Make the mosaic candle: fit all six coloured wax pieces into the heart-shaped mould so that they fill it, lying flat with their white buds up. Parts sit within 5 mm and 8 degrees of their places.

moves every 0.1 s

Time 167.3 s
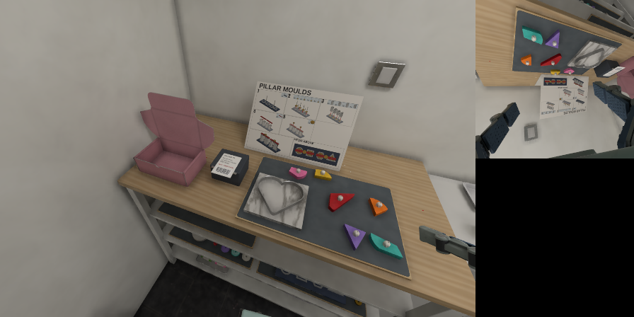C542 R600583295485562577402503479138e534513207

hold
B495501500
B483502500
B467504500
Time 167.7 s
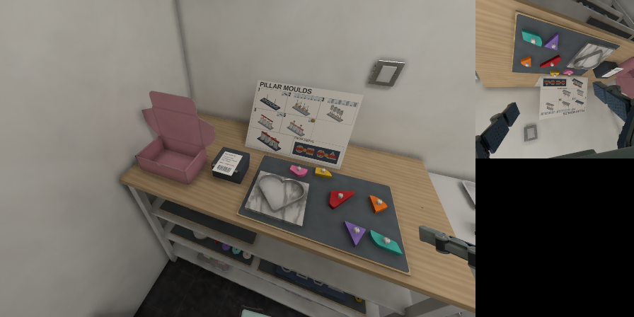C542 R600583295485562577402503479138e534513207

B454505500
B448506500
B450506500
B457505500
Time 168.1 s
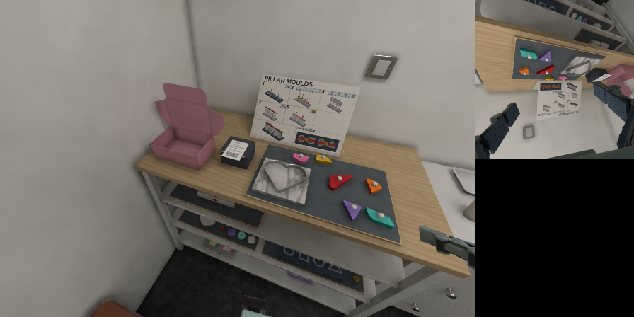C542 R600583295485562577402503479138e534513208

B471503500
B487501500
hold
hold
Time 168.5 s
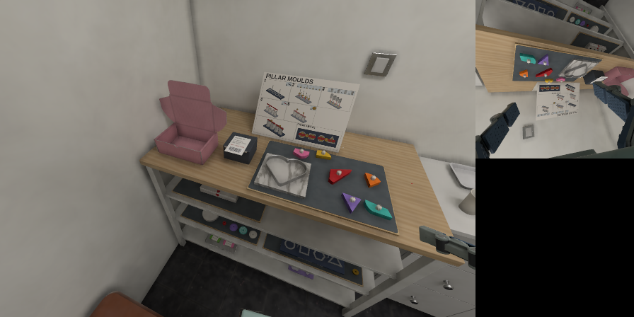C542 R600583295485562577402503479138e534513207

hold
hold
hold
hold
Re504506487
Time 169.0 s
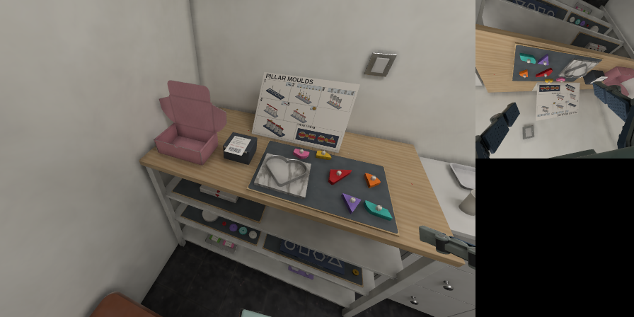C542 R600583295485562577402503479138e534513207

Re508514473
Re511519466
Re513521467
Re514522469
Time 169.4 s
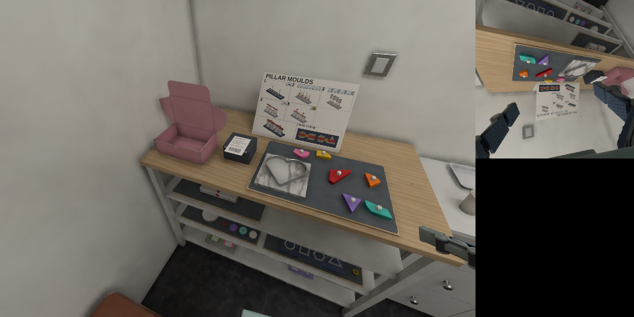C542 R600583295485562577402503479138e539520195

Re515524470
R500500499500500500460e515525472
R500501502497500497460e508513486
R501501506494500493460
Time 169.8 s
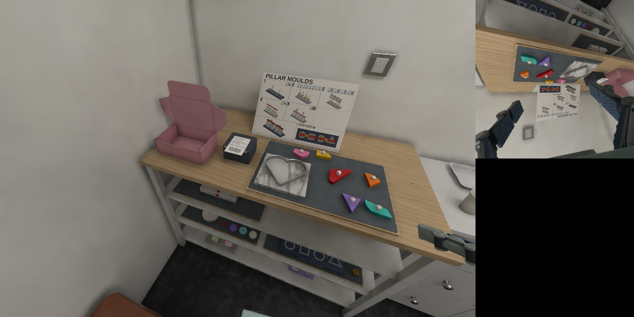C542 R600583296487564576402505479121e544529185

R500502511490501487460
R501504514486501483460
R501505516483500480460
R502505518483499479460e481479532
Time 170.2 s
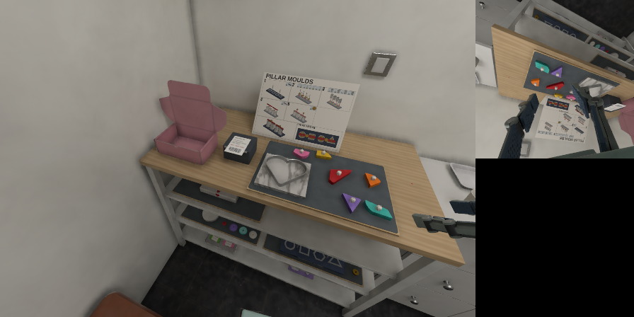C542 R601585301503578563406523476070e537520195

R502506519483499478460e484481532
R502507520482498478471e487481535
R501509522481495479500
R501510523481492480500
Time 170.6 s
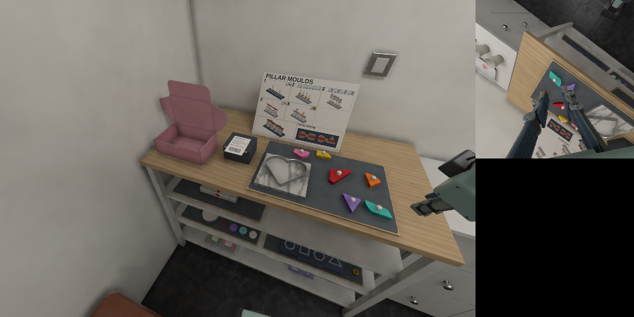C542 R602588311531587538420545460027e531512211

R501513525479489480500e513484540
R501517529476485479500e528484544
R501520533474480481500e527486554
R501523535473476484500
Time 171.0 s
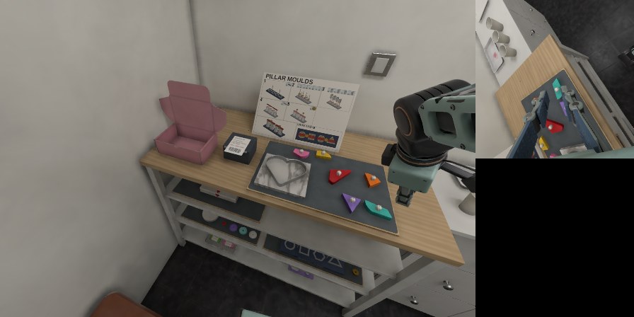C542 R602596324550585516449544426027e540505232

R501527535474471487500
R501530534475468491500
R501530532478466495500
R501531531481464499500
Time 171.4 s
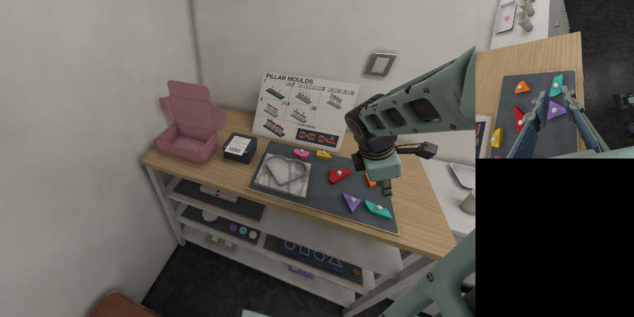C542 R602609339554583511496515401027e543504257

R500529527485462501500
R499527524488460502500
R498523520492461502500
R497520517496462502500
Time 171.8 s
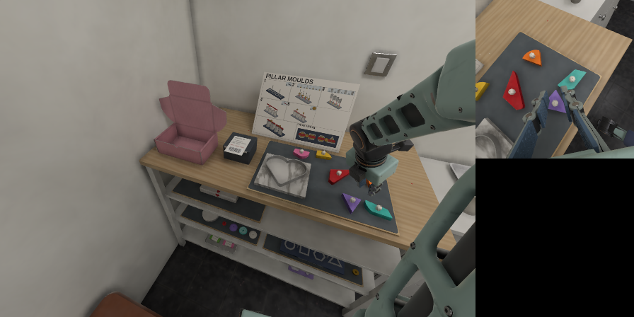C542 R601621349542587524551499414027e546506267

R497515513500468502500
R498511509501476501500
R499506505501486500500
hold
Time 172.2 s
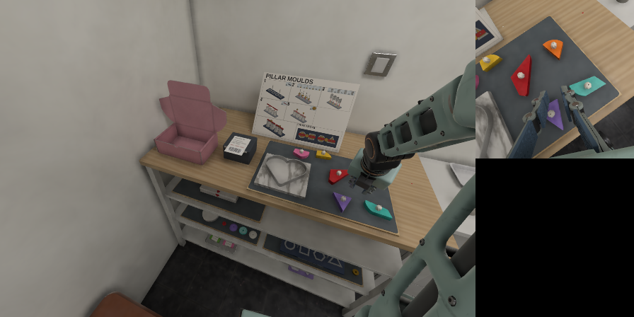C542 R601625352532588536575500433027e549506267

hold
hold
R495500499
R489501499
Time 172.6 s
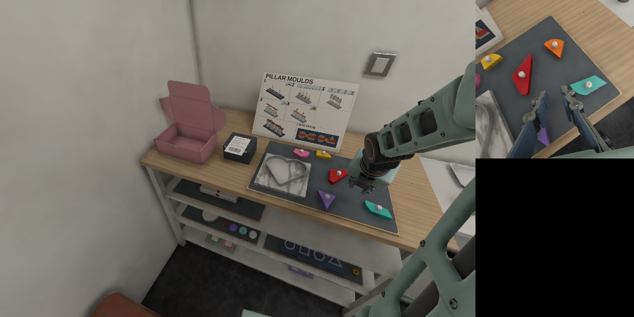C542 R599625352532588536575500433027e549506267

R481502499
R475504499
R472506499
R474507500501499499500
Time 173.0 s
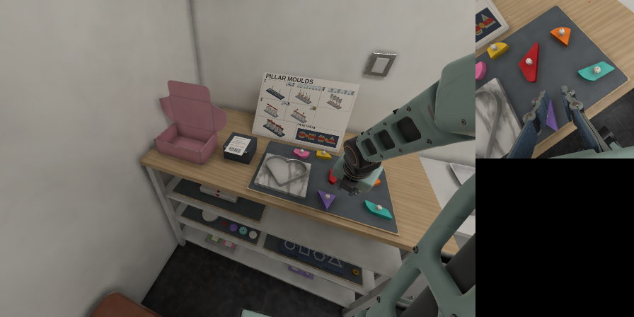C542 R589627352532587536575500433027e546505265

R481506500
R488505500500500500500
R494503500
hold
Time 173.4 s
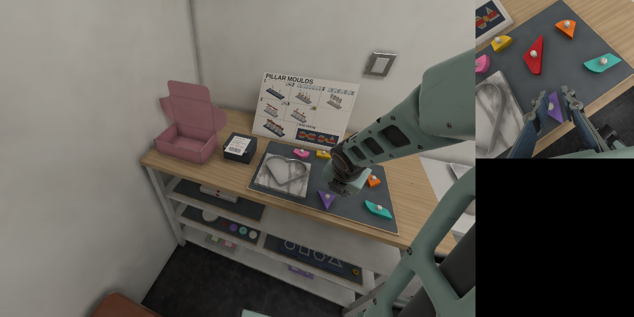C542 R584629352533587537575500434027e544505266

hold
hold
R495501501
R490502502
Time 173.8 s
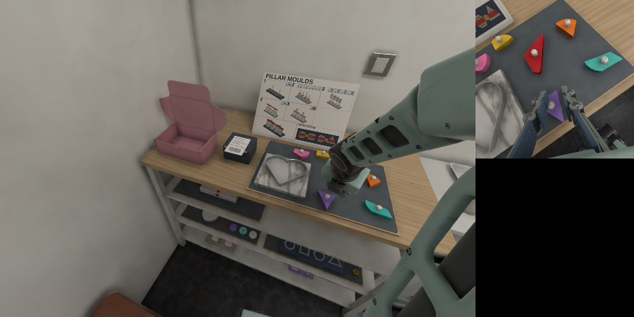C542 R583629352533587537575500434027e544505266

R487506502
R488509502500500501500
R493510502
R497511501
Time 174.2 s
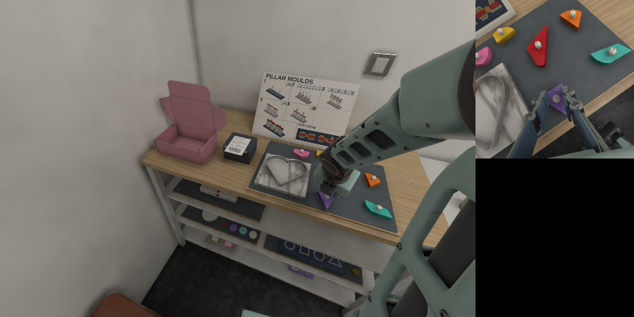C542 R579632353532587537575500434027e543506269

R499510500
R500506500
R500503500
hold
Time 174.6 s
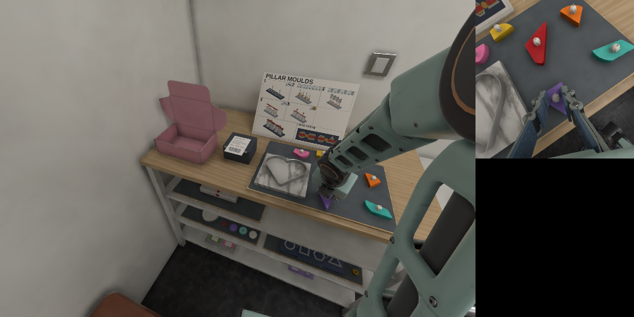C542 R578635353532587537575500434027e543507271

hold
hold
R501500500500500500484
hold
R500500500
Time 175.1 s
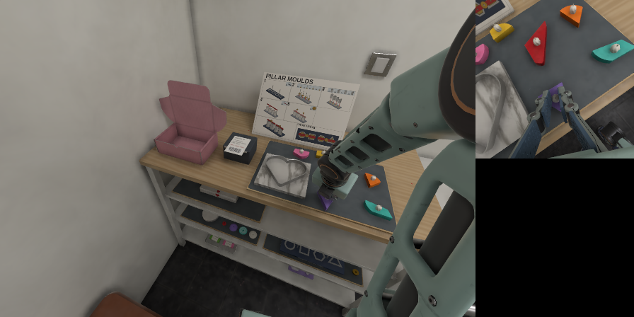C542 R579635353532587537575500434016e543507271

hold
hold
R500500500500500500494
R500497500
R500493500
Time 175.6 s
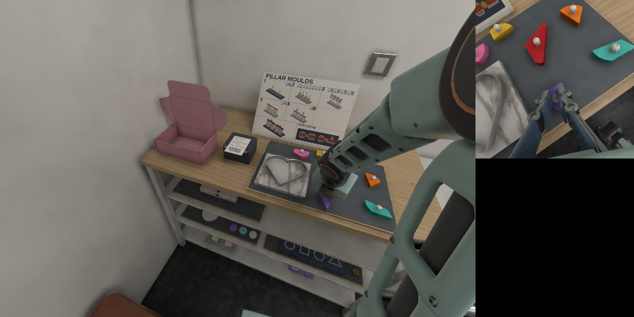C542 R578635353532587537575500434015e543507271

R500486500
R500479500
R496472503500499500500
R489470507500497500500
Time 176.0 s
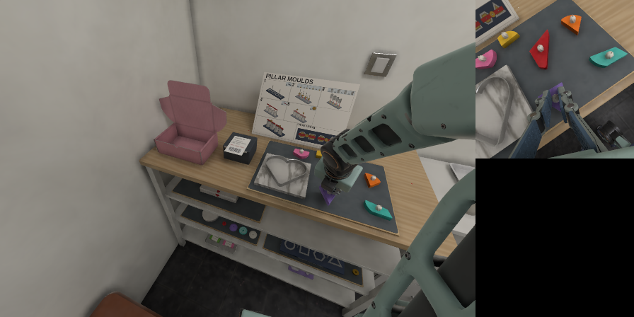C542 R578626353532587537575501434015e543505264

R479475515499495500500
R469484524499493500500
R460492531500492500500
R455497533501491500500
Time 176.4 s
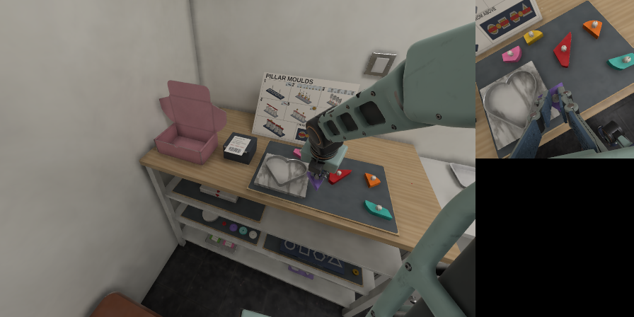C542 R565618363528588539581500441015e542505264

R455500533501491500500
R456500532501491501500
R462501529500493501500
R467503525500495500500
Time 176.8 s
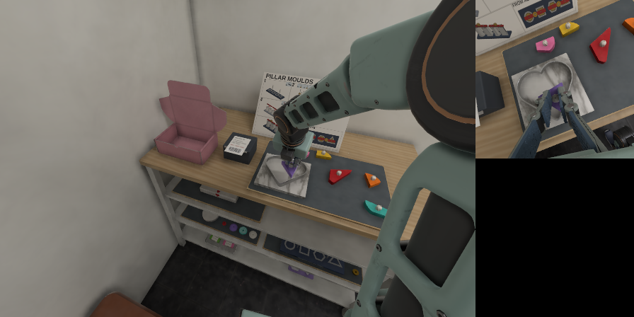C542 R549618375524588542587500451015e539508274

R474508519501496500500
R482513513
R490515508
R496513504
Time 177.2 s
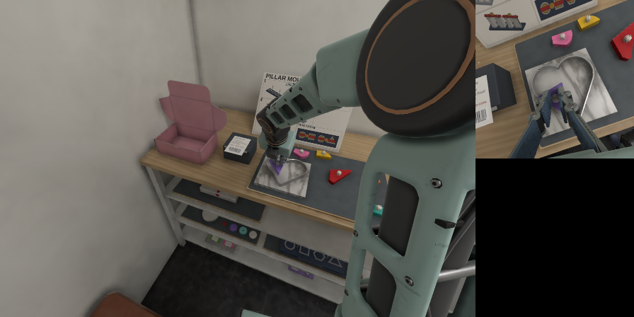C542 R538623382522587543589500455015e536510282

R500508500
hold
hold
hold
hold
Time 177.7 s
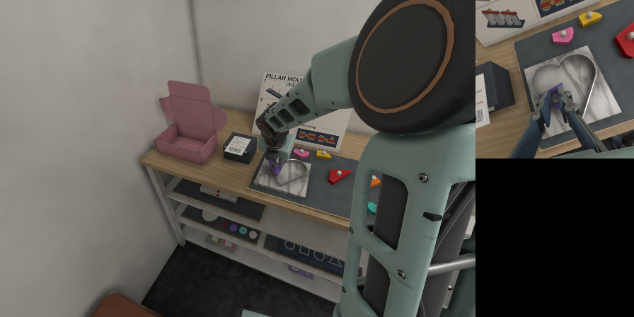C542 R538625383522587544589500455015e536511283

hold
R500499501
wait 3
R501501500
R501503501
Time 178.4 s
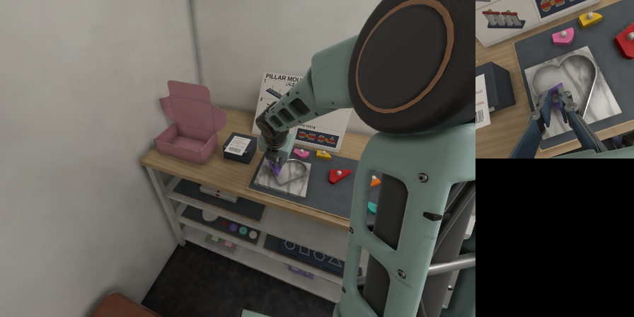C542 R538625383522587544589500455015e536511283

R501504501
R501505500
R500505499
R500505500
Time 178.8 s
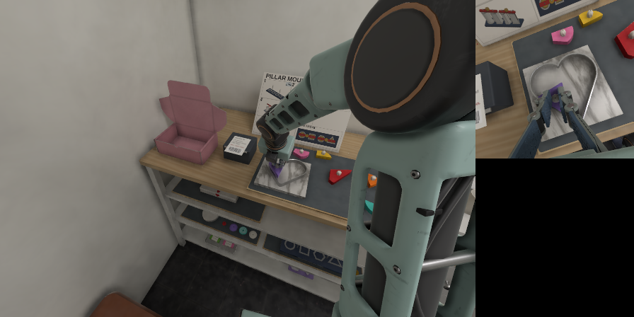C542 R539627383522587544589500455015e536511284

R500505500
R500505500
R499505500
R499505500
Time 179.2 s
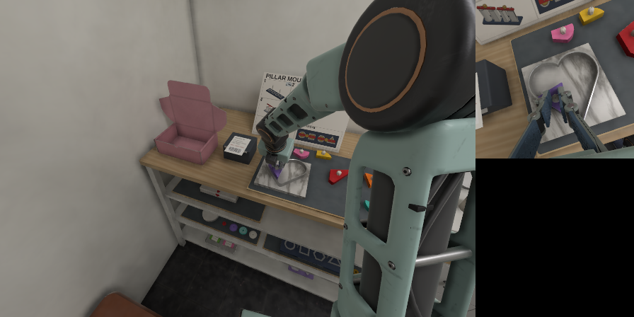C542 R539629383522587544589500455015e535512285

R500505500
R501505500
R501504500
R500502500
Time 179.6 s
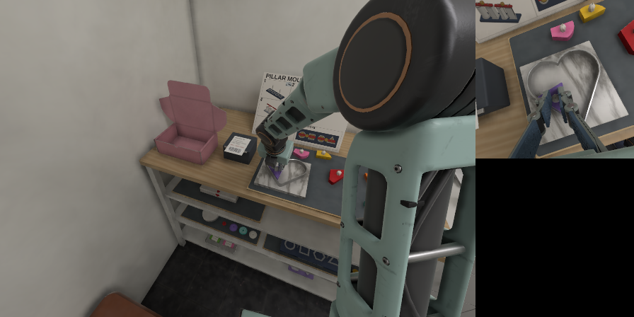C542 R539631383522587544589500455015e535513287

hold
hold
hold
R500500500500500500512
hold
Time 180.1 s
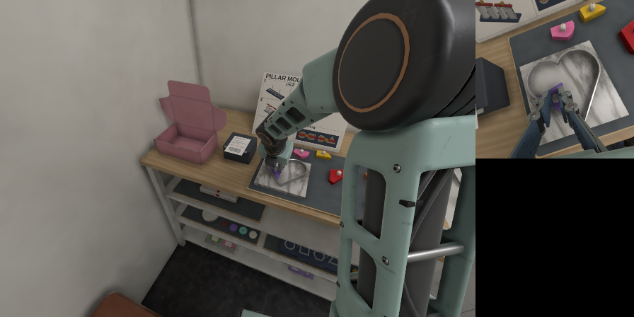C542 R539632383522587544589500455018e535513287

hold
hold
R500498500
R500493500
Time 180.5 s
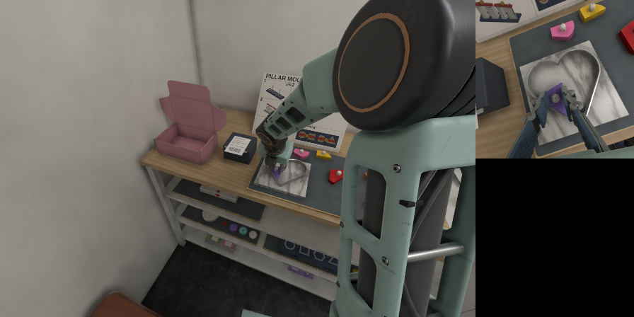C542 R539632383522587544589500455027e535513286

R503486500
R509481499
R519480499500499500500
R530486500500498500500
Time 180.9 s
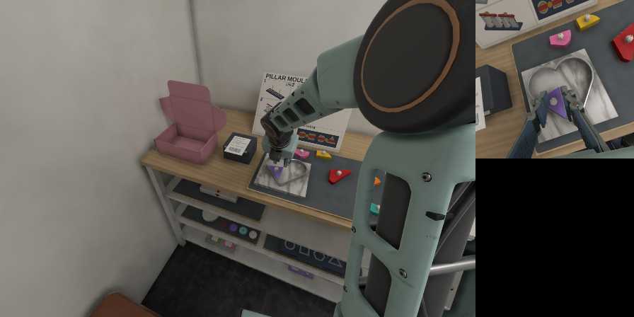C542 R543624383522587544589500455027e538510282

R542492500500497500500
R549497499500496500500
R555498498500495499500
R559500498500494499500
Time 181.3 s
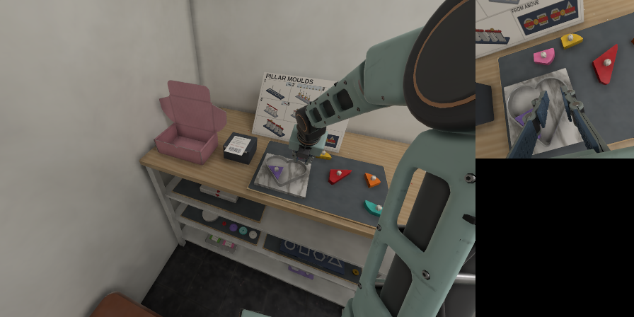C542 R563622383519587545592500460027e546509279

R558500498501494500500
R556500499501494500500e533504497
R551501499500495499500e533505498
R546503498500496499500
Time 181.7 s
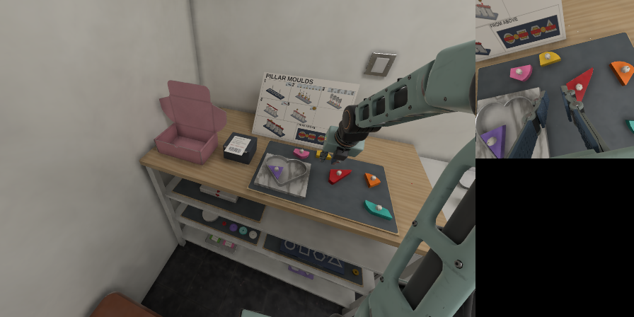C542 R587622382515587547595500468027e559511279

R536506498
R527511499
R516513500500499499500
R507512500
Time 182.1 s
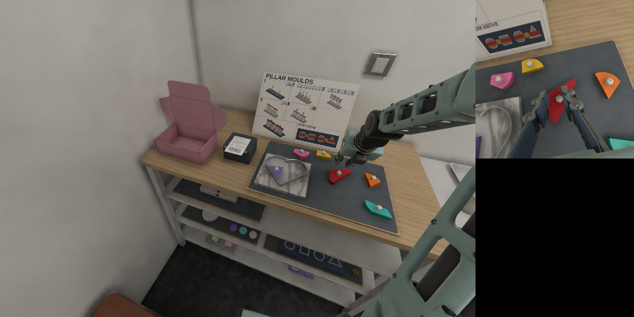C542 R599626382515587547595500470027e568514280

R501508499500500500500
hold
R500501500
hold
hold
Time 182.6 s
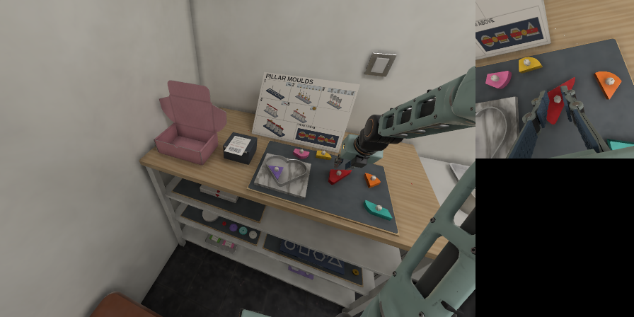C542 R599629382515587547596500471027e569515281

R500504499
R500509499
R500513499
R500513500
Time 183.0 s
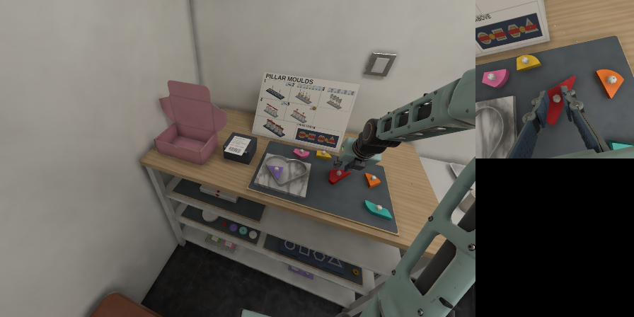C542 R599632381515587547596500471027e569516282

R500511500
R500507500
R500504500
hold
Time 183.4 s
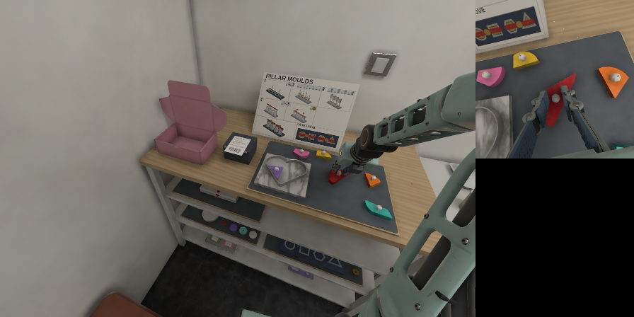C542 R599635381515587547596500471027e570517284

hold
hold
R500500500500500500484
hold
hold
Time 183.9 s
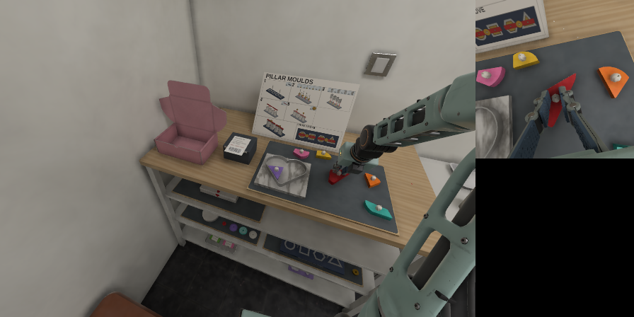C542 R599635381515587547596500471016e570517284

hold
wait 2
R500497500500500500495
R500493500500500500504
R500485500
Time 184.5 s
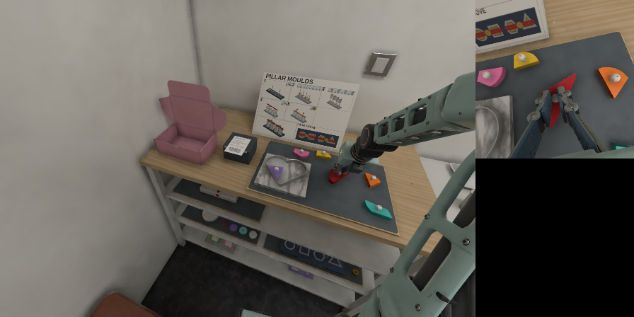C542 R599634381515587547596500471015e569516284

R500478500
R496472499
R489468499500501500500
R475472498500502500500
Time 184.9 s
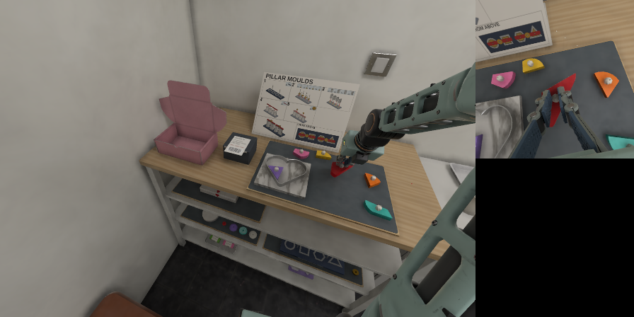C542 R597623381515587547595500470015e565512278

R460483497500502500500
R449492496500503500500
R444497495500503500500
R444499495500503500500
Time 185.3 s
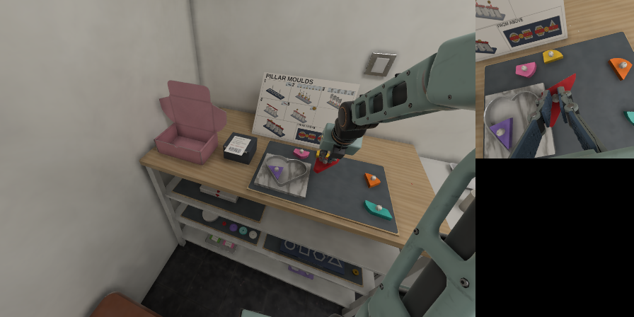C542 R577618379517587547594500466015e553508274

R446500495
R451502495499502500500
R458504496
R468509497500501501500
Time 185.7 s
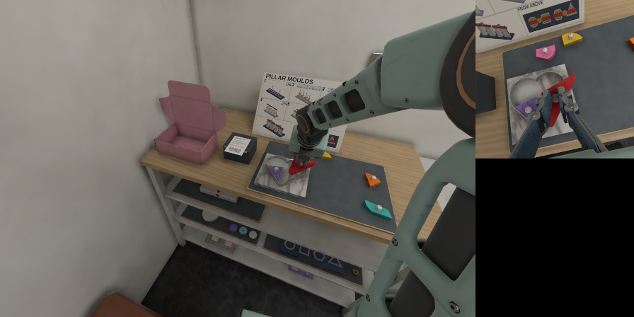C542 R556618377519587546593499464015e544507273

R479515498
R488517499
R495514500
R499508500
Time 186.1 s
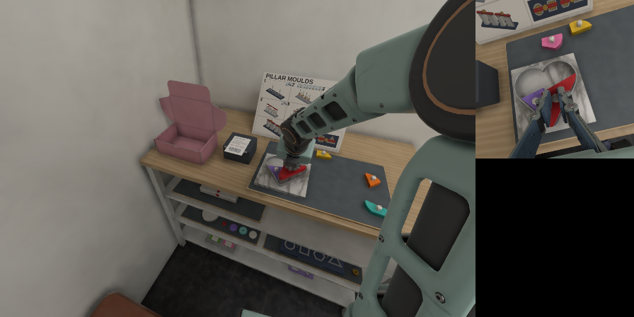C542 R550625376518587546593500463015e542508276

R500503500
hold
hold
R500501500
R500502500499500500500
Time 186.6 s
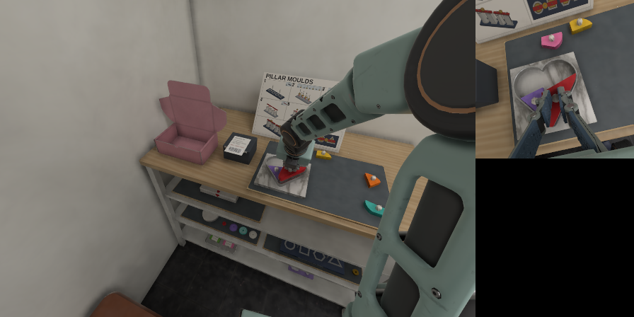C542 R550626377518587546593500463015e542508277

R500504500
R500504501
R500505500
R500505500
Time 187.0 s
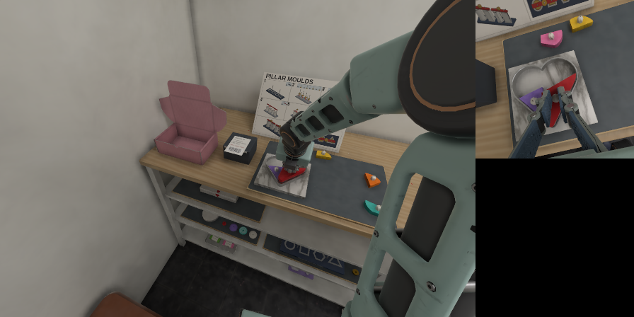C542 R550627377518587545593500463015e542509278

R500505500
R500505500
R500505500
R500504500
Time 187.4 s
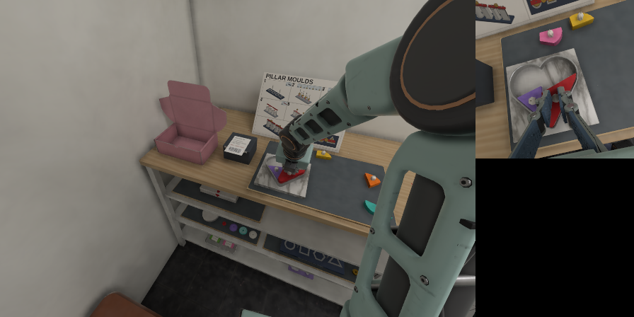C542 R550630377518587545593500463015e542509280

R500504500
R500505500
R500504500
hold
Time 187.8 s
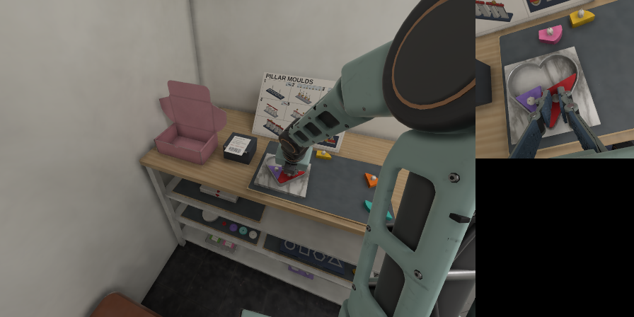C542 R550632377518587545593500463015e542510281

hold
R500500500500500500512
hold
hold
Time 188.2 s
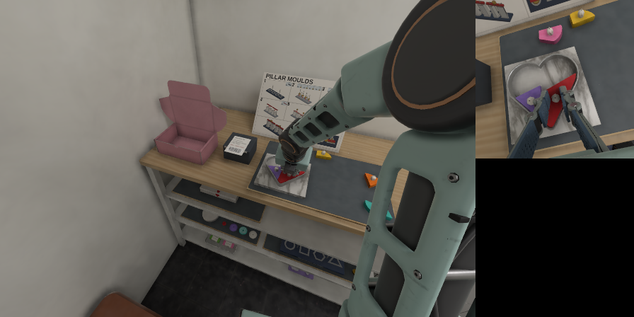C542 R550632377518587545593500463027e542510281

hold
hold
R500496500
R501490499
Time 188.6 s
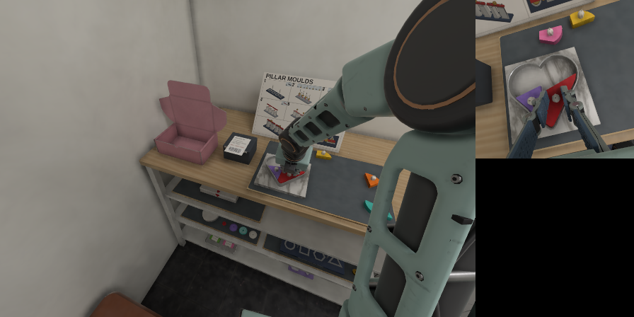C542 R550631377518587545593500464027e542510281

R505483499
R510480500
R521483500
R532487499500499500500
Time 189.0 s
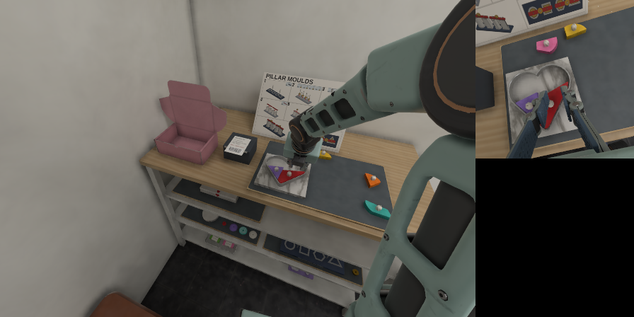C542 R556623376518587545593500464027e544508275

R542493499500498500500
R549497499500497500500
R554500499500497500500
R557500499501497500500e529504498
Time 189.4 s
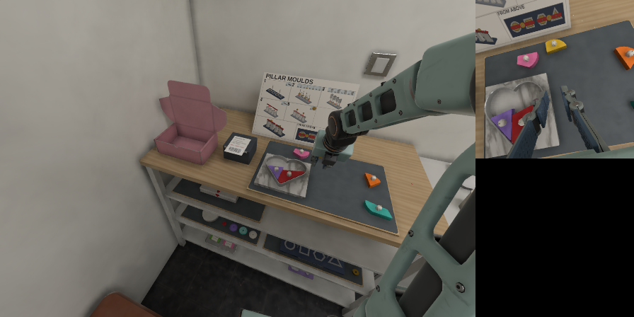C542 R578622376516587546594500467027e552508274

R558500498501497499500e533505498
R559500498501496499500e534507497
R556500498501496499500e535508497
R557500498501497499500e536510496
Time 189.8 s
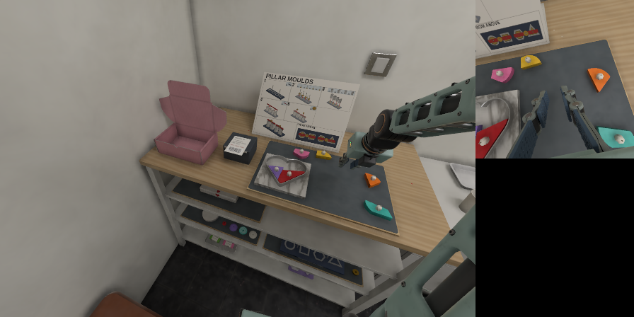C542 R602622376514586548596500472027e567511273

R554500498501497500500e535512496
R550501499501497500500e533513496
R544502499e529513497
R537505499500499499500
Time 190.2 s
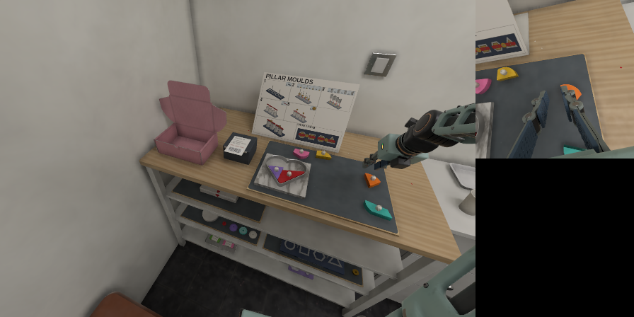C542 R623623375512586549597500476027e581517272

R527510499
R519514499
R509513500
R502510500
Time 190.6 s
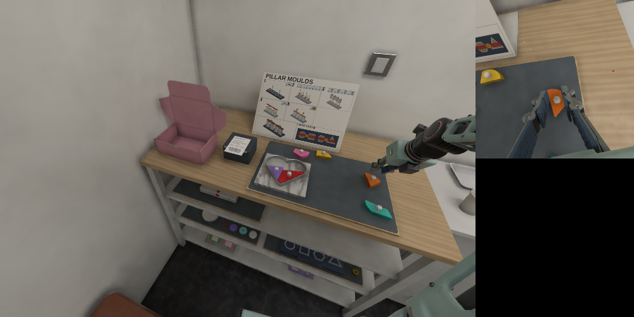C542 R630628375512586549597500476027e588521273

R499505500
hold
hold
R500504499
R500509499
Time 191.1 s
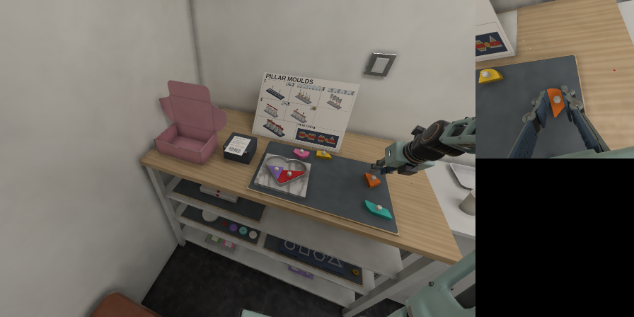C542 R630629375513586549597499476027e589522273

R500513500501500500500
R500513500
R500511499
R499507500
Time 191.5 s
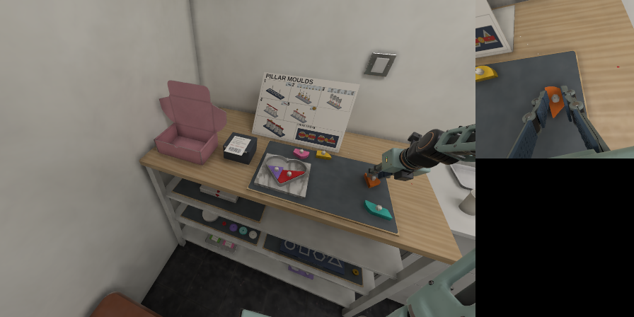C542 R630634375513586550597500476027e590523274

hold
R500501500
hold
hold
R500500500500500500484
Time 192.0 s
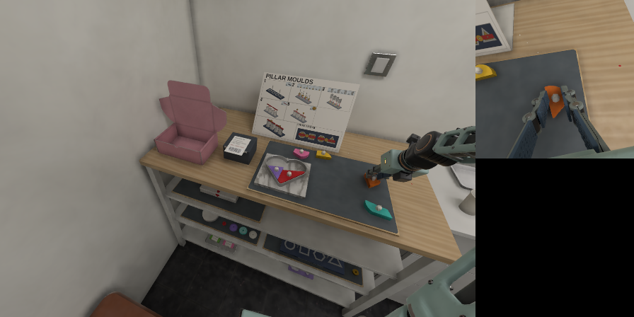C542 R629635375513586550597500476027e591524275

hold
hold
hold
R500499500
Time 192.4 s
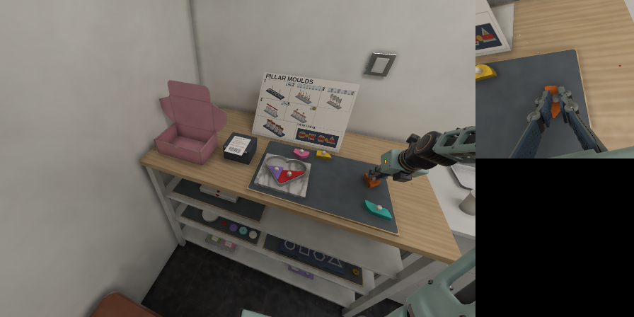C542 R629635375513586550597500476015e591524275

R500494500
R500488500500500500495
R500480500500500500504
R498473500
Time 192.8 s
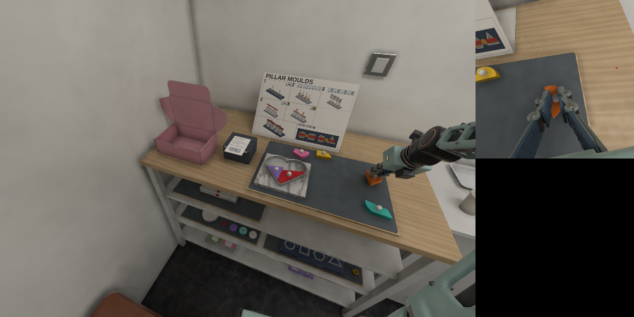C542 R629631375513586550597500476015e589522273

R490469502500502501500
R479469505500505500500
R462478508500509500500
R449490510499512500500
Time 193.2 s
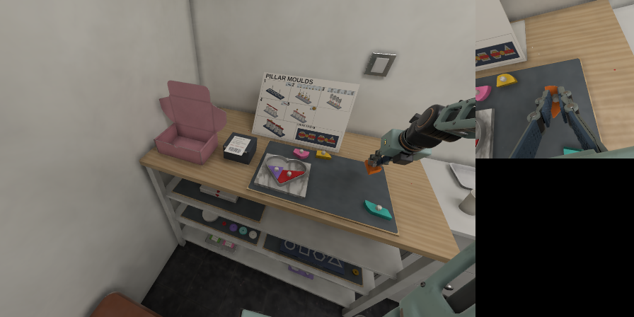C542 R620619377516586549595500469015e577515273

R444497511500513500500
R443498512500513499500
R443499511500513500500
R442500512500513500500
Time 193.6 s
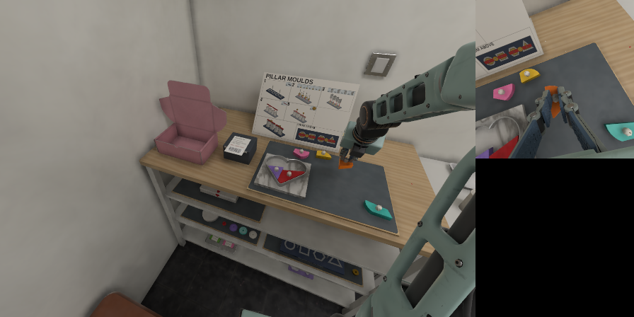C542 R599617381525585546589499454015e557510278

R442501512500513500500
R442501512500513500500
R448502510500510501500
R456504508500507501500
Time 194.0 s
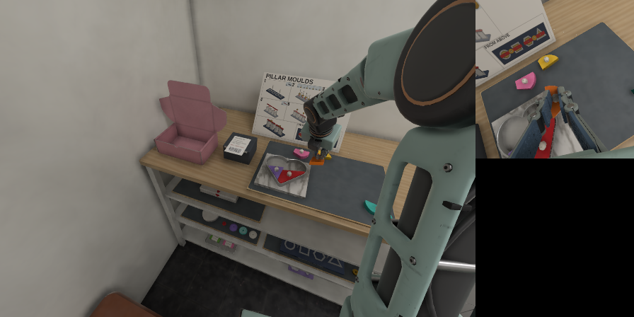C542 R573618385534585540578499437015e544511283

R468510507500504501500
R478517505
R489518502e498505510
R495513500e501503507
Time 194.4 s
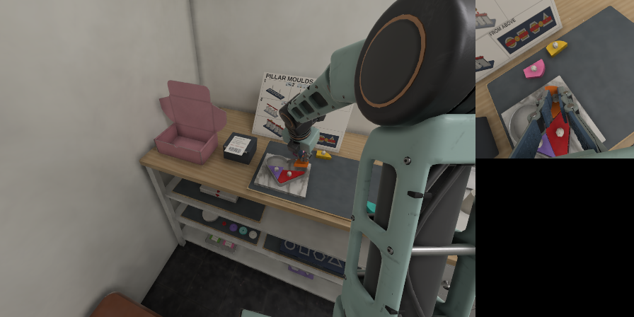C542 R562624388535586538575499434015e540513288

R499507500e501502503
Re500501501
hold
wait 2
R501501500
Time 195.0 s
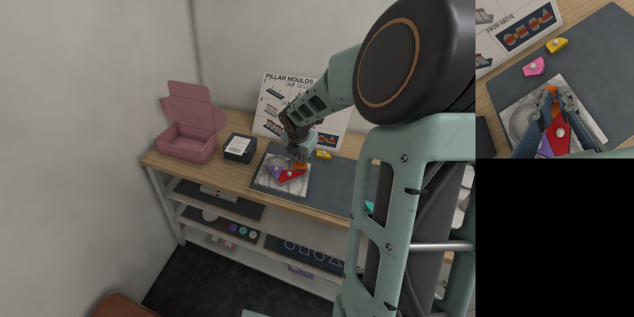C542 R562625388534586538575499434015e540514289

R501503500500500499500
R500505500
R499505500
R500505499
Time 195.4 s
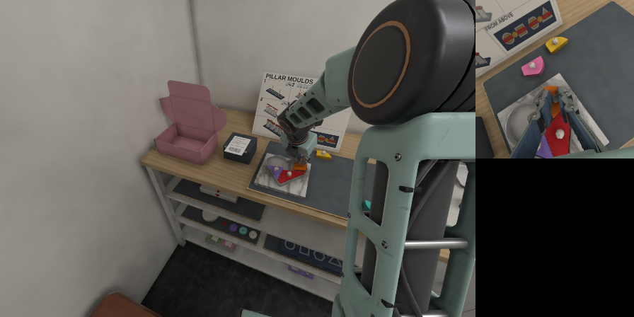C542 R562627388535585538575499434015e540514290

R500505500
R500505500
R500505500
R500505500
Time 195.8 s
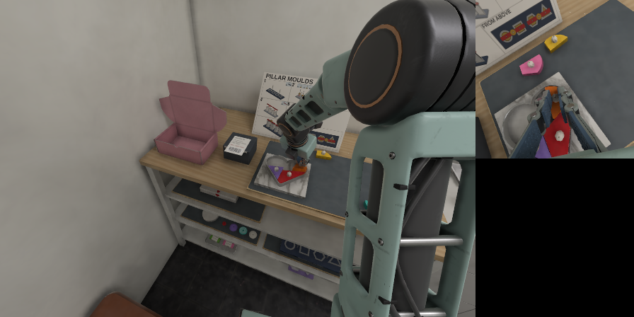C542 R562629388535585538575499434015e539515291

R500505500
R500505500
R500505500
hold
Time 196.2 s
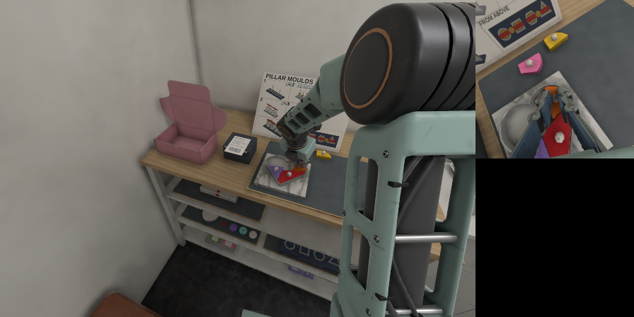C542 R562631388535585538575499434015e539516292

hold
R500501500
hold
R500501500500500500512
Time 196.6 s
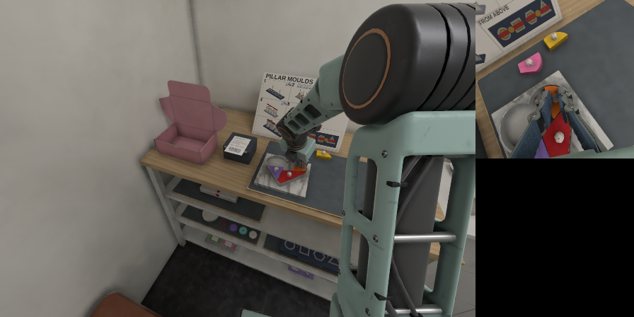C542 R562632388535585538575499434015e539516293

hold
hold
hold
hold
R500496500
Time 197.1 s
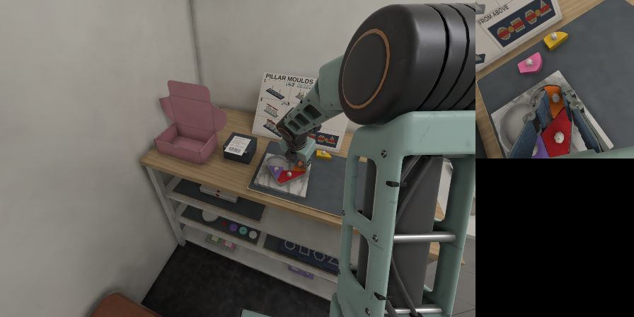C542 R562632387535585538575499434027e539516293

R500492500
R503485502
R506481504500501500500
R513481510500503500500
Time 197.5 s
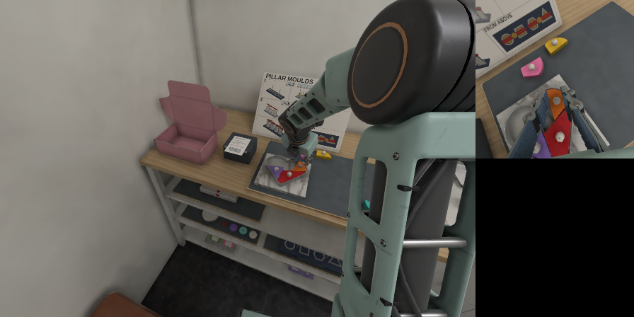C542 R563626388535585538575499434027e540514290

R521485517500506500500
R530492524500509500500
R536496528501511500500
R538499529501512500500
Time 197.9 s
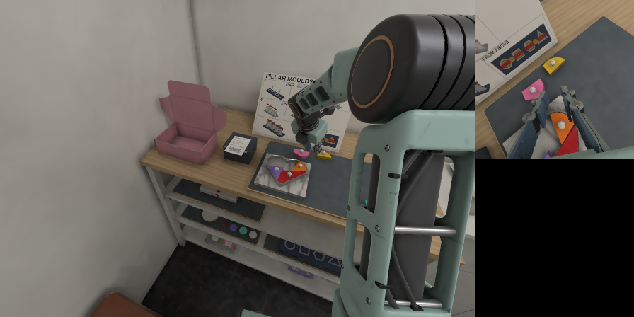C542 R575622398540585534566499425027e544519297

R538500529501512499500
R534503526501510499500
R529505522501508499500
R522509517501506499500
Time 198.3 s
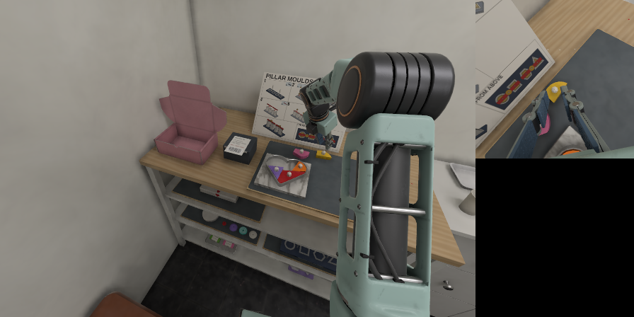C542 R590623409545585527554499416027e548529309

R514514512
R507514506
R503510502501500500500
R500505500e503501500
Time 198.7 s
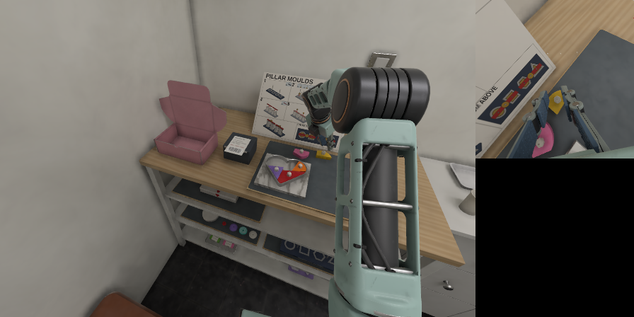C542 R594628412546585527551499414027e549533314

Re503500499
hold
R500500500
hold
hold
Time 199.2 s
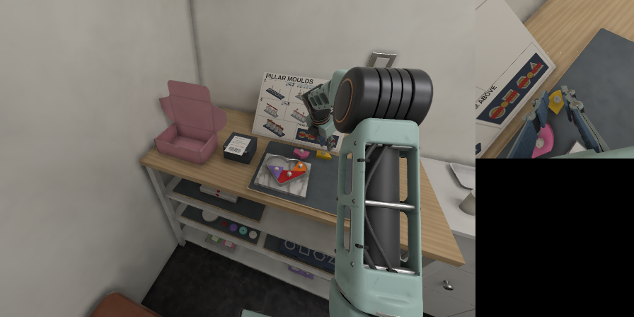C542 R594629412546585527551499414027e550533314

R500504500
R500509500
R500513500
R499513500
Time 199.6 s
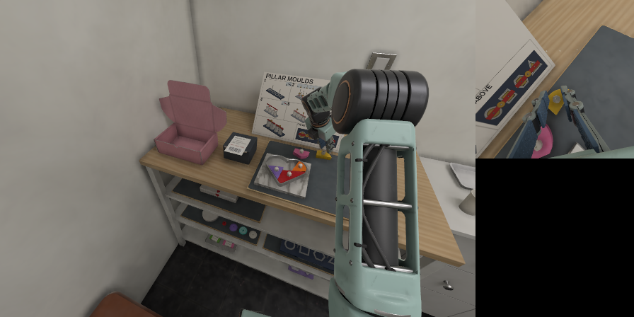C542 R594631412546585527551499414027e550534315

R499510500
R500507499
R500504499
hold
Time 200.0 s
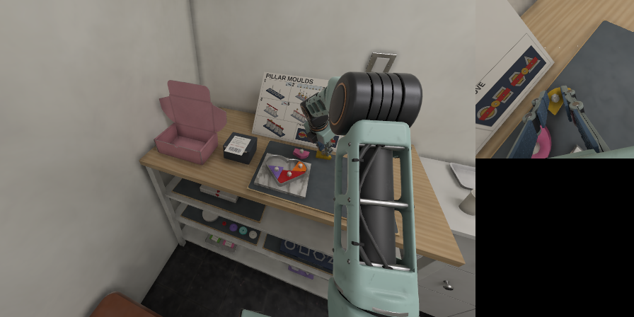C542 R594635412546585527551499414027e549535316

hold
hold
R500500500500500499484
hold
R500500500500500500500
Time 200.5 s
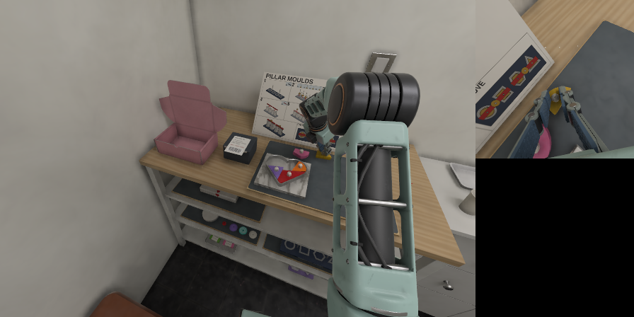C542 R594635412547584527552499414016e549536316

hold
hold
R500500501500500500494
R500497501
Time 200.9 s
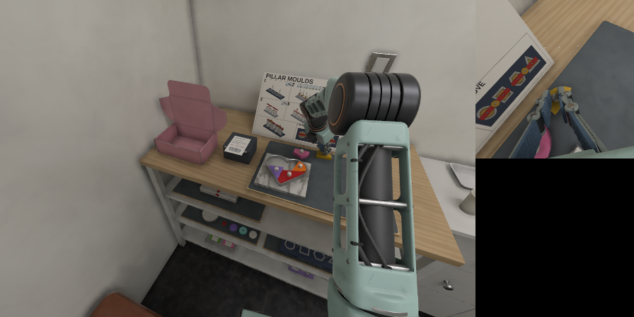C542 R594635412546584527552499414015e549536316

R500493500
R500485499
R500478499500499500500
R496472499500494500500
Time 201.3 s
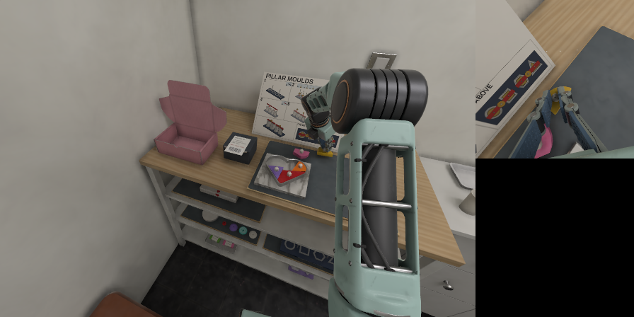C542 R594631412546584527552499414015e549533314

R489468498500486500500
R481472495500478500500
R474481493500472500500
R469491492500469500500
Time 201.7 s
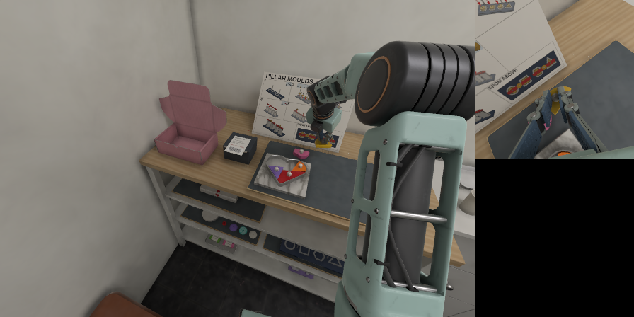C542 R588619411538584538571499430015e552523302

R467497492499468501500
R467500492499468501500
R466501491499467501500e529493479
R466500491500467501500
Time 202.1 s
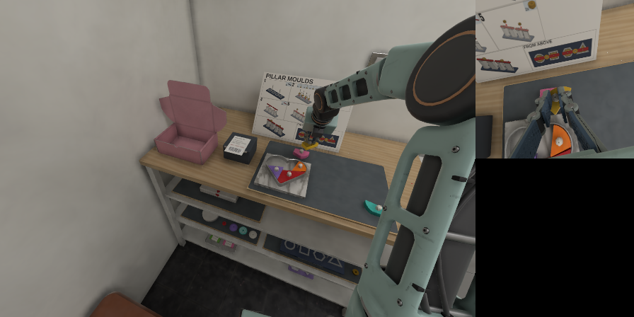C542 R572618406513585552597499477015e560518292

R467500491500467501500
R467501491499467501500
R466501491499466501500
R466500491499466501500
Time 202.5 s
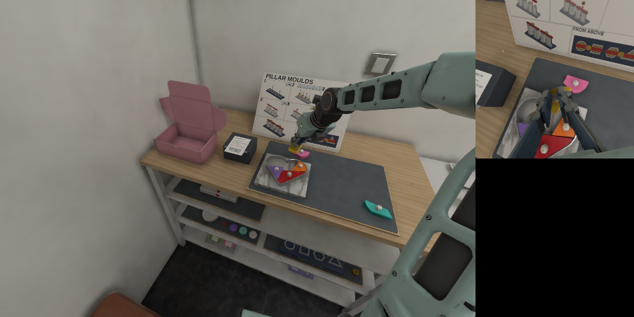C542 R559618403491585552598499519015e575520287

R467500491500467501500
R466502491500470501500
R466505490500476501500e522520509
R470509491500483501500
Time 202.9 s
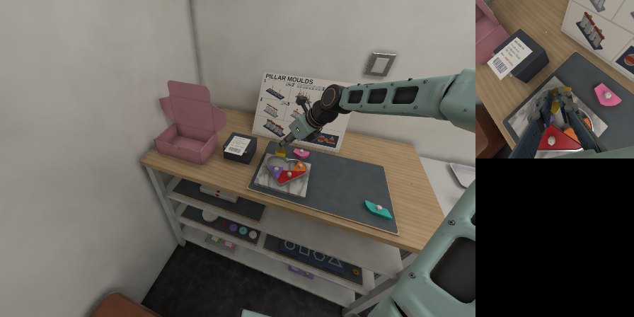C542 R542618398466585541577500564015e587528289

R479516494500492500500
R488518497
R495514499
R500508499
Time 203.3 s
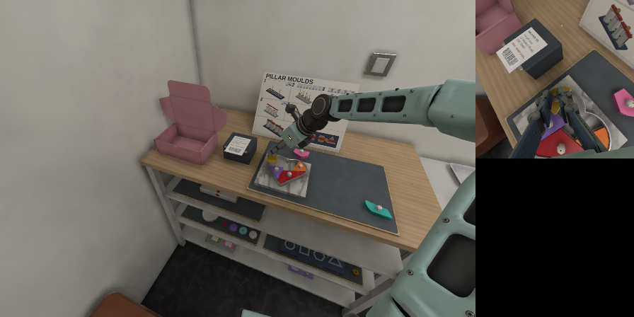C542 R536625396463585538572500569015e588531292

R501503500
hold
hold
R500500500
R500502500500499500500
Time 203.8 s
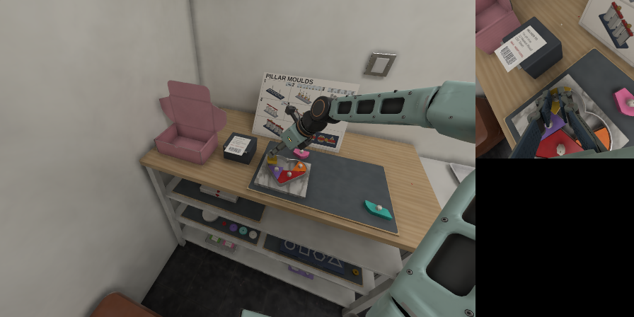C542 R536626396464585538572500569015e588531293

R501504500
R501504500
R500505500
R500505500
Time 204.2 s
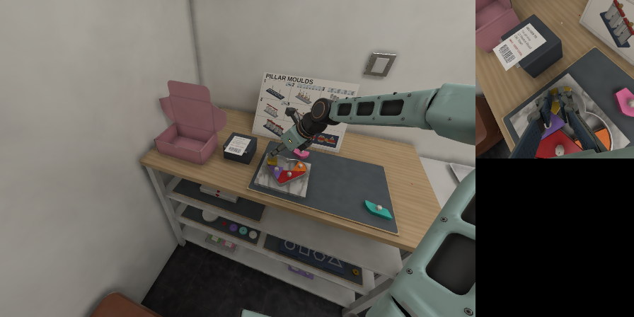C542 R537627396463585538572500570015e588532293

R500505500
R500505500
R499505500
R500505500
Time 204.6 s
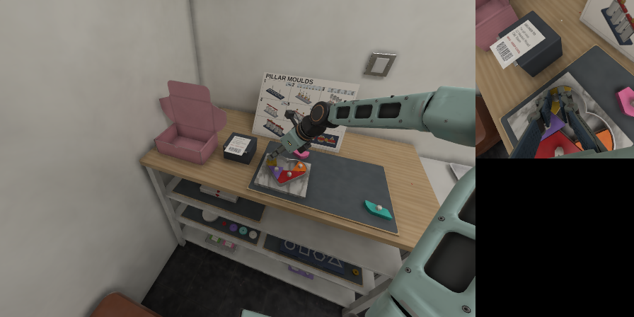C542 R537630396463585538572500570015e588533294

R500504500
R500505500
R500505500
hold
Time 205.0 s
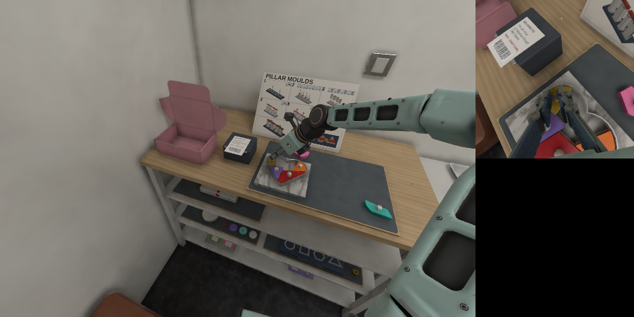C542 R536632396463585538572500570015e589534295

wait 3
R500501500
hold
hold
R500501500500500500512
hold
hold
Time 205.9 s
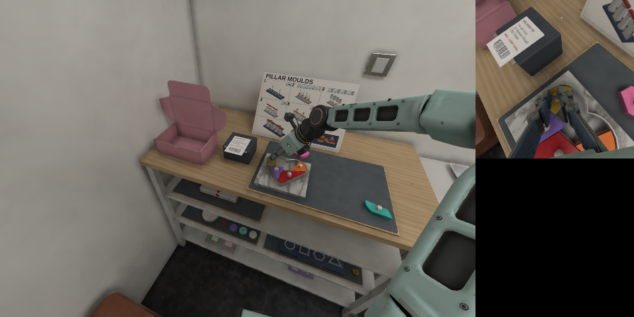C542 R536632396463585538572500570018e589534295

R500500500
hold
hold
R500497500
R500493500
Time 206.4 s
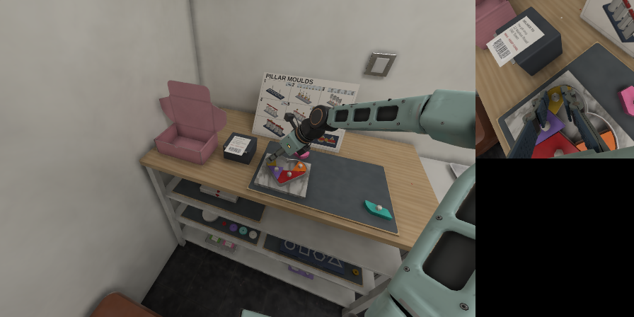C542 R536632396463585538572500570027e589534295

R502486499
R506480496
R513479490500501500500
R523484484
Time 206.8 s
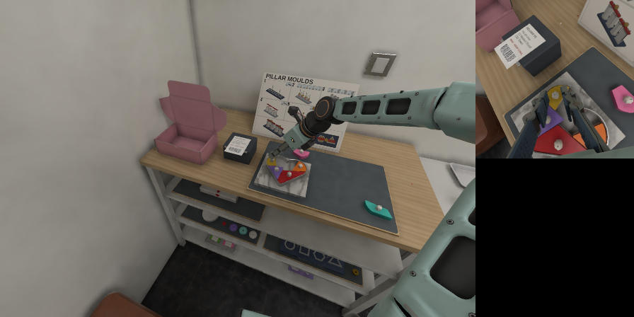C542 R538625395463585538572500570027e589530290

R533490478500502500500
R541496473500505500500
R545499469499506500500
R547500468499506500500e514496462
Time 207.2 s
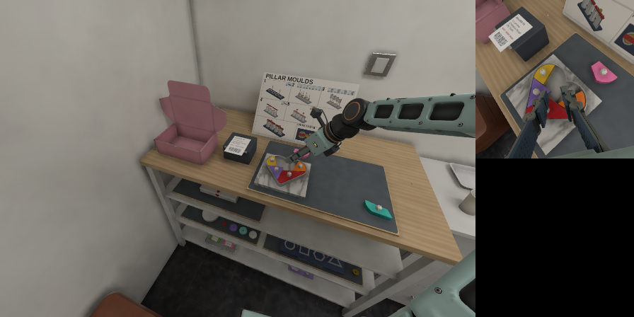C542 R556622383466585541576499565027e594526275

R549501468499507499500e512497462
R549501467498507499500e508497464
R549500467498507499500
R549501467498507500500
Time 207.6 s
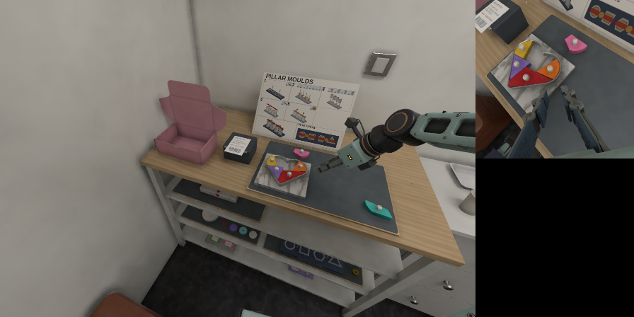C542 R575622371471586543582499557027e598525259

R548501467499507500500
R548500467499507499500
R548500467498507499500
R546500470498506500500
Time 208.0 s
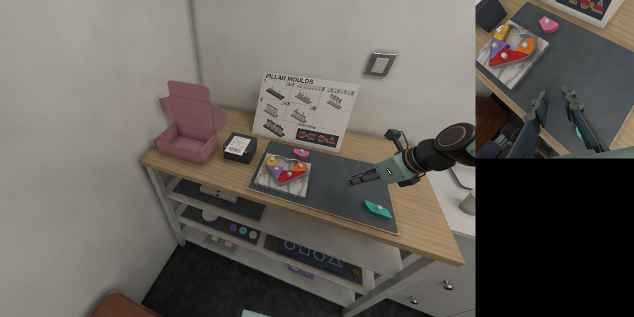C542 R599621355477587544588500547027e599525245

R542502473499505500500
R536504476499504499500
R528508481
R520513486500501500500
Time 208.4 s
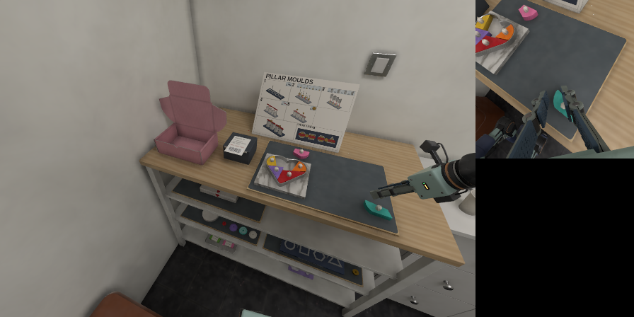C542 R614623344479587545591500542027e602528237

R513515491500501500500
R505512497
R500508500
hold
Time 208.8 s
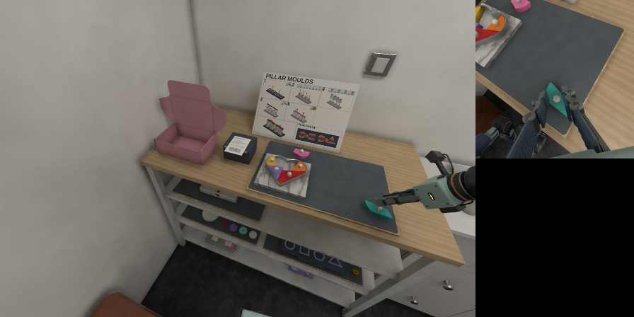C542 R618628342480587545591500541027e604530236

R500501500
hold
hold
R500504500
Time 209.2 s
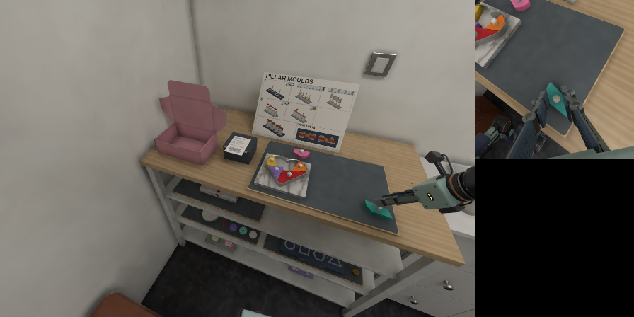C542 R618629342480587545591500541027e604530236

R499508500
R499512500
R500512500
R500510500
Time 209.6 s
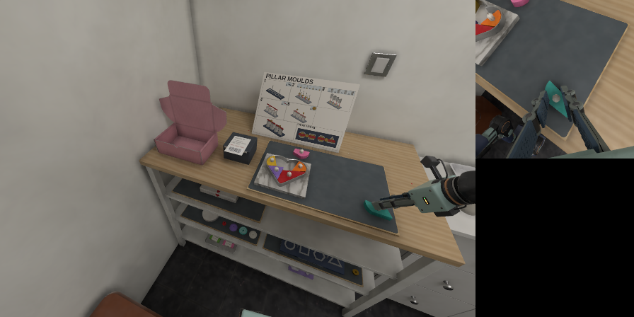C542 R617633342480587545591500541027e606532237

R500507500
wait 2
R500500500
hold
R500500500500500500484
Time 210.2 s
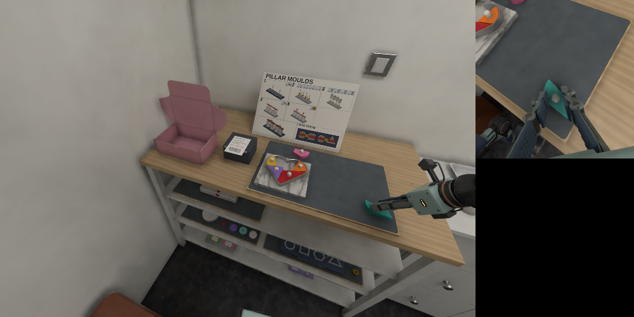C542 R617635342480587545591500541027e606532237

hold
hold
hold
R500499500
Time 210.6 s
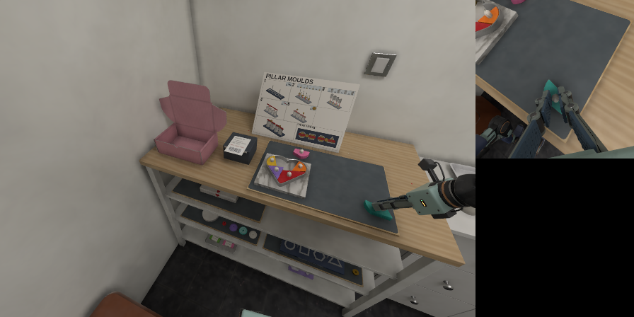C542 R617635342480587545591500541015e606532237

R500495500500500500494
R500489500
R500481500
R498475501500501500500e491492495
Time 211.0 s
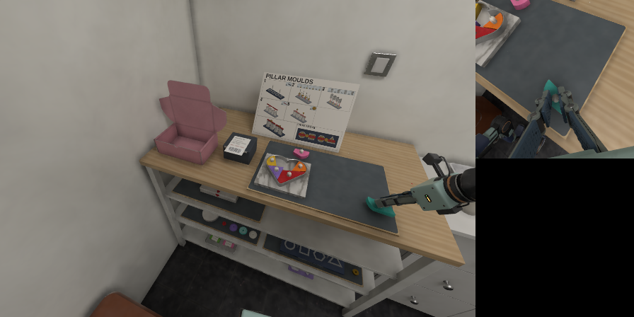C542 R617629342480587545591500541015e604530236

R493471505500505500500
R486470511500510500500
R475478521500519500500
R466488528500527500500
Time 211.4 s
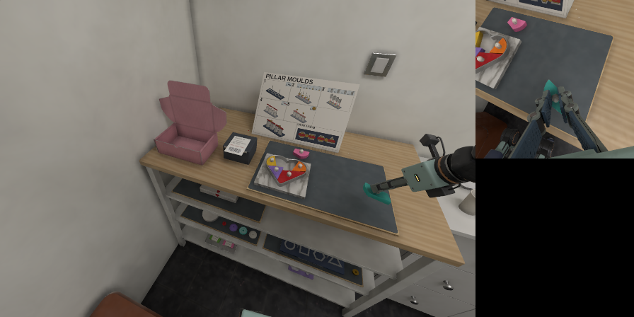C542 R609618349490587548598500520015e593520239

R460496532500531500500
R460500530500531500500
R467500526500527500500e448482536
R473498522500523500500e464491526
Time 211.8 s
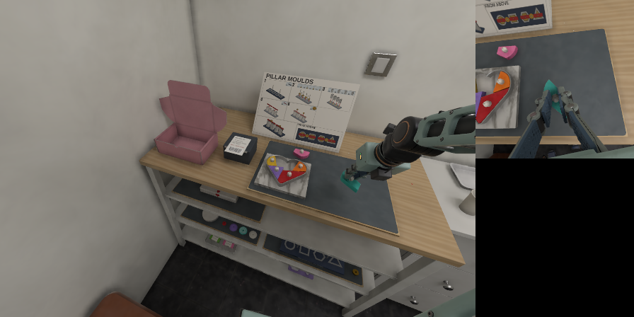C542 R594618360512587547598499478015e567508256

R476499519501520500500e475496522
R476499519501520500500e480499520
R476499519500520501500e485501521
R477499518500519501500e491503522
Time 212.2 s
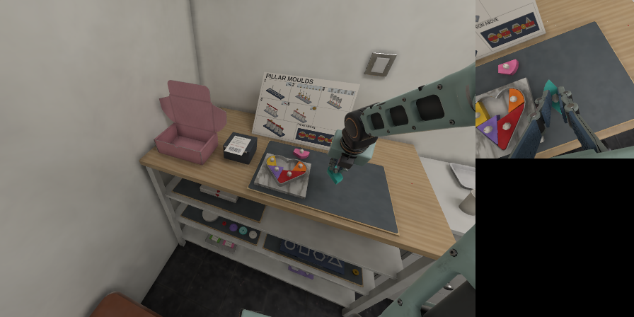C542 R584617368524587542587499451015e558507265

R474500520501520500500
R468500525501526500500
R461500529501531500500
R459500531500531500500
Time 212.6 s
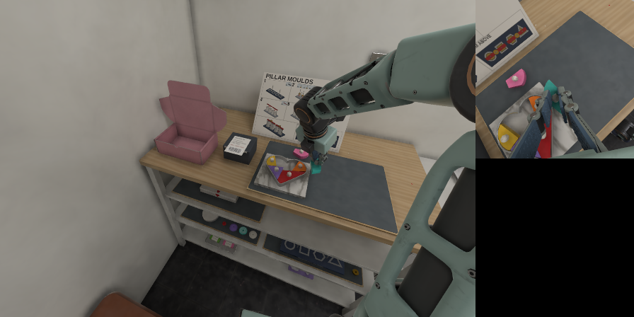C542 R572618378537587531566499425015e555511281

R460501530500527500500
R464504526501520500500
R471508520501512500500
R481513514
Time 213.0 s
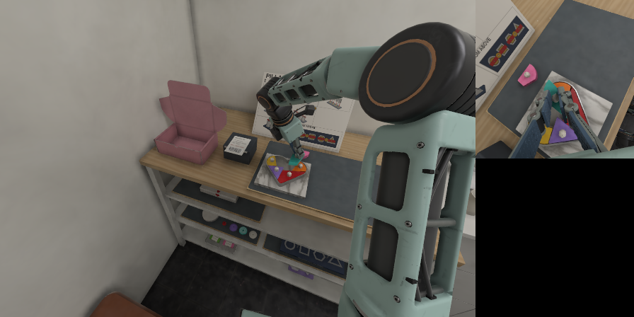C542 R556620390546587518539499408015e550521300

R489517509
R496515504e502507509
R498510501
hold
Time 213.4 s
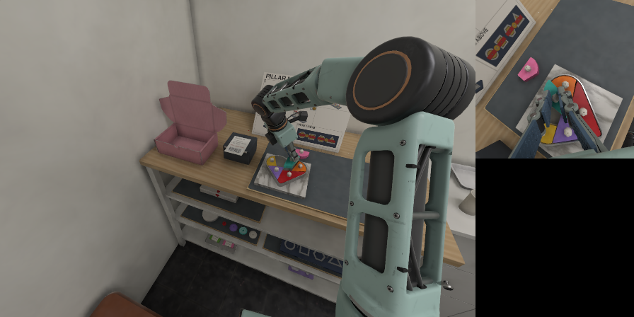C542 R554626391546587518539499408015e550525305

hold
hold
R500500500500501500500
hold
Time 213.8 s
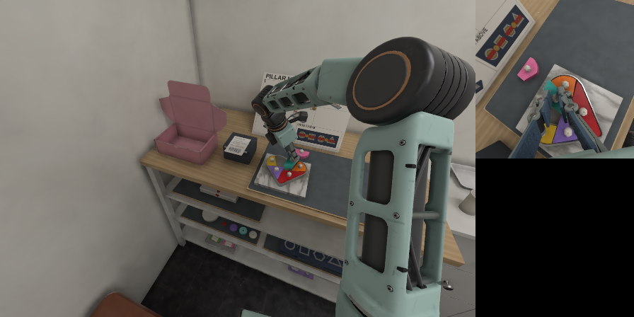C542 R554626391546587518539499408015e550525305

hold
R501500500
R501502500
R500504500
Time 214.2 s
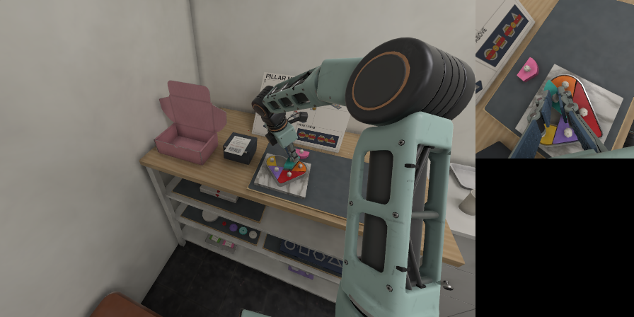C542 R554626391546587518538499408015e550525305

R500505500
R500505500
R500505499
R499505499
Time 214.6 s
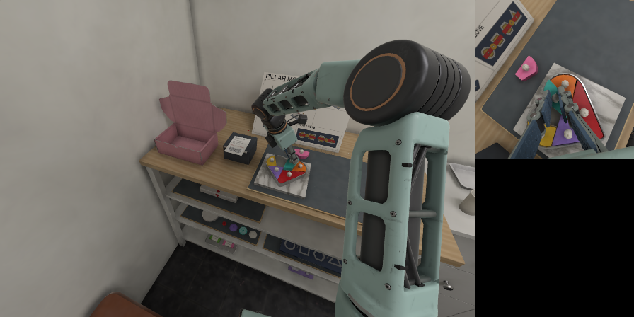C542 R554628391546587518538499408015e550526306

R499505500
R500505500
R500505500
R500505500
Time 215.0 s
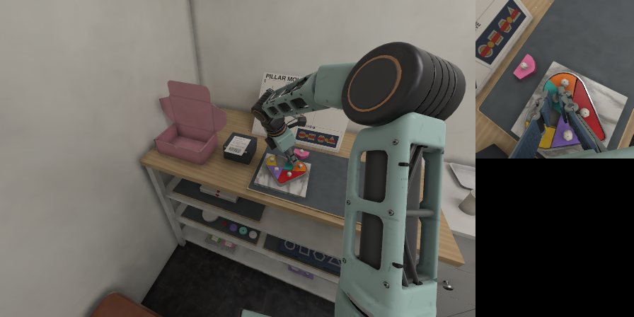C542 R554631391546587518538499408015e550527307

R500505500
R500504500
hold
hold
R500501500500500500512
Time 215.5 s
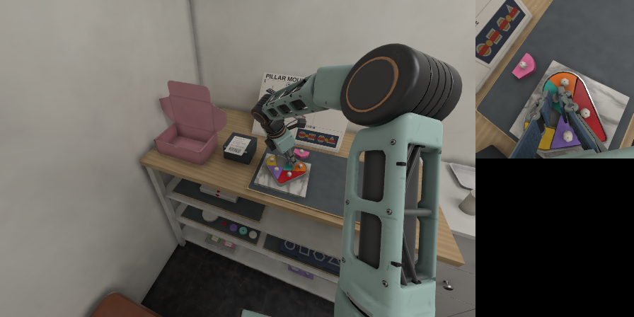C542 R554632391546587518538499408015e550527307

hold
hold
hold
R500498500
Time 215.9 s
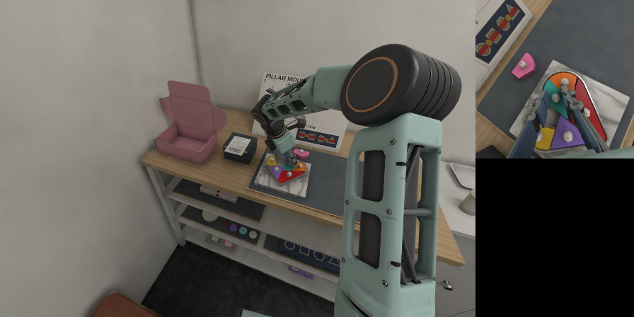C542 R554632391546587518538499408027e550527307

R500495500
R501490501
R502483503
R506480508500499500500
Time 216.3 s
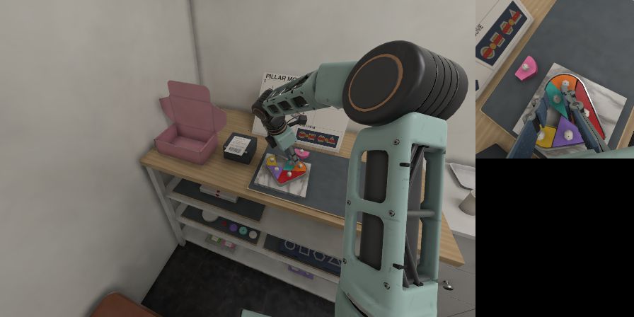C542 R554629392546587518538499408027e550526306

R512482516500498500500
R518487525501497499500
R523494532501495498500e510514513
R525499534501494498500
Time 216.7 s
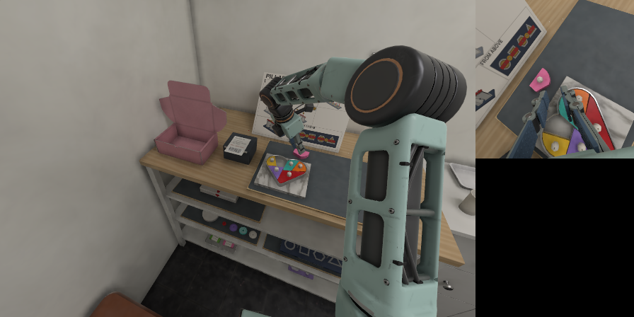C542 R561622402546586521543499410027e553529309

R524503531501495498500
R520507526502496498500
R513513519
R508515512501499499500
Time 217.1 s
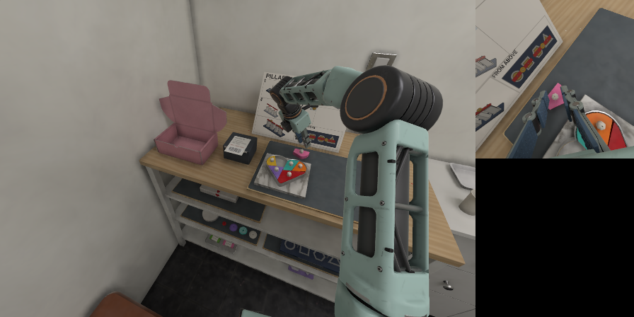C542 R569624412546585524548499412027e555536315

R503513506
R500509501
hold
hold
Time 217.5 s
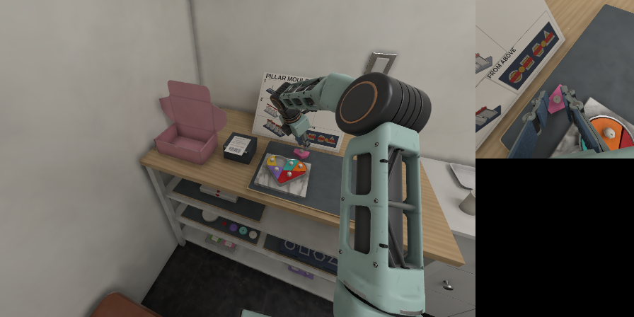C542 R570629415547585525548499412027e555538317

hold
R499504500
R500508500
R500512500500499500500
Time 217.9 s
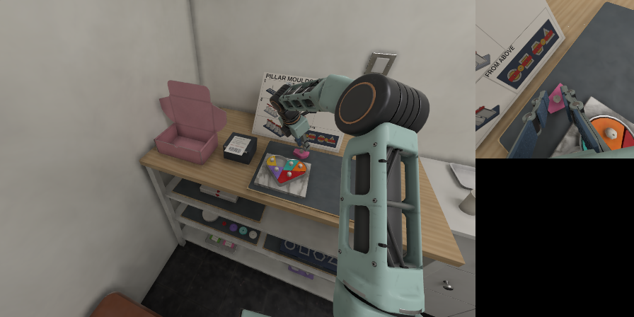C542 R570631415547585525548499412027e555538317

R500513500
R500511500
R500507500
hold
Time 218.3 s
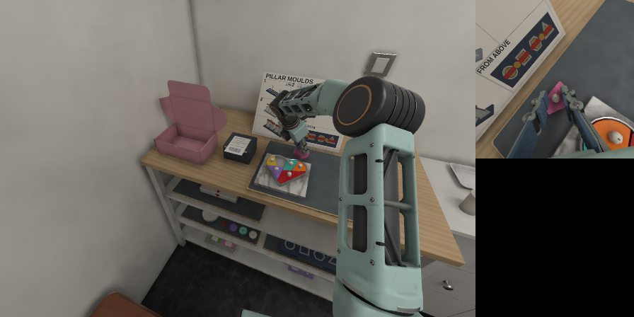C542 R570635414547585525549499413027e555540318

hold
R500500500
hold
R500500500500500500484
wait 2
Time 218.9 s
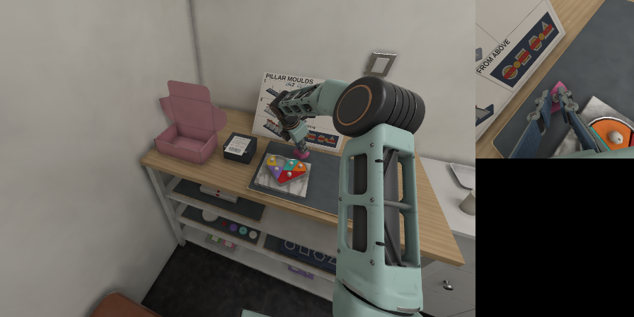C542 R570635414547585525549499413016e555540318

hold
R500499500
R500495500500500500495
R500490500500500500504
R500482500500499500500e505494494
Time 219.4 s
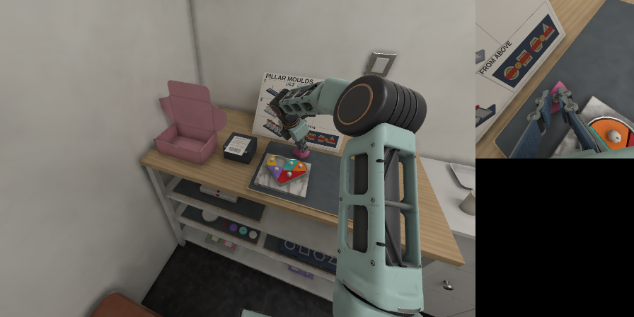C542 R570634414547585525549499413015e555539318

R499476499500496500500
R498475498500485500500
R495477497500474500500
R494481496500470500500
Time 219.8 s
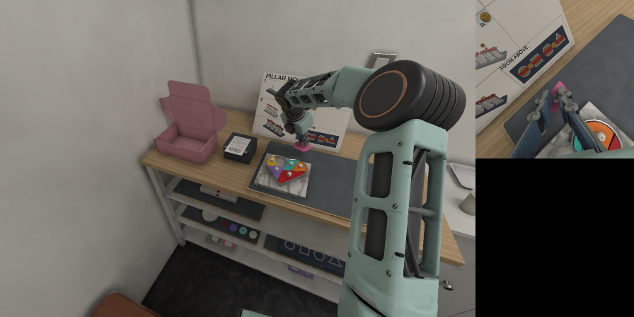C542 R569623414540585535566499425015e559531310

R491486495500468500500
R489490493500468501500
R488492491500468500500e527490473
R487495490499468500500
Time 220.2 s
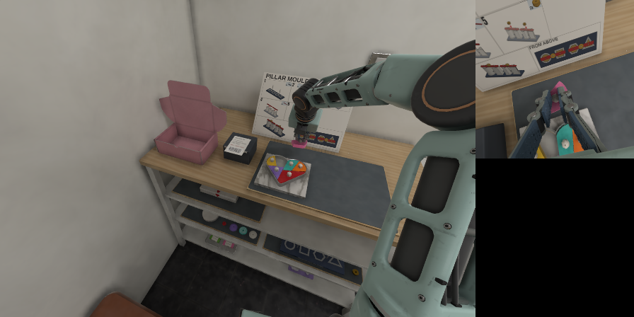C542 R565618411520584550593499464015e568524297

R486499490499468500500
R485500490499467501500
R485500490499467501500
R486501490500468500500e547525491
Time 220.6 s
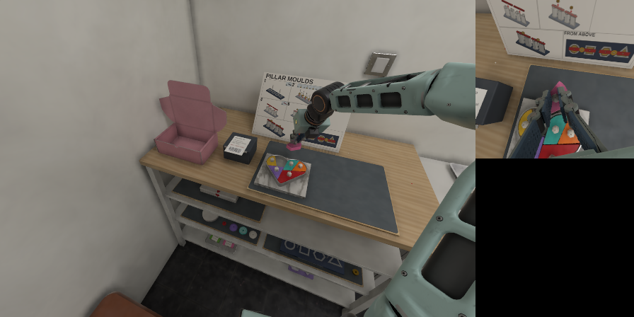C542 R558618406494585552599499512015e583527290

R486501490500468500500e546532495
R486500489500468501500
R486501489500468501500
R484504488500468501500
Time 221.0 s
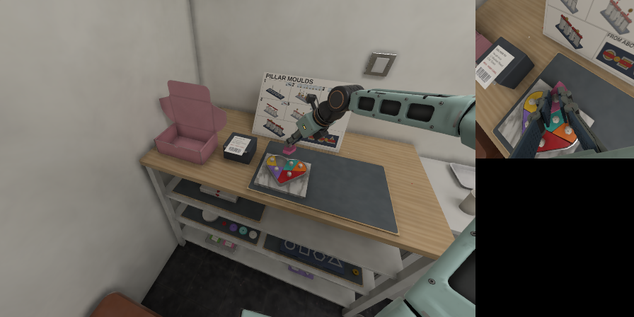C542 R552617402471585545583499555015e601541289

R483507487500470500500
R485513488500481500500
R489517491500492500500
R494516496
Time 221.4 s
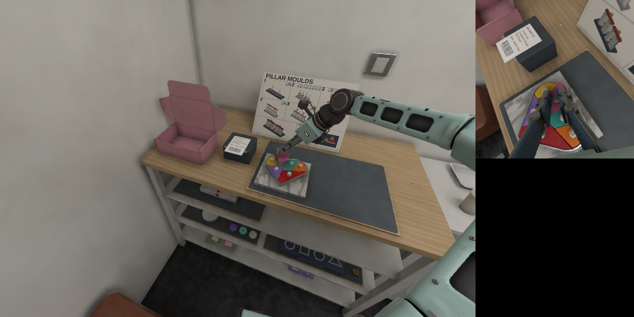C542 R546622397459584534563500577015e607550292

R498511499
R500506500e502505502
hold
hold
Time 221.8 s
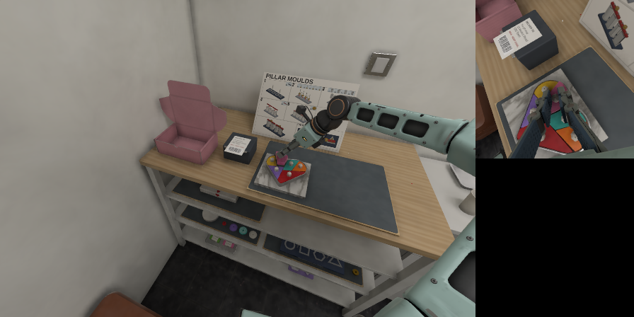C542 R545626396459584534563500578015e607552292

hold
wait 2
R500501500500499500500
R500502500
R500504500
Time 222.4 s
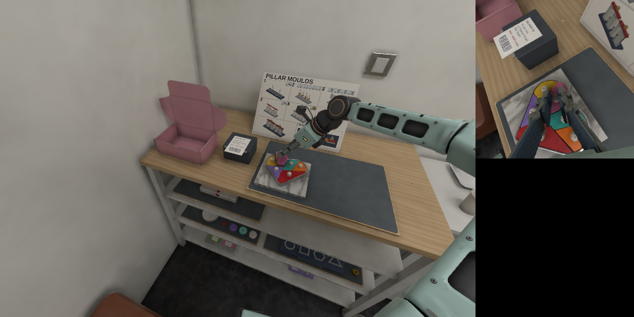C542 R545626396458584534562500578015e607553292

R500505500
R500505500
R501505500
R500505500
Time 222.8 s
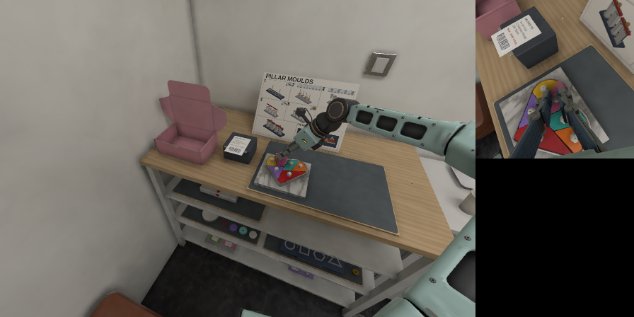C542 R545628396458584534562500578015e608553293

R500505500
R500505500
R500505499
R500505499
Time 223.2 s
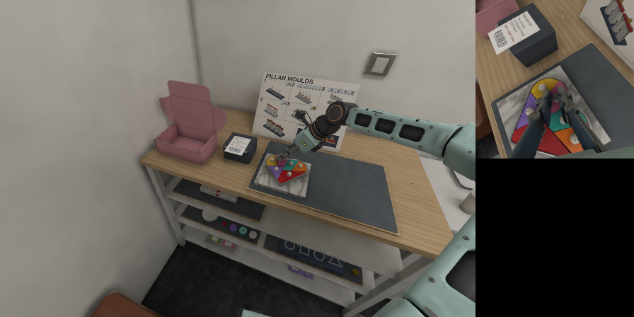C542 R545630396458584534562500578015e608554293

R500505500
hold
hold
R500501500
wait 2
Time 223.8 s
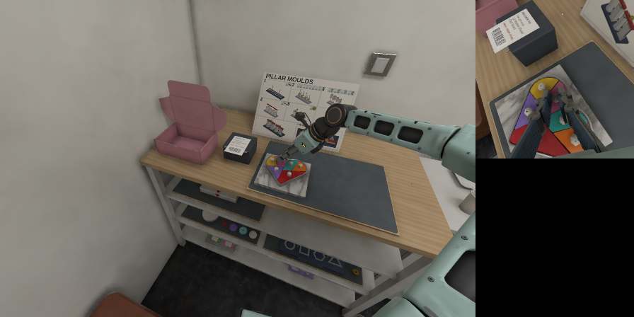C542 R545632396458584534562500578015e608555293

R500501500500500500512
hold
hold
hold
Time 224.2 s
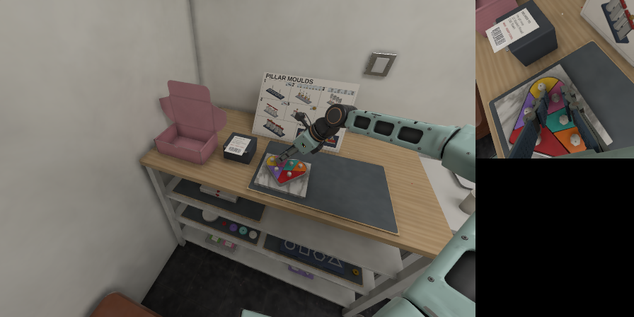C542 R545632396458584534562500578027e608555293

R500497500
R500493500
R500486500
R500478499
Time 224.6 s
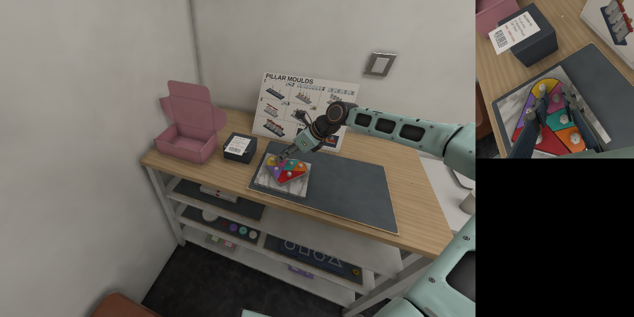C542 R545629396458584534563500578027e608553293

R503472497500501500500
R508468494499503499500e499486488
R515468488499505499500e500483481
R523470482499506499500e502481473
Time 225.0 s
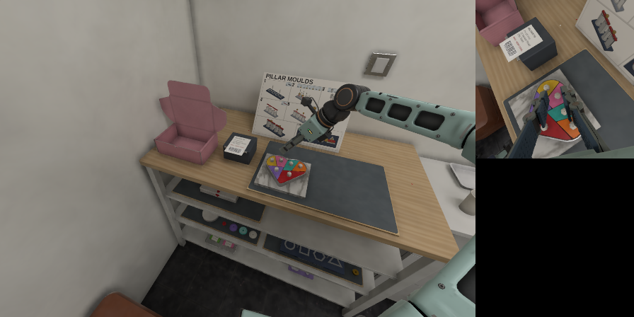C542 R549616393461585535566500575027e607547287

R527473478498506499500e503483470
R526477478498505499500
R523482481499504499500
R519486484499503499500
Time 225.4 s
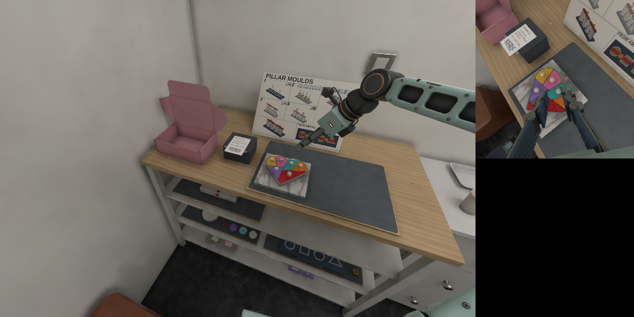C542 R559606385465586536571500570027e608540274

R515490488499502500500
R510493493
R506496496
hold
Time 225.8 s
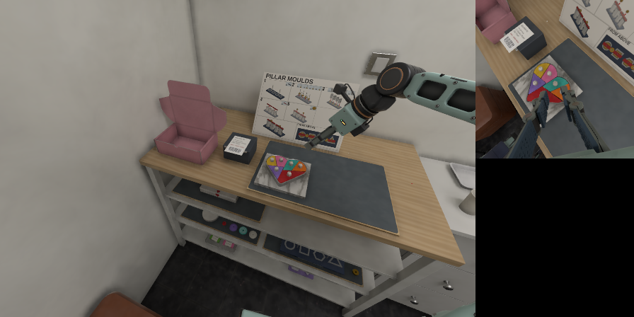C542 R565602381466586537573500568027e609539269

hold
hold
hold
hold
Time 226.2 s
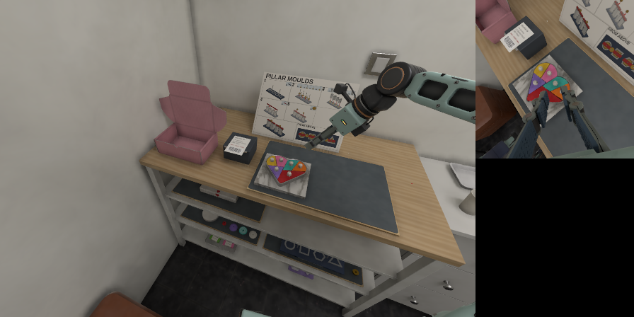C542 R565602381466587536573500568027e609539269

hold
hold
hold
hold
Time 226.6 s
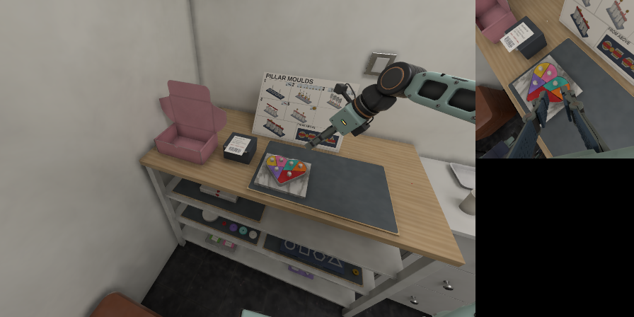C542 R565602381466587536573500568027e609539269

done
